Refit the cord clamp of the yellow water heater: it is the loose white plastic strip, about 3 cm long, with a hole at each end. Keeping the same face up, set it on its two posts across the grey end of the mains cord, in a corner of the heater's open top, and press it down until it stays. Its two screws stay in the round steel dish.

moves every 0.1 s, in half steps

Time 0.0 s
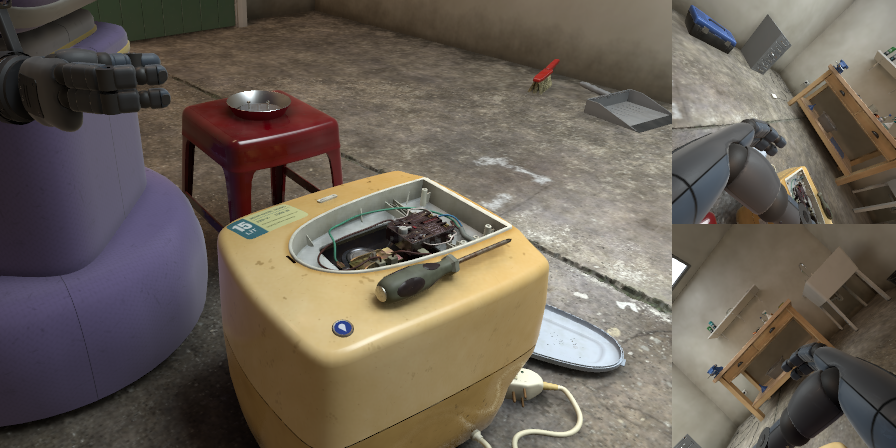C530 R462539379595498530530493405082t517489604i526592607m507592607e360496381 L504537522504509401406467493083t517511604i526408607m507408607e409517544

R498498501 L498498501
R498504501 L498504501
R500518500e505516502 L500520500e500512513
R499536498501500502500e510528502 L499536498501500502500e499526522
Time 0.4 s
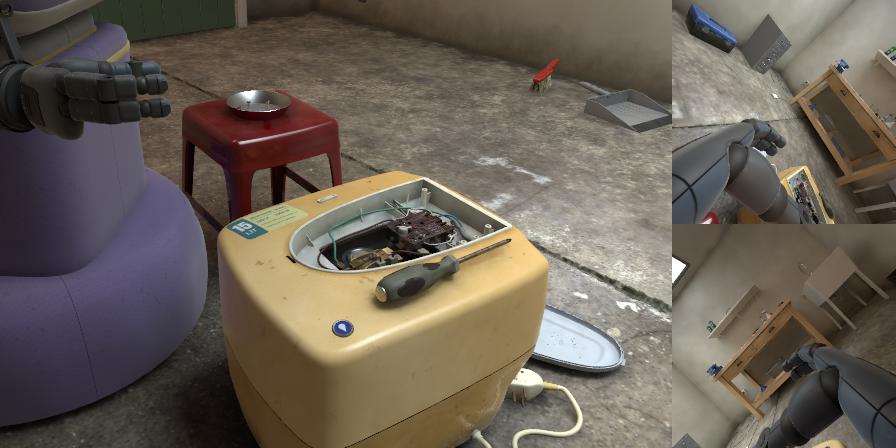C530 R462543379595499530530493405082t517489604i526592607m507592607e361497381 L504541522504509401406466493083t517511604i526408607m507408607e409518545

R499548498e513536500 L497548499e500534520
R498544501e515536500 L498544501e501534513
R498540501e513534499 L498540501e501532513
R500532500499500498500e511530499 L500532500499500498500e500530513
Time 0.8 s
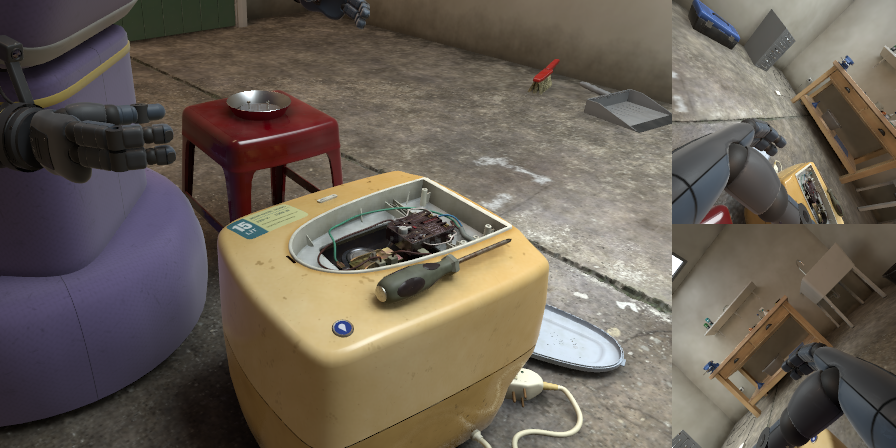C530 R462553379595499530530493405082t517489604i526592607m507592607e363504381 L504551522504510401406466493083t517511604i526408607m507408607e409525548

R500520500e506524499 L499516498e498528514
L500502500499500498500e499514512
hold
R497496499
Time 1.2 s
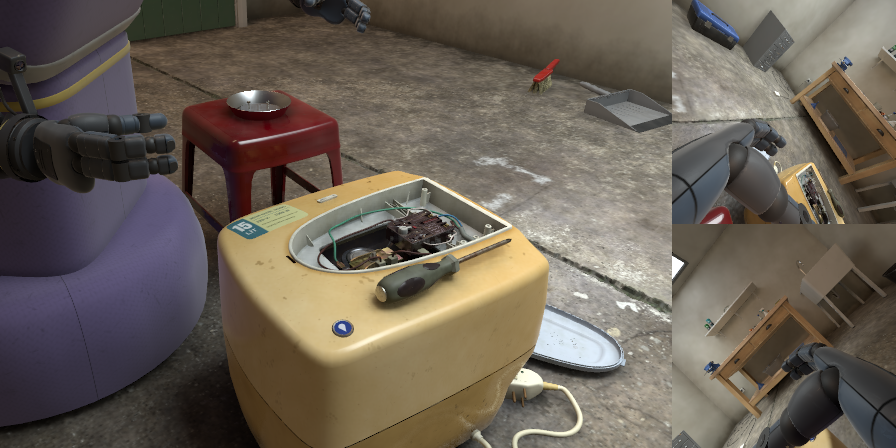C530 R462554379595499530530493405082t517489604i526592607m507592607e364507381 L504552522504509400406467493083t517511604i526408607m507408607e408529551

L497500499
hold
Rt504502501i500501500m500501500
Rt529520502i500510497m500510497
Rt548546491i500521492m500521492
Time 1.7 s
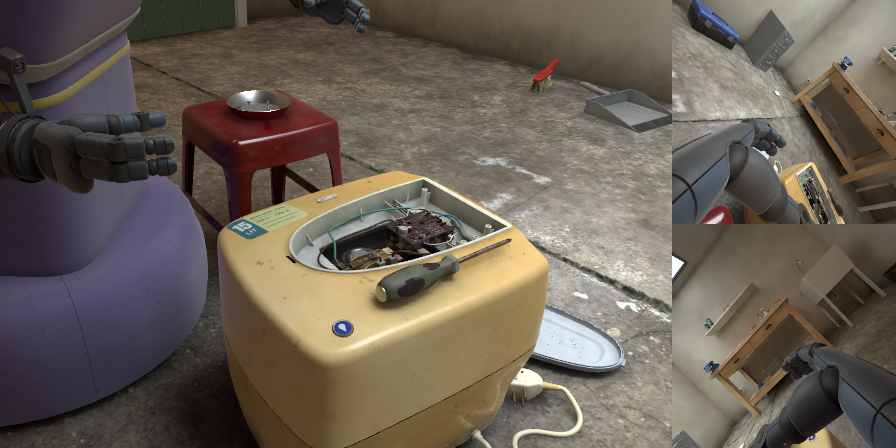C530 R462554379595499530530493405082t525493606i526594606m507594606e364507380 L504552522504509400406467493083t517511604i526408607m507408607e408529551

Rt545569474i500530484m500530484
Rt514576461i500527483m500527483
Rt489558467i500515488m500515488
Ri500508492m500508492
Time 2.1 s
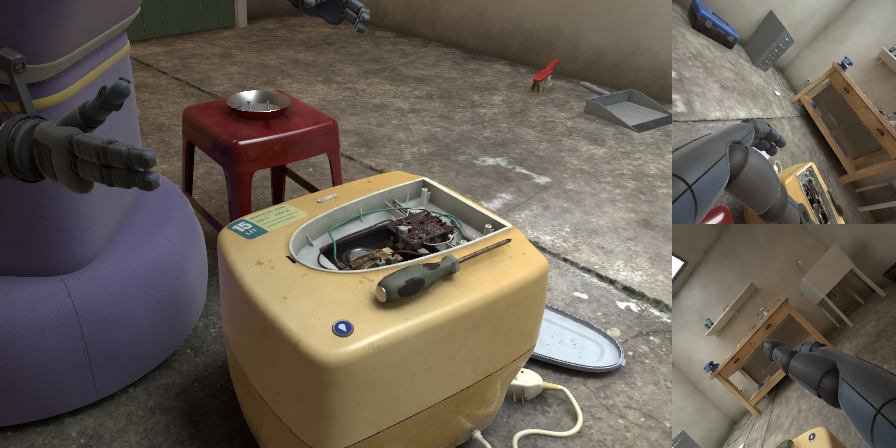C530 R462554379595499530530493405036t566574571i526626589m507626589e364507380 L504552522504509400406467493083t517511604i526408607m507408607e408529551

Rt491510493i500503497m500503497
Rt496502500i500492506m500492506
Rt501499501i500473516m500473516
Rt502497503i500457515m500457515
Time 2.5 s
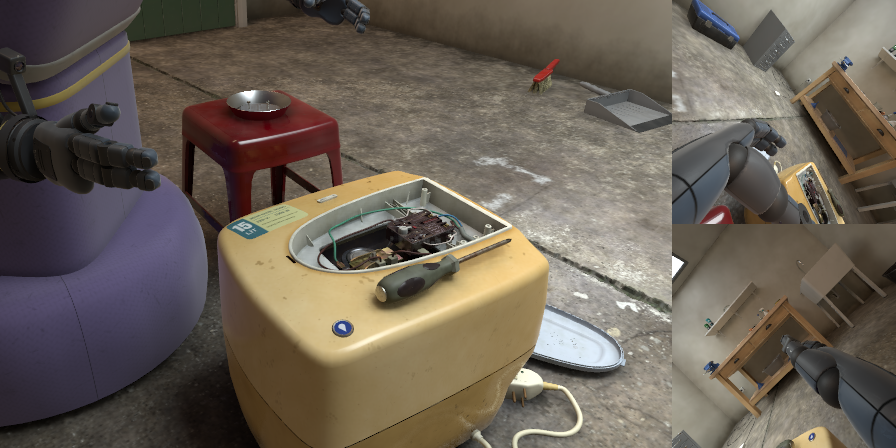C530 R462554379595499530530493405018t556585566i526619594m507619594e364507380 L504552522504509400406467493083t517511604i526408607m507408607e408529551

Ri500461508m500461508
hold
Rt502498500i500489499m500489499
Rt501499500i500496499m500496499
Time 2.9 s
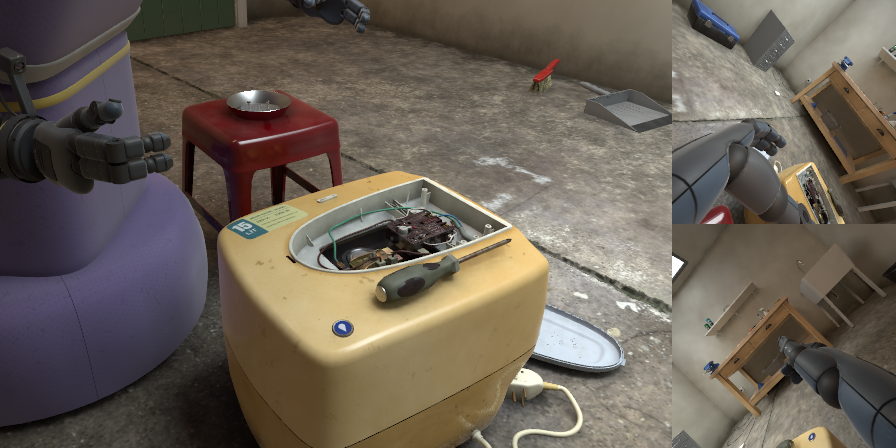C530 R462554379595499530530493405000t558582568i526580602m507580602e364507380 L504552522504509400406467493083t517511604i526408607m507408607e408529551

hold
R501500502498498501500
R507502506491494504500
R512506508484488508500
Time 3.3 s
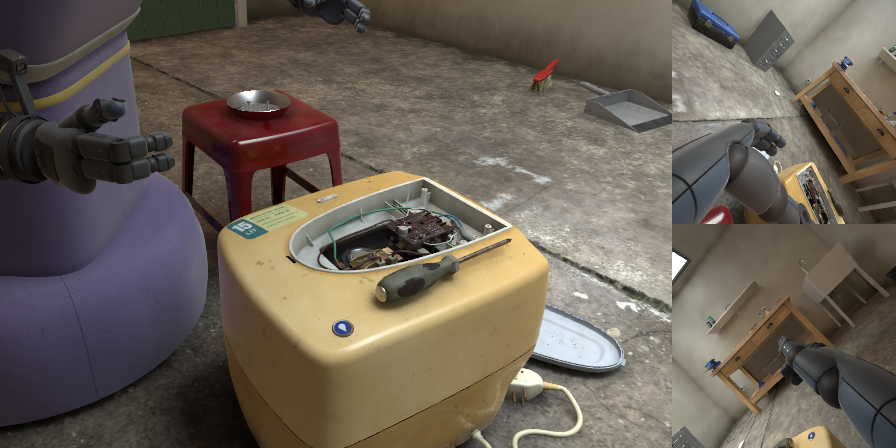C530 R462555380595501532532490406000t558581568i526579602m507579602e364507380 L504552522504509400406467493083t517511604i526408607m507408607e408529551

R518510510478484510500
R521512512473482513500
R522512514471480513500
R520512515473480513500
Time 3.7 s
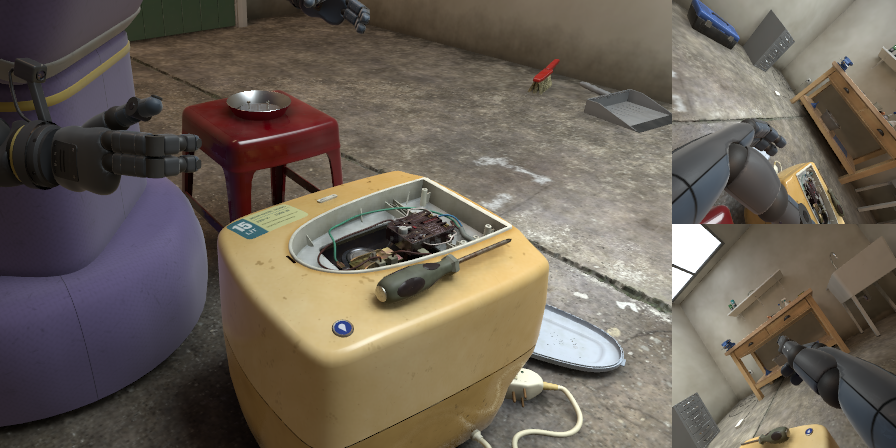C530 R467558383589516543545476414000t558581568i526579602m507579602e366508375 L504552522504509400406467493083t517511604i526408607m507408607e408529551

R520512515473480513500
R520514515471480513500
R522514514471480513500
R521514512473482513500
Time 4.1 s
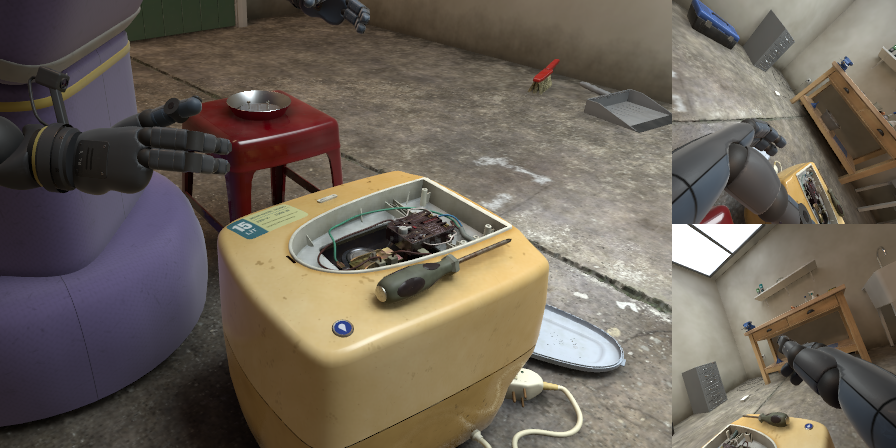C530 R471562386579535550560465429000t558581568i526579602m507579602e369509371 L504552522504509400406467493083t517511604i526408607m507408607e408529551

R519514513473482513500
R520514515471480513500
R520516515471480513500
R519516513473480513500
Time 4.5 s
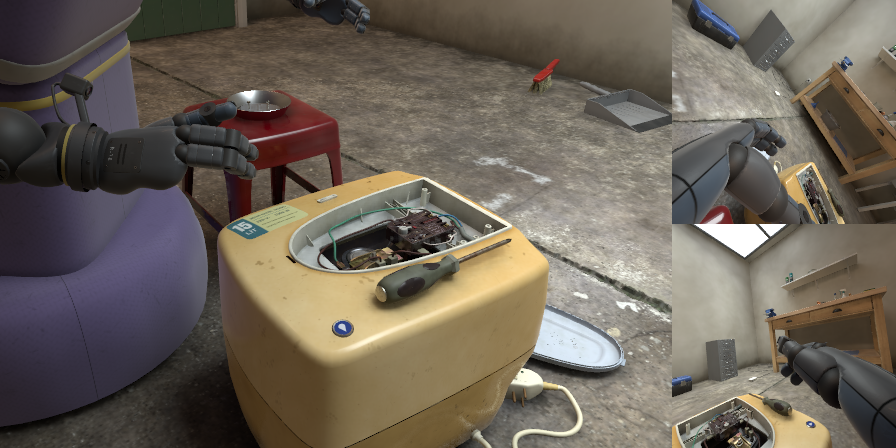C530 R475567389568553551573458447000t558581568i526579602m507579602e372510368 L504552522504509400406467493083t517511604i526408607m507408607e408529551

R519516513474480514500
R519518513472482515500
R517518514471482513500
R517518514473480513500
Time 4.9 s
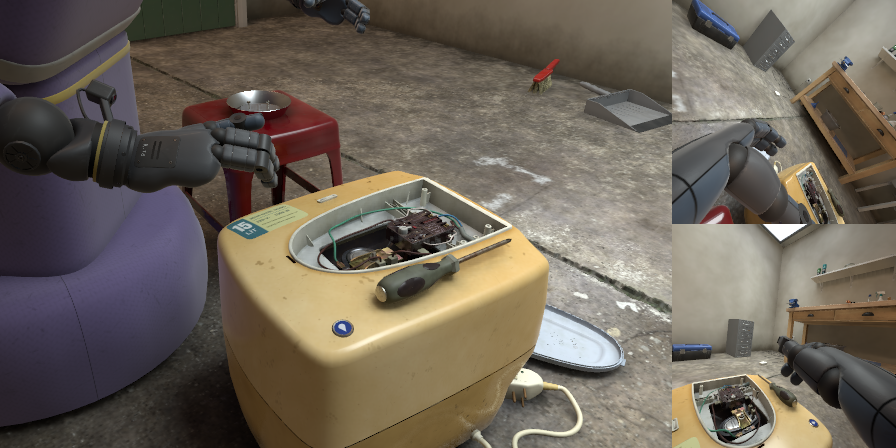C530 R479571392554570547584457467000t558581568i526579602m507579602e375512365 L504552522504509400406467493083t517511604i526408607m507408607e408529551

R517520512473480513500
R517520512473480513500
R517520514473480513500
R517522512471482513500
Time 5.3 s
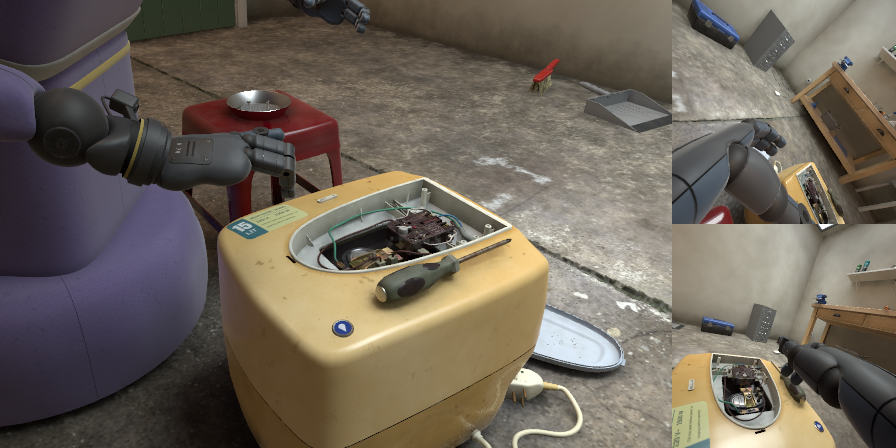C530 R483577395540584538591461490000t558581568i526579602m507579602e381515362 L504552522504509400406467493083t517511604i526408607m507408607e408529551

R514522511471482513500
R514522511474480514500
R513524509474480514500
R511526510471480513500
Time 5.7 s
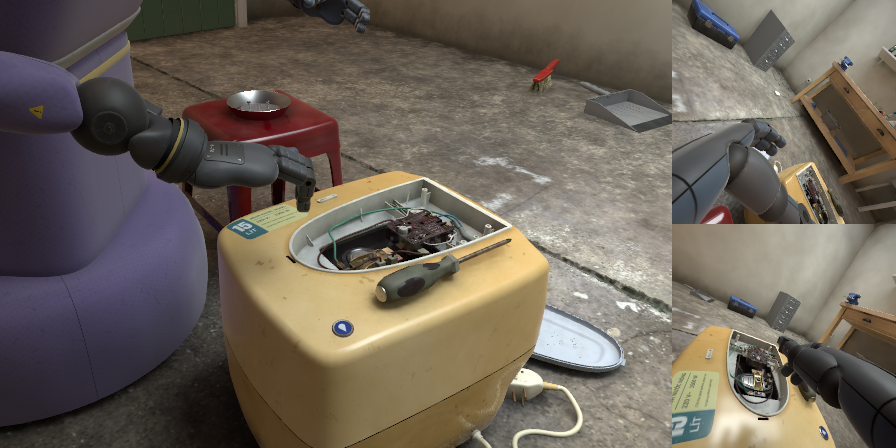C530 R486583397526594523595471511000t558581568i526579602m507579602e388519360 L504552522504509400406467493083t517511604i526408607m507408607e408529551

R511524510471480513500
R510524508475482512500
R507524506480486509500
R506524504485490507500
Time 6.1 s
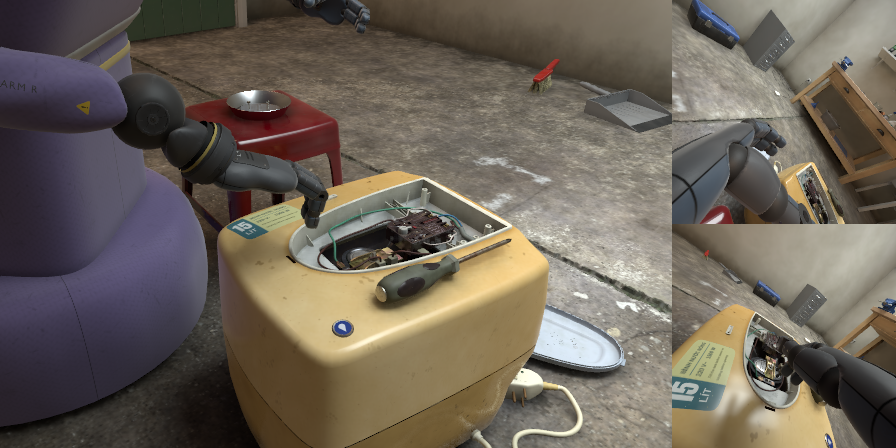C530 R488589398515599507595483528000t558581568i526579602m507579602e396522359 L504552522504509400406467493083t517511604i526408607m507408607e408529551

R506524504493494503500
R503522503
R501512502
hold
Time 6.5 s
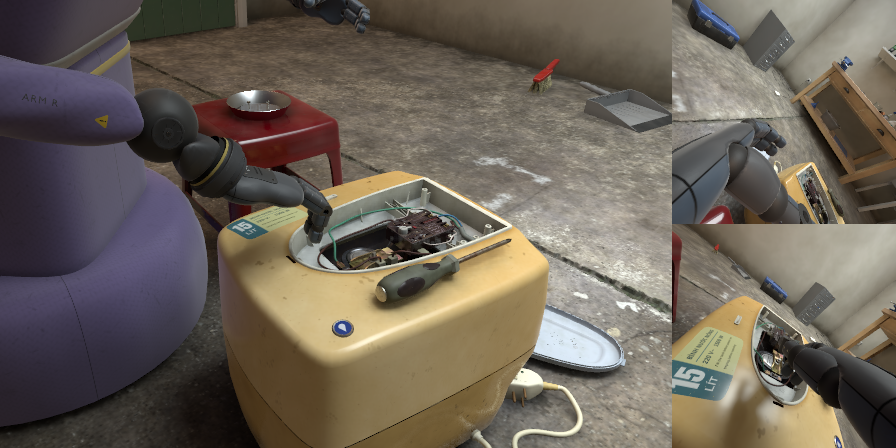C530 R489594399514599505594486531000t558581568i526579602m507579602e399524360 L504552522504509400406467493083t517511604i526408607m507408607e408529551

hold
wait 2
R500496500
R499494498
hold
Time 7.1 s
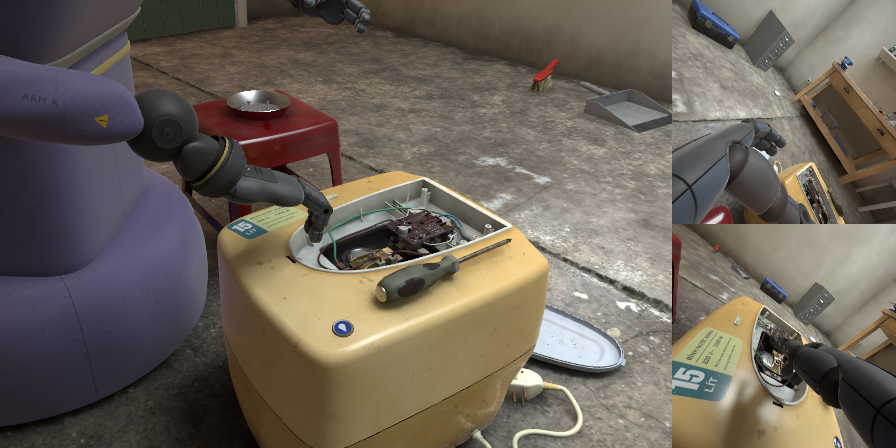C530 R489593398514599505594485531000t558581568i526579602m507579602e399524360 L504552522504509400406467493083t517511604i526408607m507408607e408529551

hold
R498498501
hold
R498504501
R497516499
R497528499
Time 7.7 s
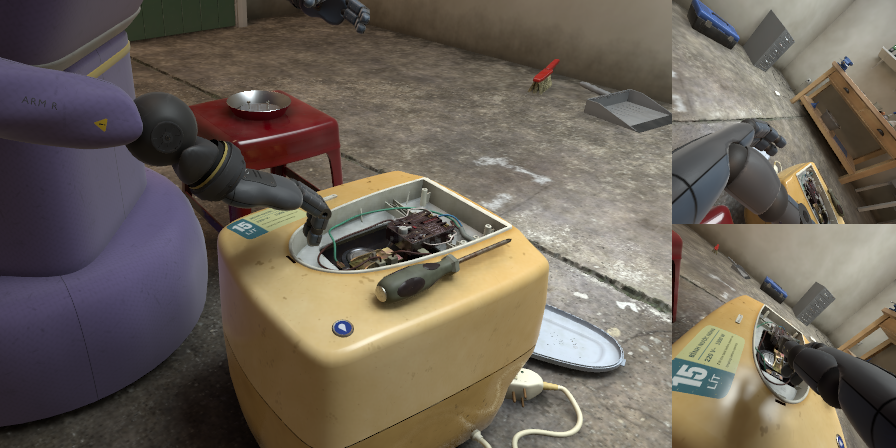C530 R488595398514599505594486531000t558581568i526579602m507579602e399524361 L504552522504509400406467493083t517511604i526408607m507408607e408529551

R495536498498500501500
R494534496
R493524494
R492510493
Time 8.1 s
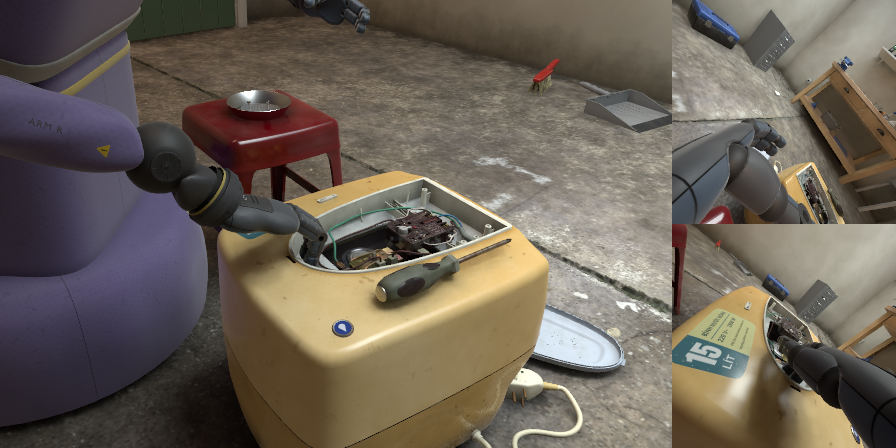C530 R487603398513599504594486531000t558581568i526579602m507579602e400526363 L504552522504509400406467493083t517511604i526408607m507408607e408529551

R493502494
R493498494
R495498494
R495498494
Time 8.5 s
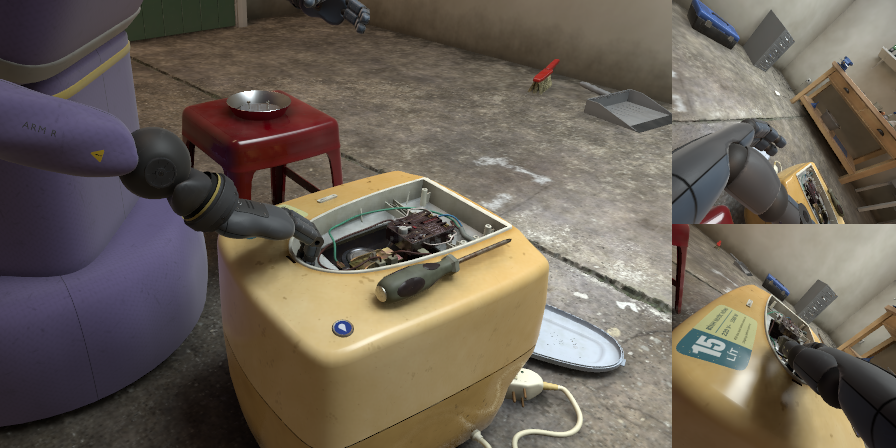C530 R486603397513599504594486531000t558581568i526580602m507580602e400525362 L504552522504509400406467493083t517511604i526408607m507408607e408529551

R495496494500502500500m500498500
R492496493m500497500
R491498491
R491498491m500495500
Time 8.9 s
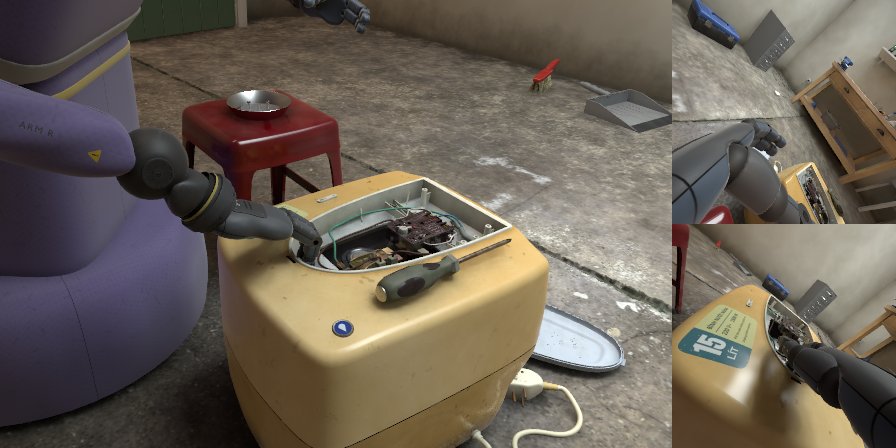C530 R486603396513599504594486531000t558581568i526583602m507583602e399525361 L504553522504509400406467493083t517511604i526408607m507408607e408529551

R491496489m500493500
R490496487m500492500
R490498487m500490499
R489498485m500489499
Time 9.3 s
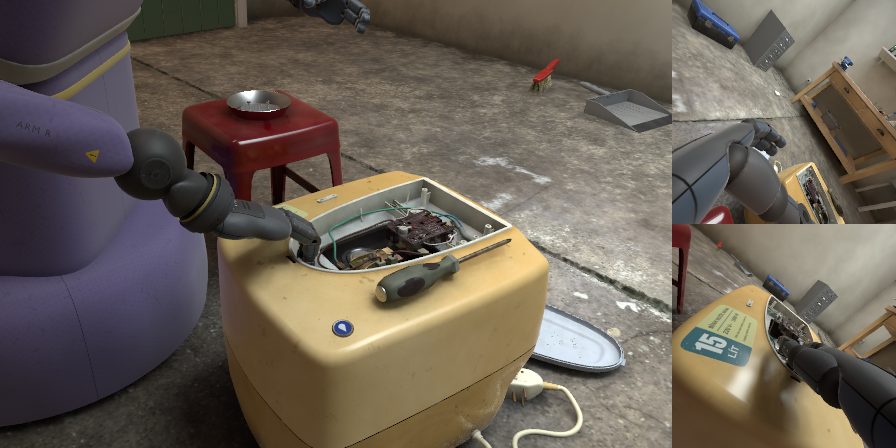C530 R485603396513599504594486531000t558581568i526585602m507585602e399524361 L504553522504509400406467493083t517511604i526408607m507408607e408529551

R488498484m500487499
R487498482500502500500m500485499
R486498478m500483499
R485498476498502501500m500481498
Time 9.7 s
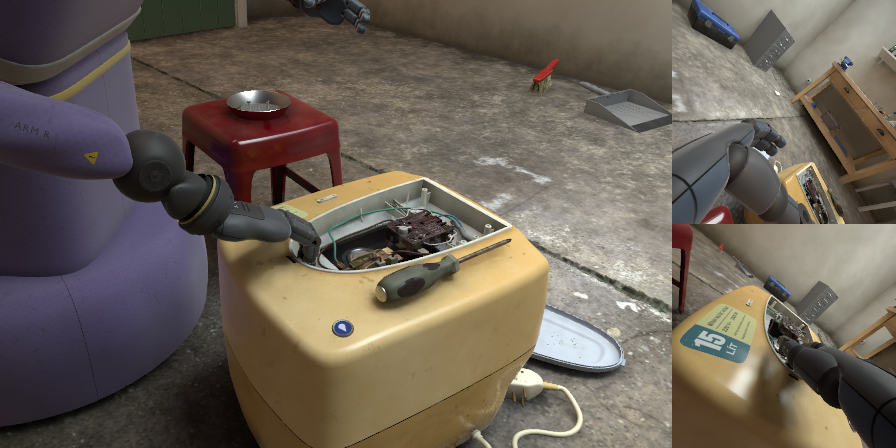C530 R485602394513599505594486532000t558581568i526586602m507586602e400523359 L504553522504509400406467493083t517511604i526408607m507408607e408529551

R482500484i500492500m500481498
R483500482i500490500m500478498
R480500481i500488500m500477497
R479500479497502499500i500486500m500475497
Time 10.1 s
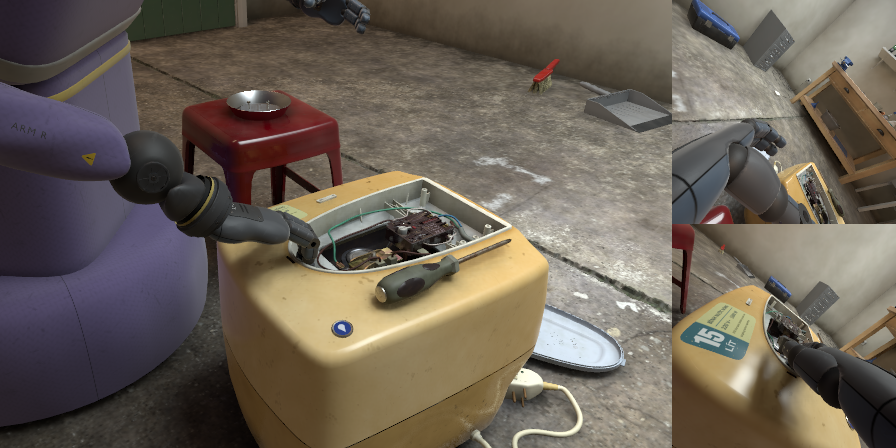C530 R485602394513599505593486533000t558581568i526587602m507587602e400522357 L504553522504509400406467493083t517511604i526408607m507408607e408529551

R480500476i500485499m500474496
R480500476i500484499m500473495
R480500476i500483498m500472495
R480500476500502500500i500483498m500472494
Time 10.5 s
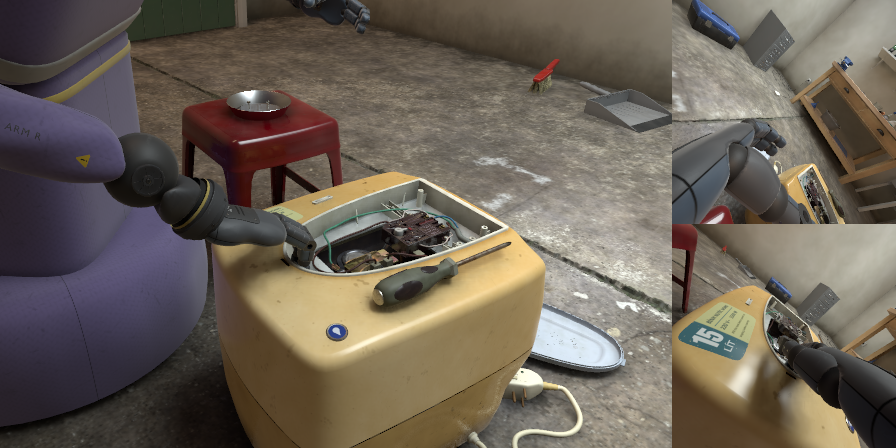C530 R484602392513599505593486534000t558581568i526583602m507584602e400521356 L504553522504509400406467493083t517511604i526408607m507408607e408529551

R479500474i500483498m500472494
R479500474i500484498
R479500474498504501500i500485498m500474493
R480500476i500485498
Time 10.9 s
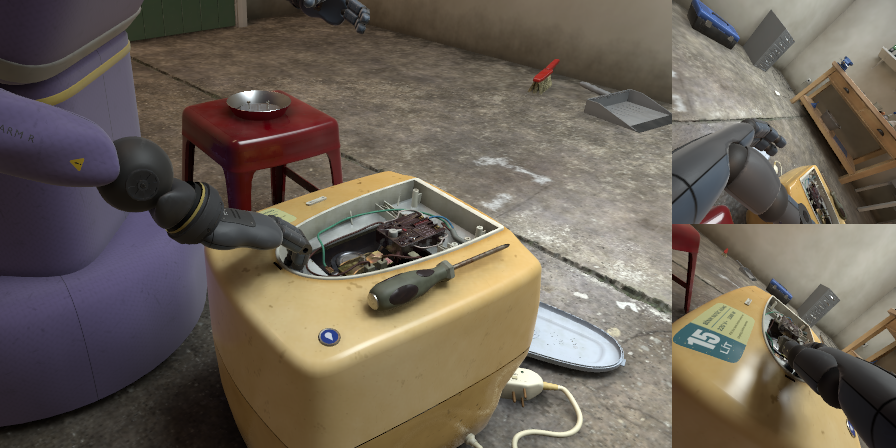C530 R483602391513599506592486536000t558581568i526579602m507579602e401520353 L504553522504509400406467493083t517511604i526408607m507408607e408529551

R480500476
R480500476498504501500m500476493
hold
R485500483
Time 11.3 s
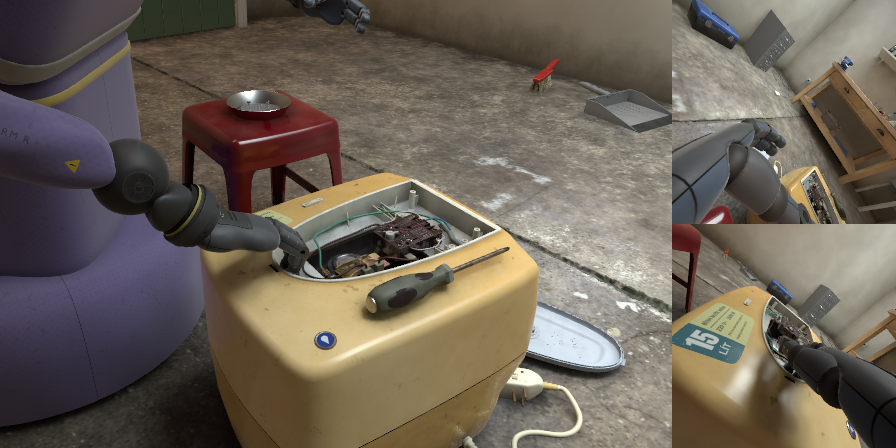C530 R483602389513599506592485536000t558581568i526577602m507577602e400519352 L504553522504509400406467493083t517511604i526408607m507408607e408529551

R491500489m500477493
R494500496i500488498
R496500502m500479493
R498500505498502501500i500492498m500481494
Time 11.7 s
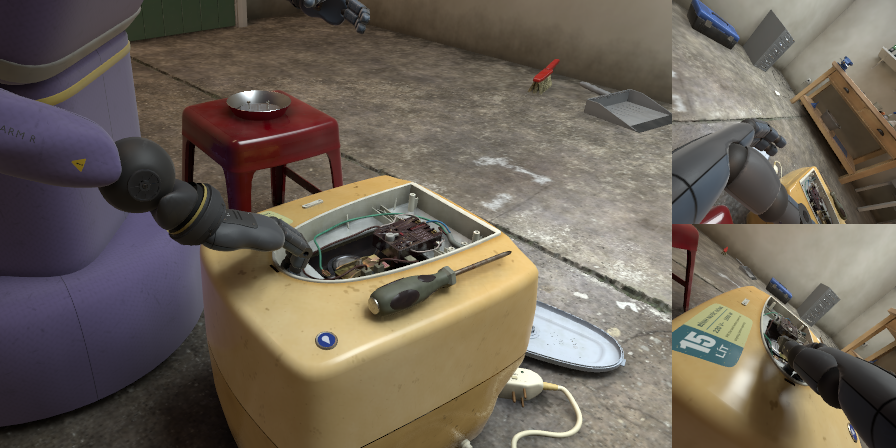C530 R484602390513599505593486535000t558581568i526572601m507572601e401520353 L504552522504509400406467493083t517511604i526408607m507408607e408529551

Ri500495499m500485495
Ri500499500m500488496
Ri500502500m500491497
Ri500503501m500492498
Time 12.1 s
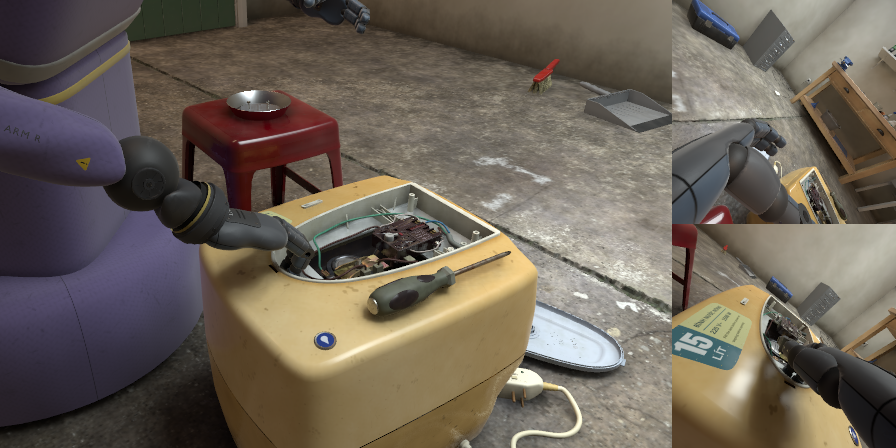C530 R484602390513599504593486535000t558581568i526569600m507569600e401521354 L504552522504509400406467493083t517511604i526408607m507408607e408529551

Ri500506501m500494498
R492498502i500508501m500495499
R495496504m500496499
R499490507i500507501m500496499
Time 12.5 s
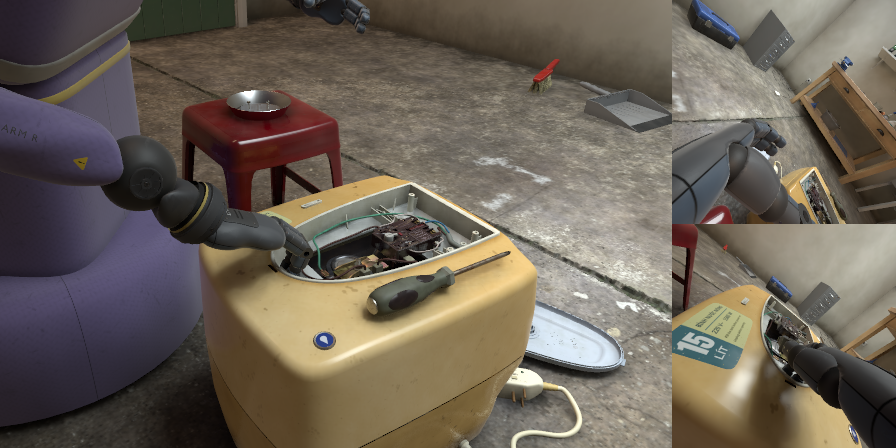C530 R484602390513599504593487535000t558581568i526572601m507572601e401521354 L504552522504509400406467493083t517511604i526408607m507408607e408529551

R502480510m500497500
R502462508m500497500
R501450502m500499500
R500444500m500503500
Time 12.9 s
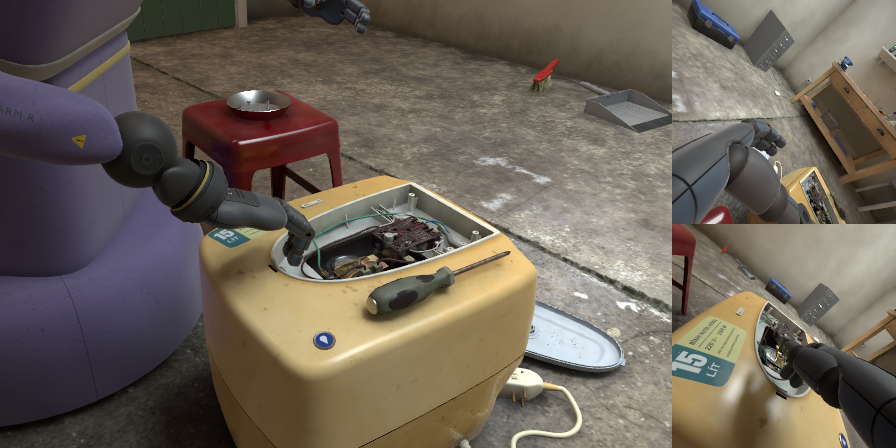C530 R484596392513599504593487535000t558581568i526574601m507574601e399519353 L504552522504509400406467493083t517511604i526408607m507408607e408529551

R501452502m500504500
R498472501m500503500
Rm500502500
hold
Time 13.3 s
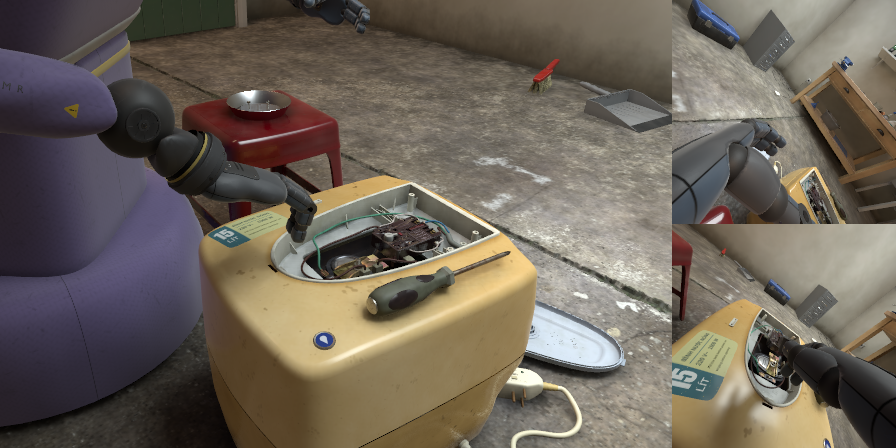C530 R484589392513599504593487535000t558581568i526578602m507578602e397517351 L504552522504509400406467493083t517511604i526408607m507408607e408529551

hold
Rt502498501
Rt510481512i500503502m500503502
Rt506455528i500508503m500508503
Rt482431535i500511504m500511504
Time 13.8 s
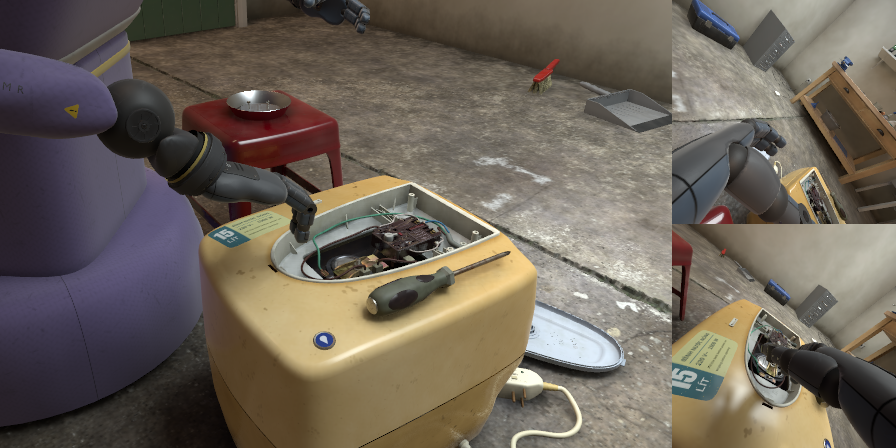C530 R484590392513599504593487535014t568554586i526584604m507584604e397517351 L504552522504509400406467493083t517511604i526408607m507408607e408529551

Rt452425525i500510503m500507503
Rm500506502
Rt470471499
hold
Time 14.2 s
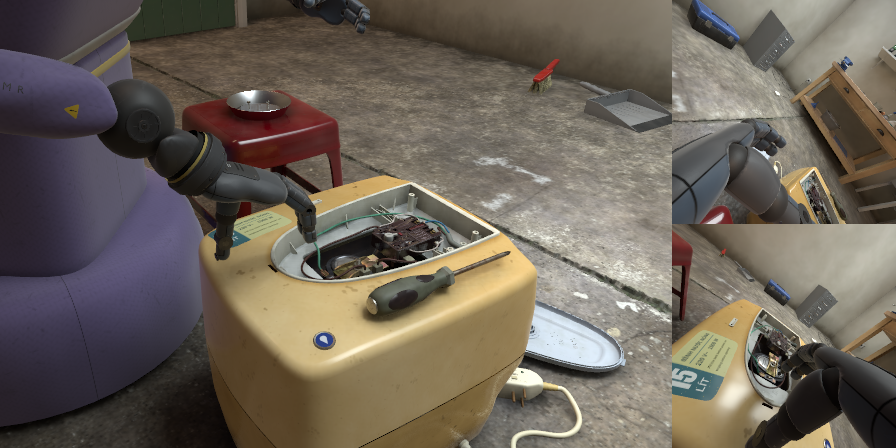C530 R484590392513599504593487535082t521491605i526592606m507592606e397517351 L504552522504509400406467493083t517511604i526408607m507408607e408529551

Rt495496498
hold
Re517494484
Re526486470
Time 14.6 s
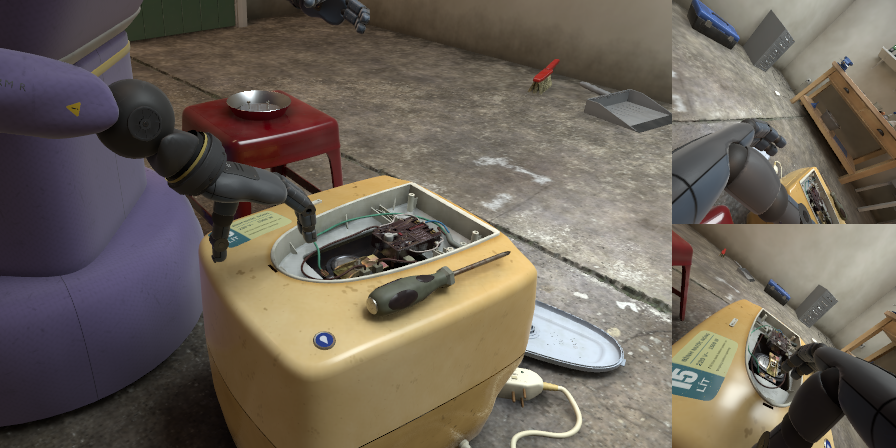C530 R484590392513599504593487535082t517489604i526592606m507592606e398516350 L504552522504509400406467493083t517511604i526408607m507408607e408529551

R500498500e530486469
Re529486471
Re529486473
Re529486476
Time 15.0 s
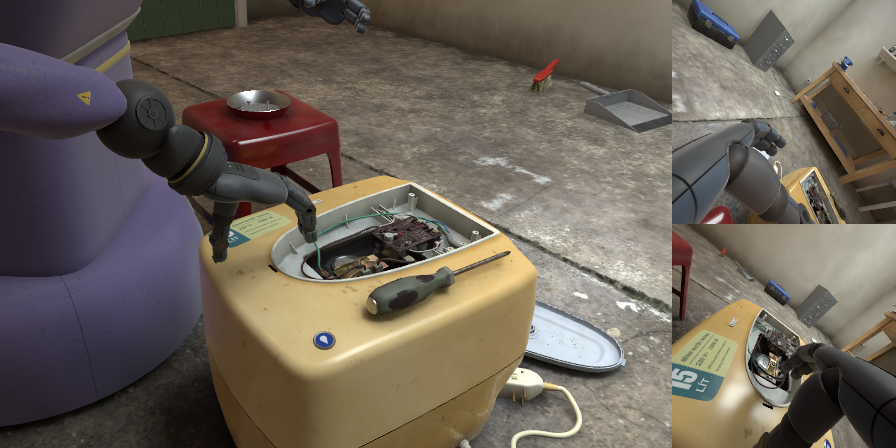C530 R484590392513599504593486535082t517489604i526592606m507592606e404513343 L504552522504509400406467493083t517511604i526408607m507408607e408529551

Re529486478
Re531486477
Re532486479
Re533486480
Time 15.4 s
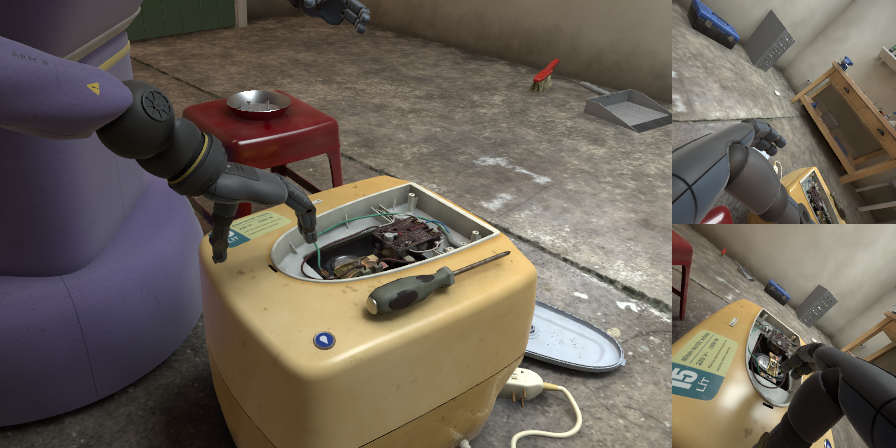C530 R484590392513599504593486535082t517489604i526592606m507592606e410510339 L504552522504509400406467493083t517511604i526408607m507408607e408529551

Re535486480
Re535486481
Re535486484
Re535486486
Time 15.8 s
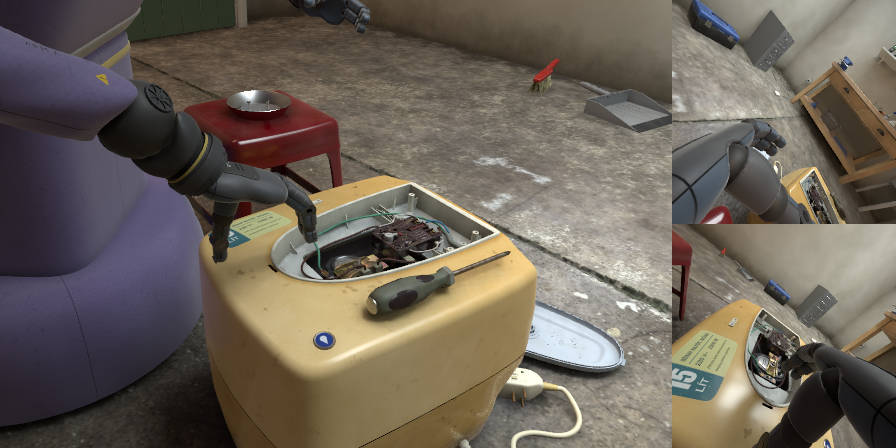C530 R484590392513599504593486535082t517489604i526592606m507592606e417507335 L504552522504509400406467493083t517511604i526408607m507408607e408529551

Re536486488
Re536486488
R499496503500502500500t500510502i500494500m500494500e533488491
R500494513500510500500t500519502i500488500m500488500e521502502
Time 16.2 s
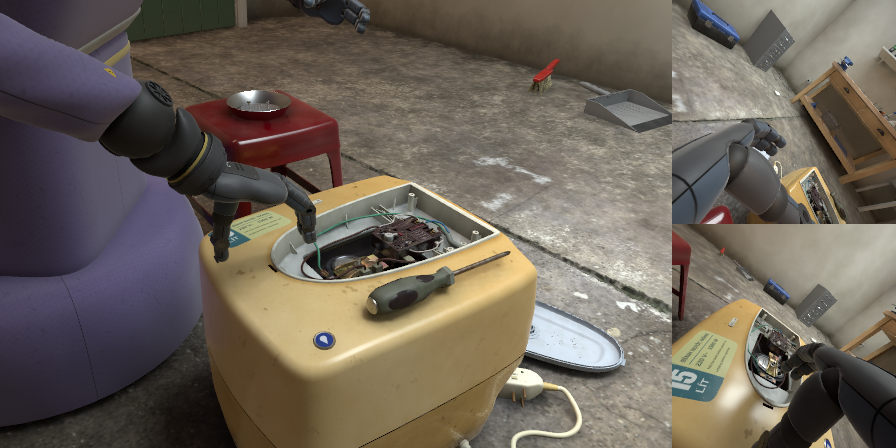C530 R485589392513599504593486533079t517494605i526589607m507589607e424503332 L504552522504509400406467493083t517511604i526408607m507408607e408529551

R500488524500518500500i500488500m500488500
R501486535500528500500t500513500i500488500m500488500
R503484540499534498500t500510500i500488500m500488500
R503484545499536498500t500511500i500488500m500488500
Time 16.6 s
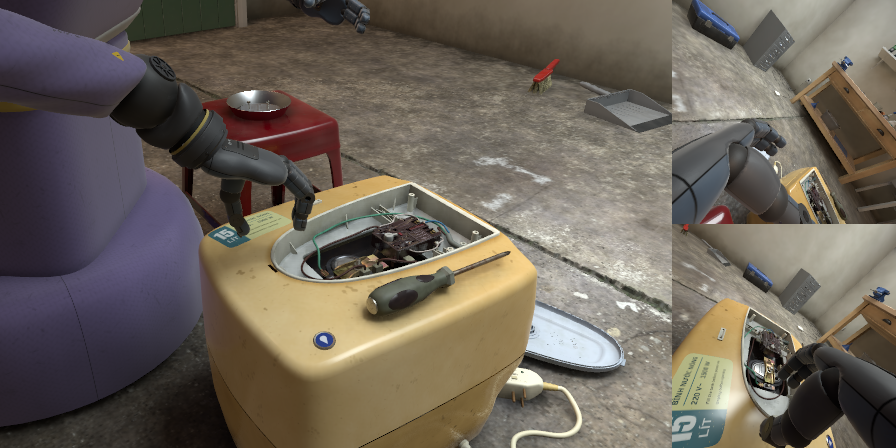C530 R485587400514599501598486512046t517511606i526573607m507573607e423509337 L504552522504509400406467493083t517511604i526408607m507408607e408529551

R504482547499538498500t500511500i500488500m500488500
R504482547499538498500t500510500i500488500m500488500
R501484546500536500500t500499500i500497500m500497500
R503486545499536498500t500510498i500492498m500495499e498548567
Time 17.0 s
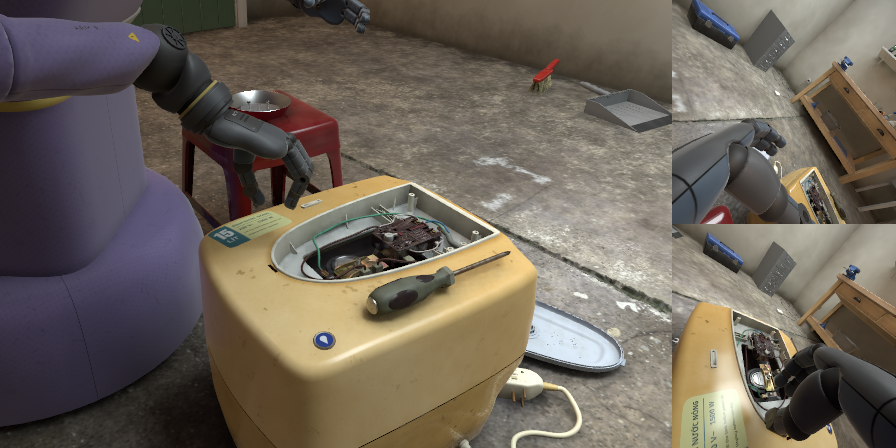C530 R486583410514599497598485484027t517519606i526562607m507562607e421521349 L504552522504509400406467493083t517511604i526408607m507408607e408529551

R503486545499538498500t500503500i500495500m500495500e500548572
R504486547499538498500
R504488547499538498500t501512497i500491497m500495499
R506488546499538498500t500499500i500499500m500499500
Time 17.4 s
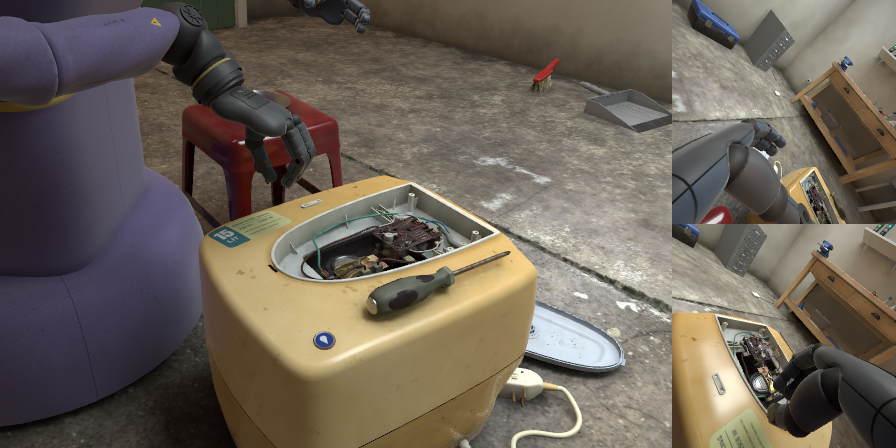C530 R487581420514599492589484457010t518529604i526555606m507555606e420531366 L504552522504509400406467493083t517511604i526408607m507408607e408529551

R506488546500536500500t499498500
R504490547500536500500t499494501
R506494546499536498500e516518587
R506498546499538498500e520512586
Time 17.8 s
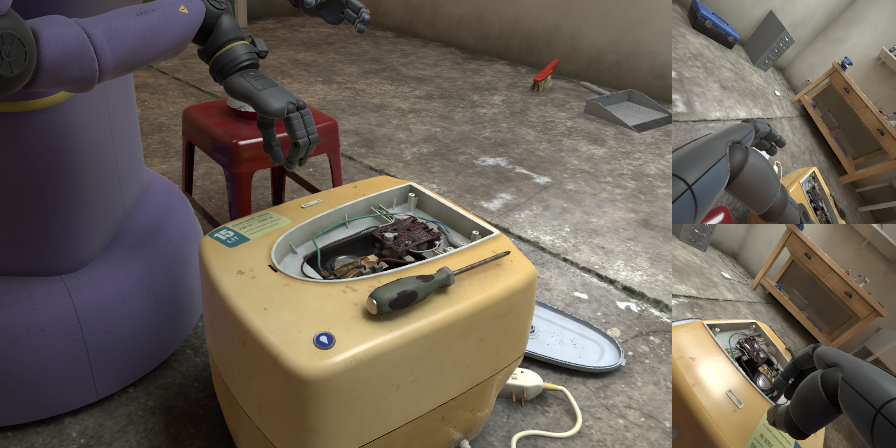C530 R488580430512599488573483434017t517524605i526556606m507556606e421536385 L504553522504509400406467493083t517511604i526408607m507408607e408529551

R506502546501536497500
R506508537501530497500
R506516528500524500500
R506522517500514500500
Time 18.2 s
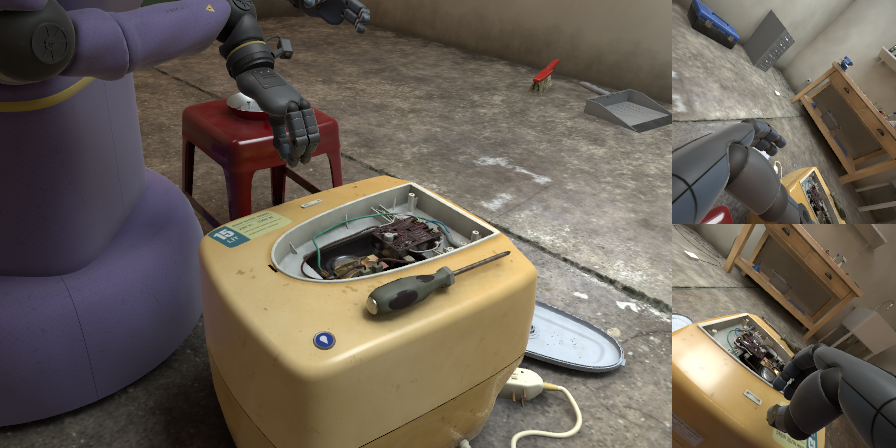C530 R490583438510599486557483420017t517523605i526556606m507556606e424537401 L504553522504509400406467493083t517511604i526408607m507408607e408529551

R503524507e518498510
R501516502e516500497
hold
hold
hold
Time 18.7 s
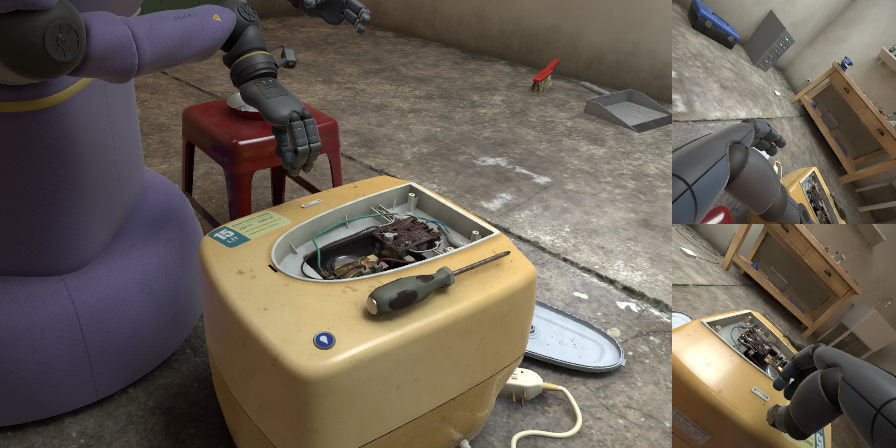C530 R490586438510599486557483420017t517523605i526556606m507556606e427537402 L504553522504509400406467493083t517511604i526408607m507408607e408529551

R511508491500494500500
R523520483499490503500
R526532479499488503500
R522536481498488501500
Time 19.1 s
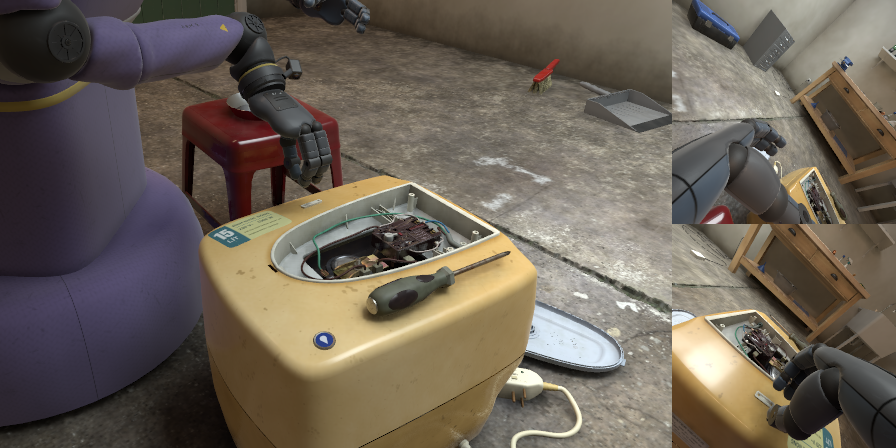C530 R494590435510599486562483423017t517523605i526556606m507556606e429537400 L504553522504509400406467493083t517511604i526408607m507408607e408529551

R515532484
R509526491
R505518496
R501510497
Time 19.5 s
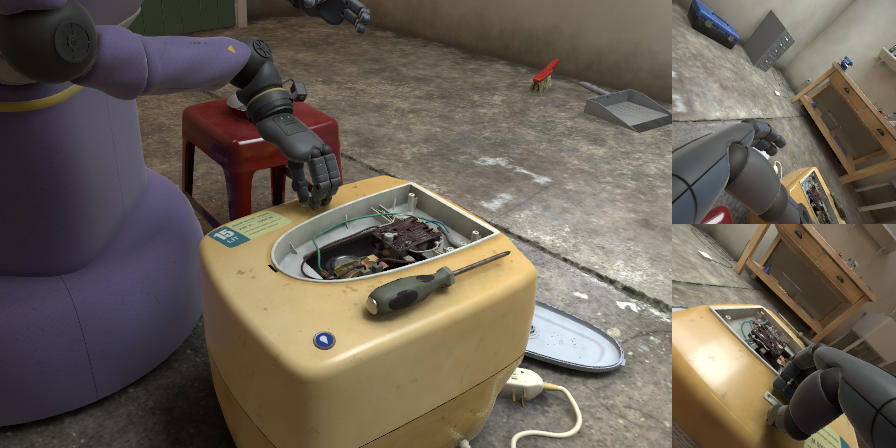C530 R497596433510598486564482425017t516523605i526556606m507556606e431536399 L504552522504509400406467493083t517511604i526408607m507408607e408529551

hold
R499506498501498502500t501504500i500496500m500496500
hold
Ri500496500m500496500
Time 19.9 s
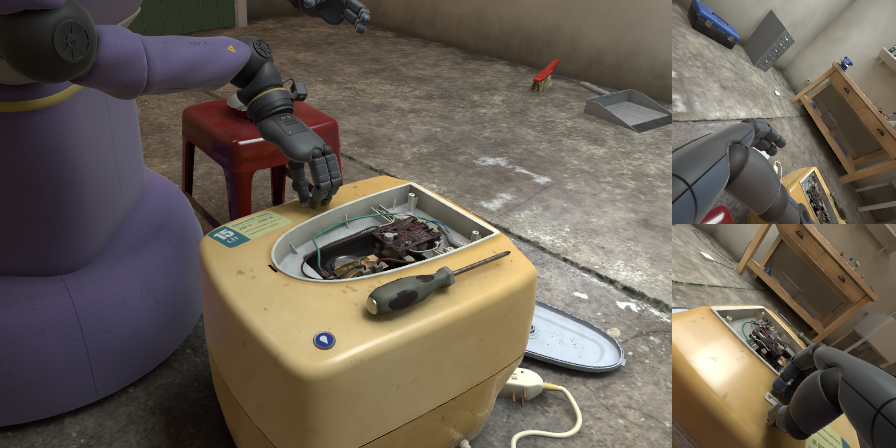C530 R497596433510599487565483426014t516524605i526554606m507554606e431536399 L504553522504509400406467493083t517511604i526408607m507408607e408529551

Rt501505500i500496500m500496500
Ri500496500m500496500
Rt501500500i500496500m500496500
Ri500496500m500496500
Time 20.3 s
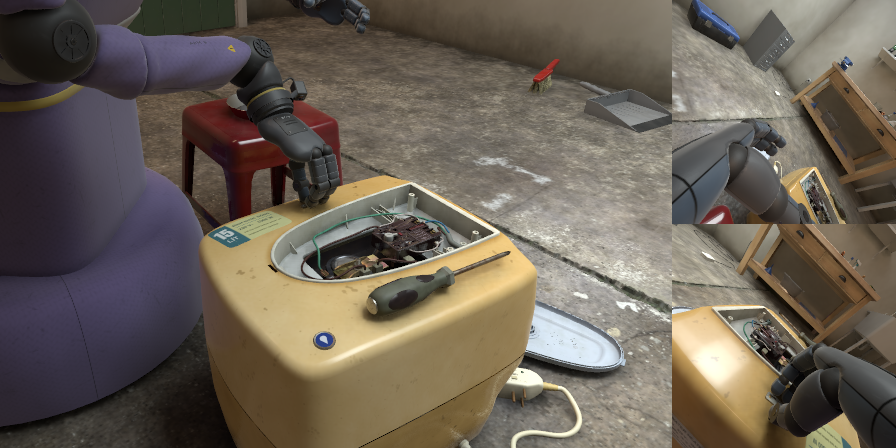C530 R497596434510599487565484426008t515526606i526549606m507549606e431536399 L504553522504509400406467493083t517511604i526408607m507408607e408529551

Ri500496500m500496500
Rt502502500i500500501m500500501
Rt503513497i500494497m500498499
Rt504525492i500488493m500494497
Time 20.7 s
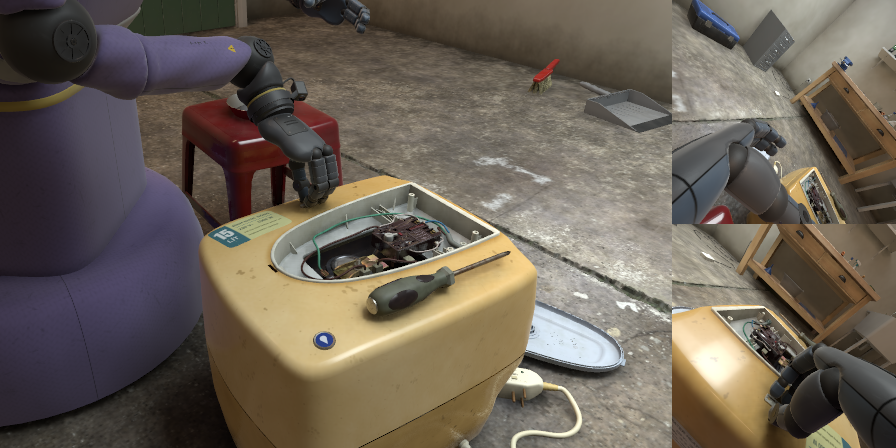C530 R497596434510599487565484426004t516526605i526546606m507546606e431536399 L504553522504509400406467493083t517511604i526408607m507408607e408529551

Rt505531486i500482489m500491495
Rt503523490i500486492
Rt503523489i500486492m500494497
Rt503523488i500486491
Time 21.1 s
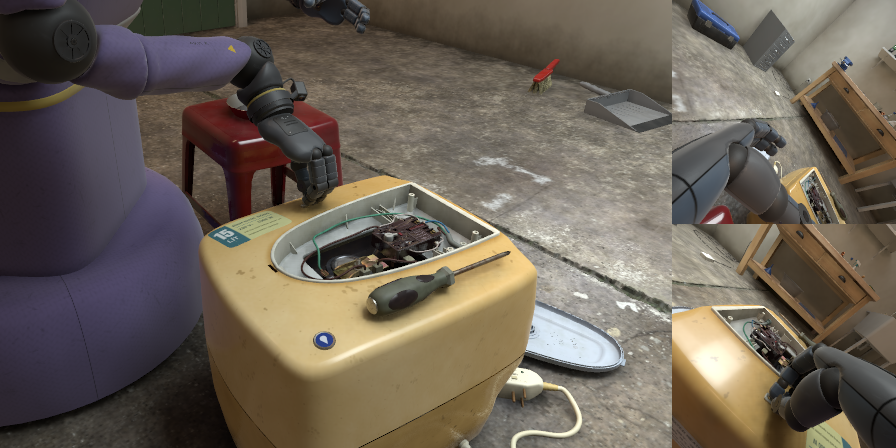C530 R497596434510599487565483426000t517534604i526543604m507543604e431536399 L504553522504509400406467493083t517511604i526408607m507408607e408529551

hold
R498502496
R497494497
R497486497
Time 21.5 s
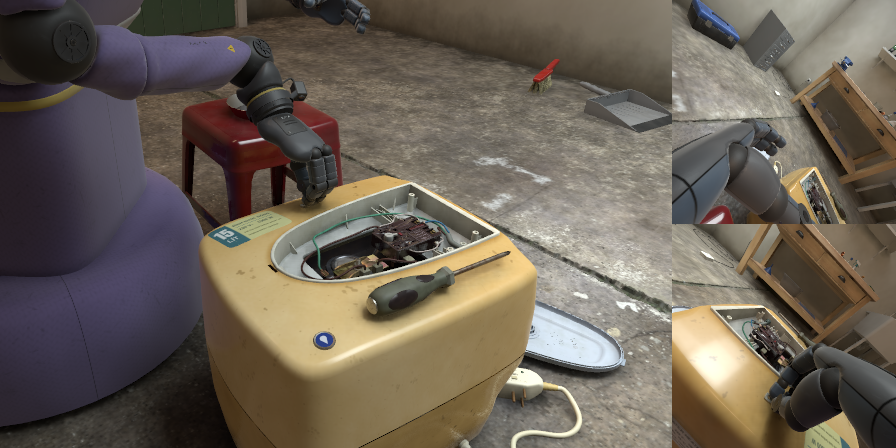C530 R497596433510599486565483426000t517535604i526543605m507543605e431536399 L504553522504509400406467493083t517511604i526408607m507408607e408529551

R496476502
R496476502
hold
hold
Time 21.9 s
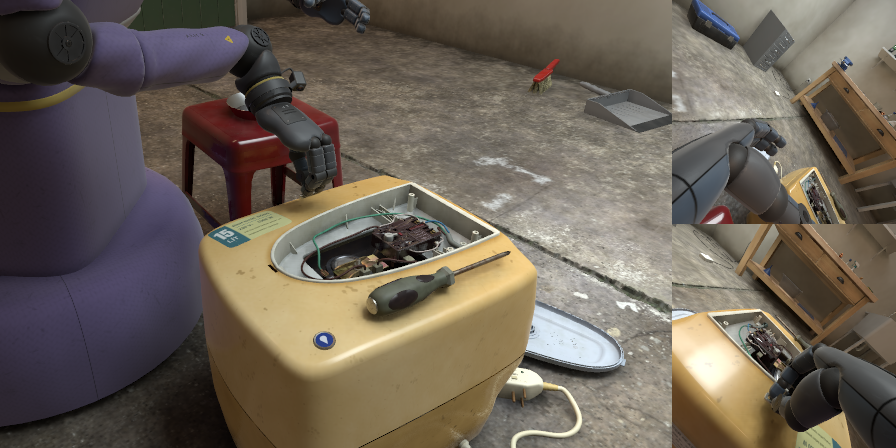C530 R496593434510599486565483426000t517535604i526543605m507543605e430537398 L504552522504509400406467493083t517511604i526408607m507408607e408529551

hold
R515484495500502500500
R536470488e527496492
R560470477503504501500e544494491
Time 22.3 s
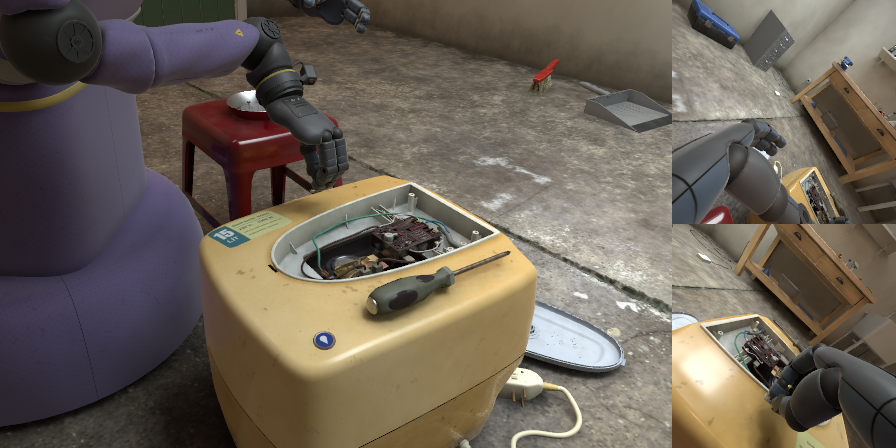C530 R502589432509599486564484425000t517535604i526543605m507543605e432536398 L504552522504509400406467493083t517511604i526408607m507408607e408529551

R578478469505504502500e552492494
R586486467508504503500e556488498
R586492467506506504500e561484503
R586498467506506504500e564482506
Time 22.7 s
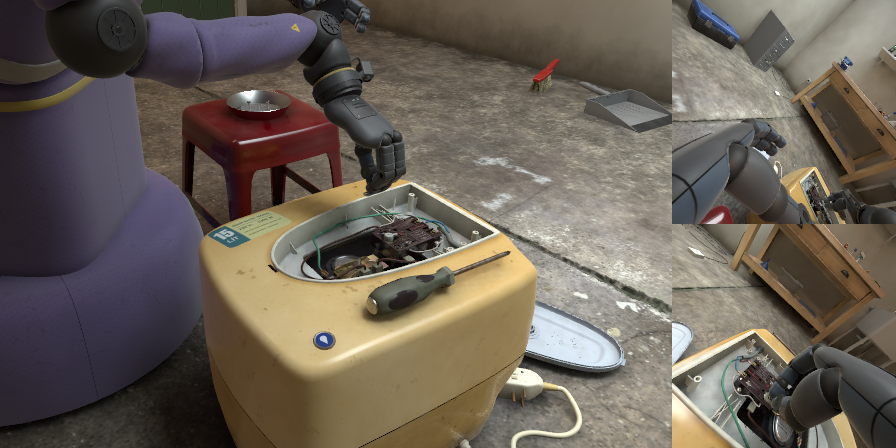C530 R520587425506599491561489422000t517535604i526543605m507543605e444534397 L504553522504509400406467493083t517511604i526408607m507408607e408529551

R588502466505506502500e565478507
R588506466505506502500
R582510469505504502500
R571516472505502502500
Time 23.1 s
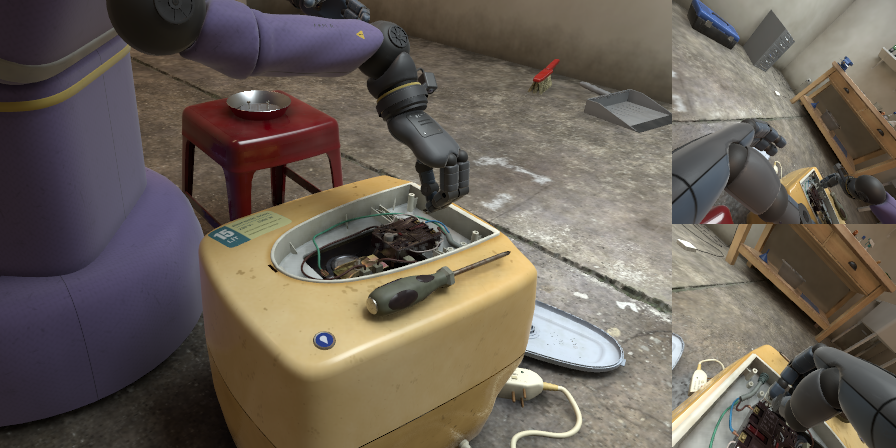C530 R539590418504600494559493419000t517535604i526543605m507543605e458528400 L504553522504509400406467493083t517511604i526408607m507408607e408529551

R554518479504502500500e559466514
R534520487e547470511
R517518490e533476514
R506510495500500500500e518486510
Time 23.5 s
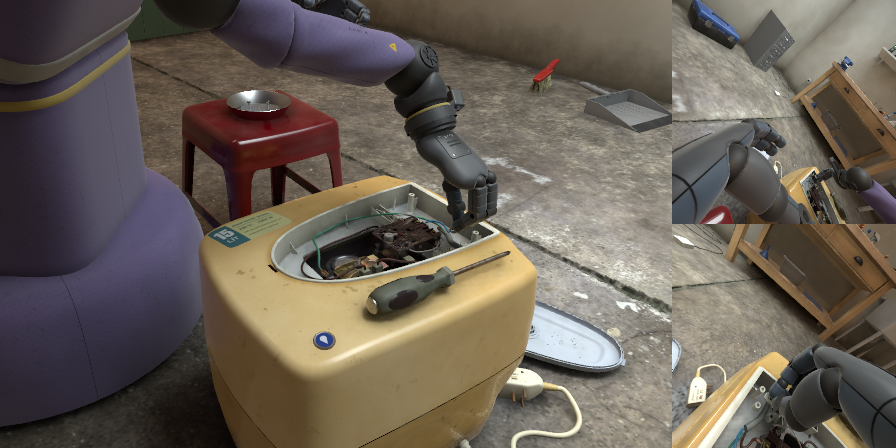C530 R546594415504600495558494419000t517535604i526543605m507543605e468522402 L504552522504509400406467493083t517511604i526408607m507408607e408529551

hold
hold
hold
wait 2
R497504499
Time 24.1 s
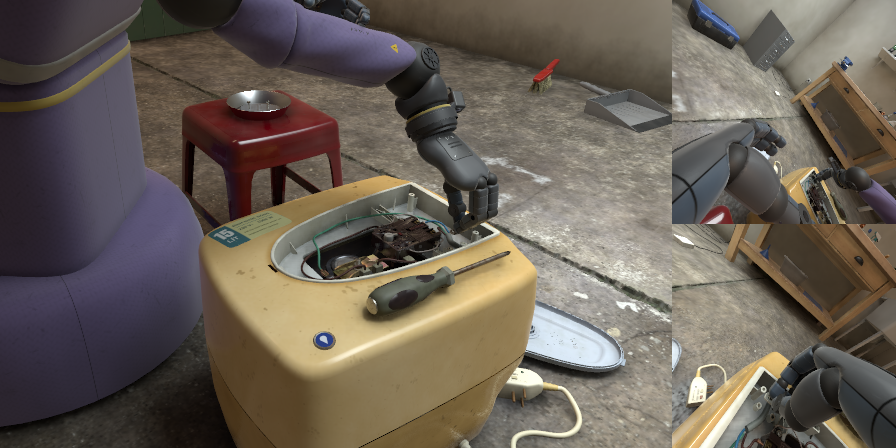C530 R546594415503600495558494419000t517535604i526543605m507543605e469522402 L504553522504509400406467493083t517511604i526408607m507408607e408529551

R496510500
R497512499
R497510499e517486508
R498508501e518486505
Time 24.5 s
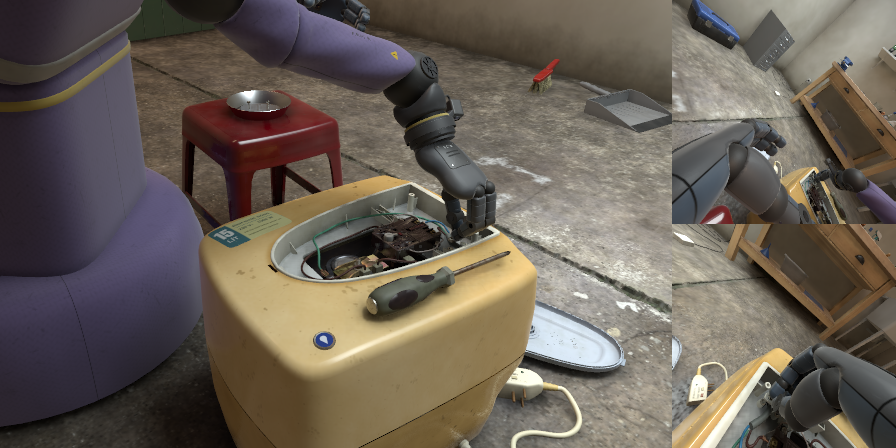C530 R546598415503600495558494419000t517535604i526543605m507543605e470521404 L504553522504509400406467493083t517511604i526408607m507408607e408529551

R499506498
R497506499
R498504501
R498504501
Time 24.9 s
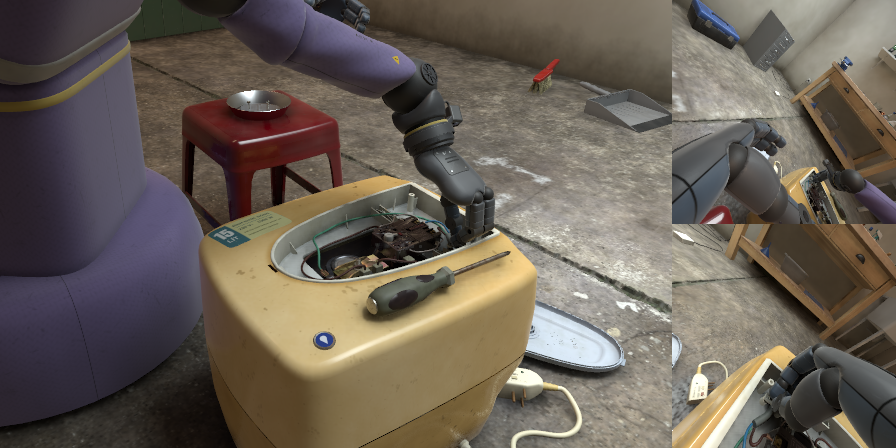C530 R546599415503600495558494419000t517535604i526543605m507543605e471519405 L504552522504509400406467493083t517511604i526408607m507408607e408529551

R498506501e514486511
Re513488509
hold
R498502501
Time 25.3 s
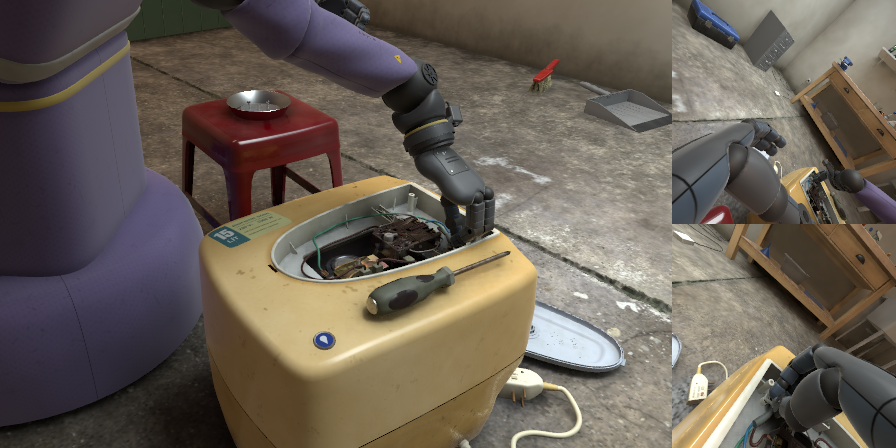C530 R546599415503600495558494419000t517535604i526543605m507543605e473518405 L504552522504509400406467493083t517511604i526408607m507408607e408529551

R498498501t503522489
Rt502516493i500491494m500498498
Rt501502499i500502500m500505501
Rt500493502i500510502m500510502
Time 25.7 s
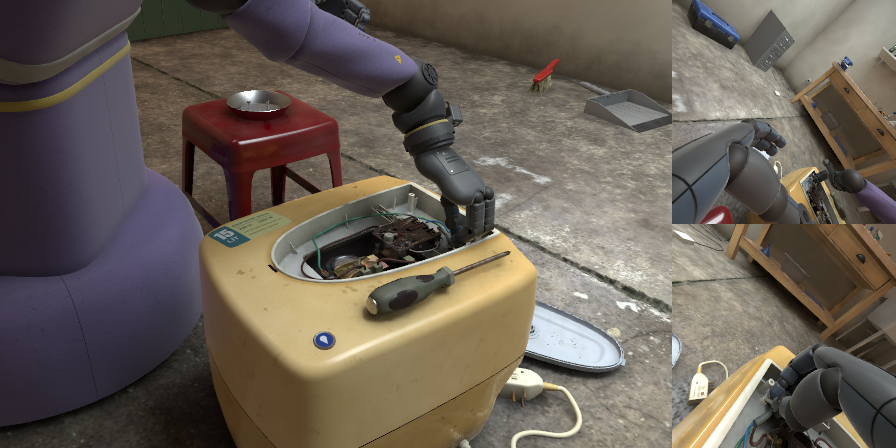C530 R546599415503600495558494419000t516535604i526544604m507544604e472519404 L504553522504509400406467493083t517511604i526408607m507408607e408529551

Rt500491502i500510502m500511502
Rt501489503i500509502m500509502
Rt501489502i500507501
Rt501495501
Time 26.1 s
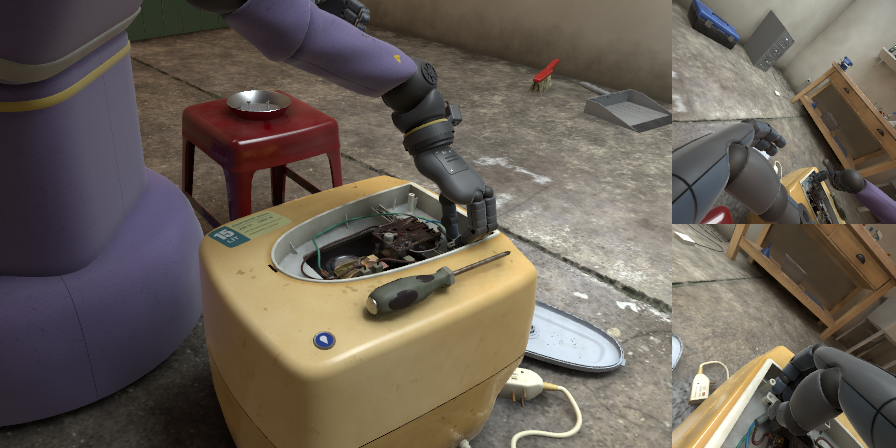C530 R546599416503600495558494419011t517525606i526552606m507552606e472519404 L504552522504509400406467493083t517511604i526408607m507408607e408529551

Rt500500499i500505501m500504501
Ri500506501m500504501
Rt500502499m500504501
Rt500501500m500504501
Ri500506502m500504502
R499496494
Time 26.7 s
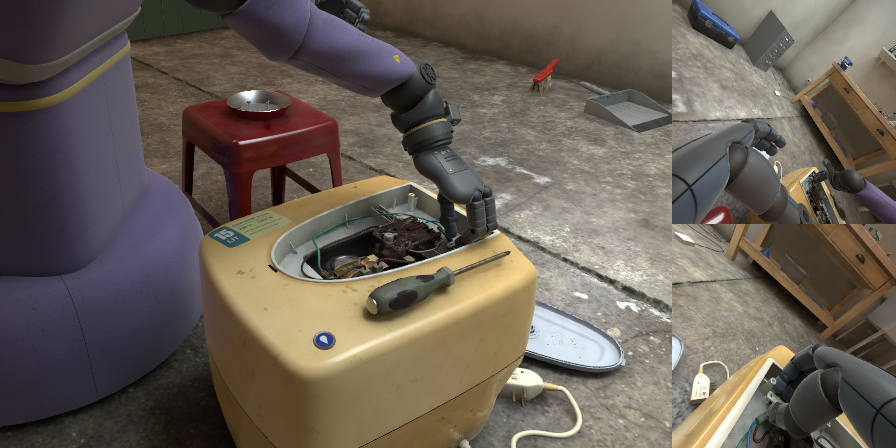C530 R546599416504600495558494419012t517526605i526554606m507554606e472519404 L504553522504509400406467493083t517511604i526408607m507408607e408529551

R501490493m500505502
R501482493e507498481
R499472494e508498470
R498466496m500501500
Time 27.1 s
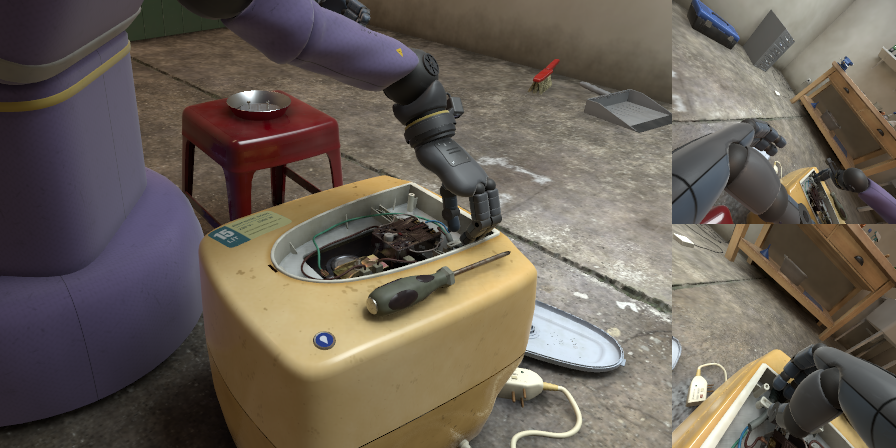C530 R546596415504600495558494419016t517526605i526558608m507558608e473519400 L504553522504509400406467493083t517511604i526408607m507408607e408529551

R497462499i500498499m500497499
R497466499i500496499m500496499
R497476499
R497484499
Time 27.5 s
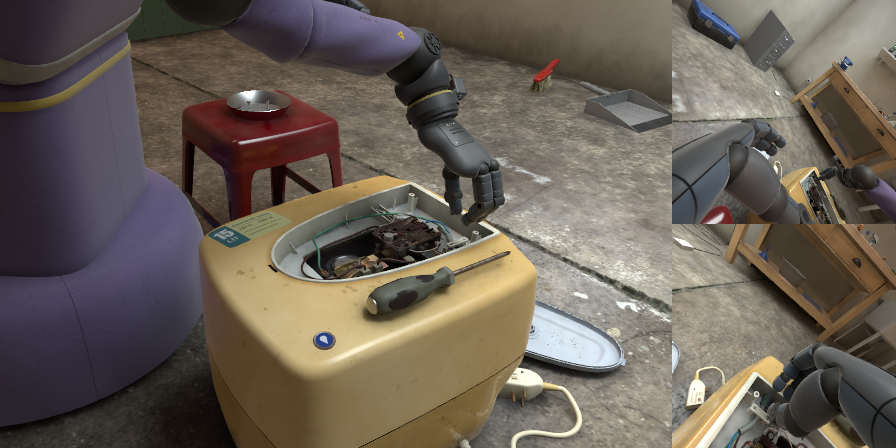C530 R546590415503600495558494419013t517526605i526555607m507555607e472520395 L504552522504509400406467493083t517511604i526408607m507408607e408529551

hold
R500494500
hold
hold
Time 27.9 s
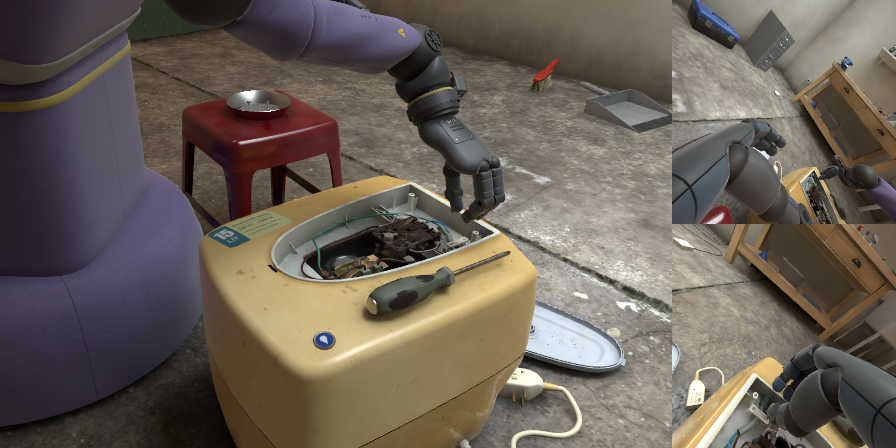C530 R546589415503600495558494419013t517526605i526554607m507554607e472520394 L504553522504509400406467493083t517511604i526408607m507408607e408529551

R497486499t500493500i500507500m500507500
R496472500t500482500i500518500m500518500
R489454496t500481500i500519500m500519500
R480440496
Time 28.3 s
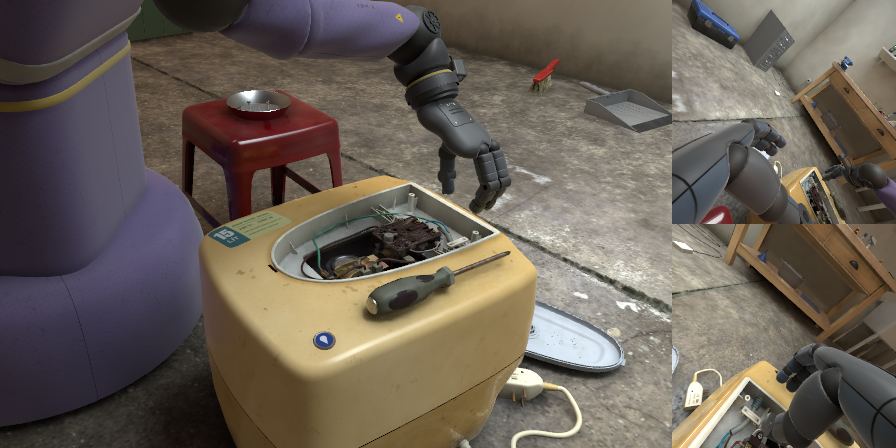C530 R544582415503600495558494419046t517510606i526571607m507571607e471520391 L504553522504509400406467493083t517511604i526408607m507408607e408529551

R466432494501500493500e480508447
R453432493503500483500e470512439
R440440490503500477500e455516437
R431446488504500472500e446516439
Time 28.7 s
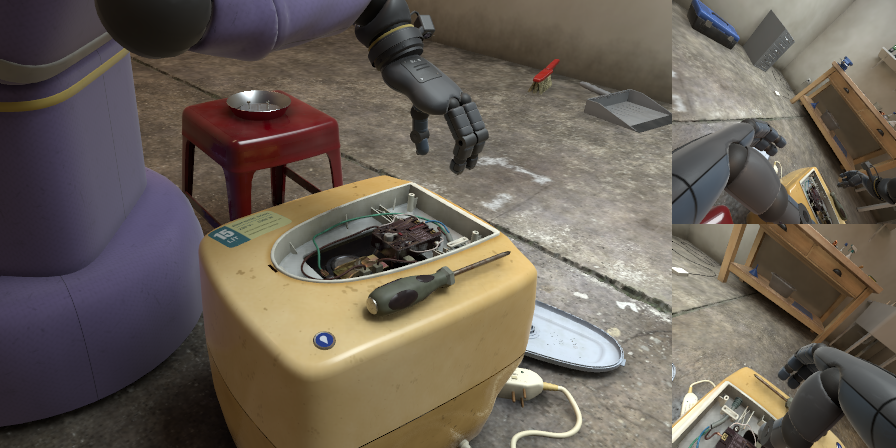C530 R534569413517599497557488419053t517506605i526575607m507575607e464523378 L504553522504509400406467493083t517511604i526408607m507408607e408529551

R423454487505500469500e438514443
R422460488505500469500e438510447
R430468491504500472500e446508459
R439476493503502477500e454504468
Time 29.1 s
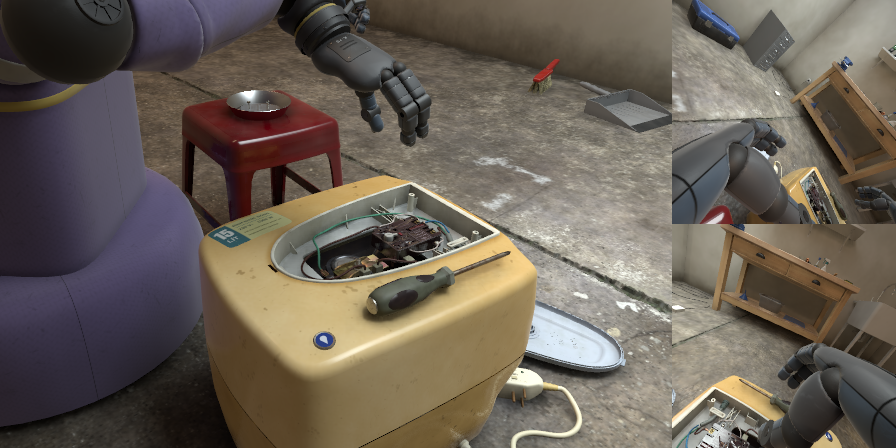C530 R519561411538593501553479418053t517506605i526575607m507575607e451525366 L504553522504509400406467493083t517511604i526408607m507408607e408529551

R455484494501502484500e468502479
R469490495501500488500
R483496497
hold
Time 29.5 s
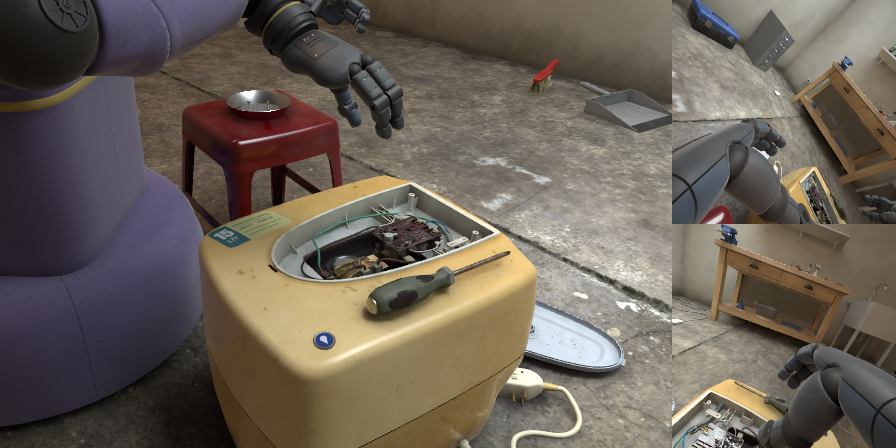C530 R513559410544590502551476418053t517506605i526575607m507575607e445525362 L504552522504509400406467493083t517511604i526408607m507408607e408529551

R500496500
hold
hold
hold
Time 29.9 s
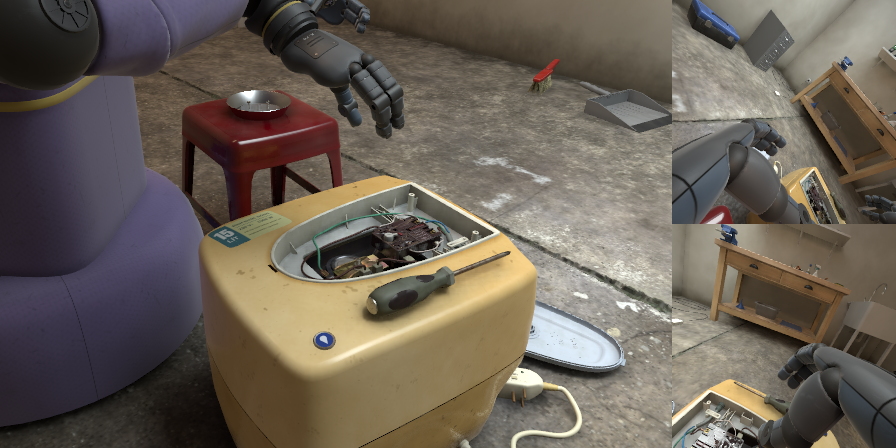C530 R513559410544590502551476418053t517506605i526575607m507575607e445525362 L504552522504509400406467493083t517511604i526408607m507408607e408529551

hold
hold
hold
hold
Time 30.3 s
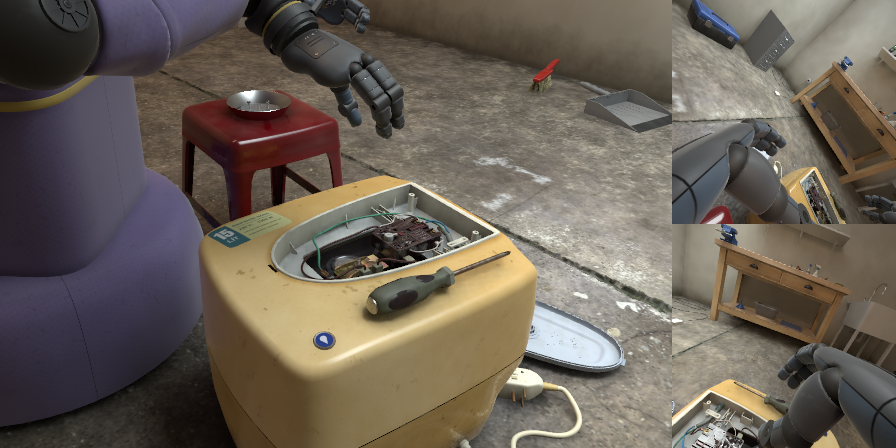C530 R513559410544590502551476418053t517506605i526575607m507575607e445525362 L504552522504509400406467493083t517511604i526408607m507408607e408529551

done
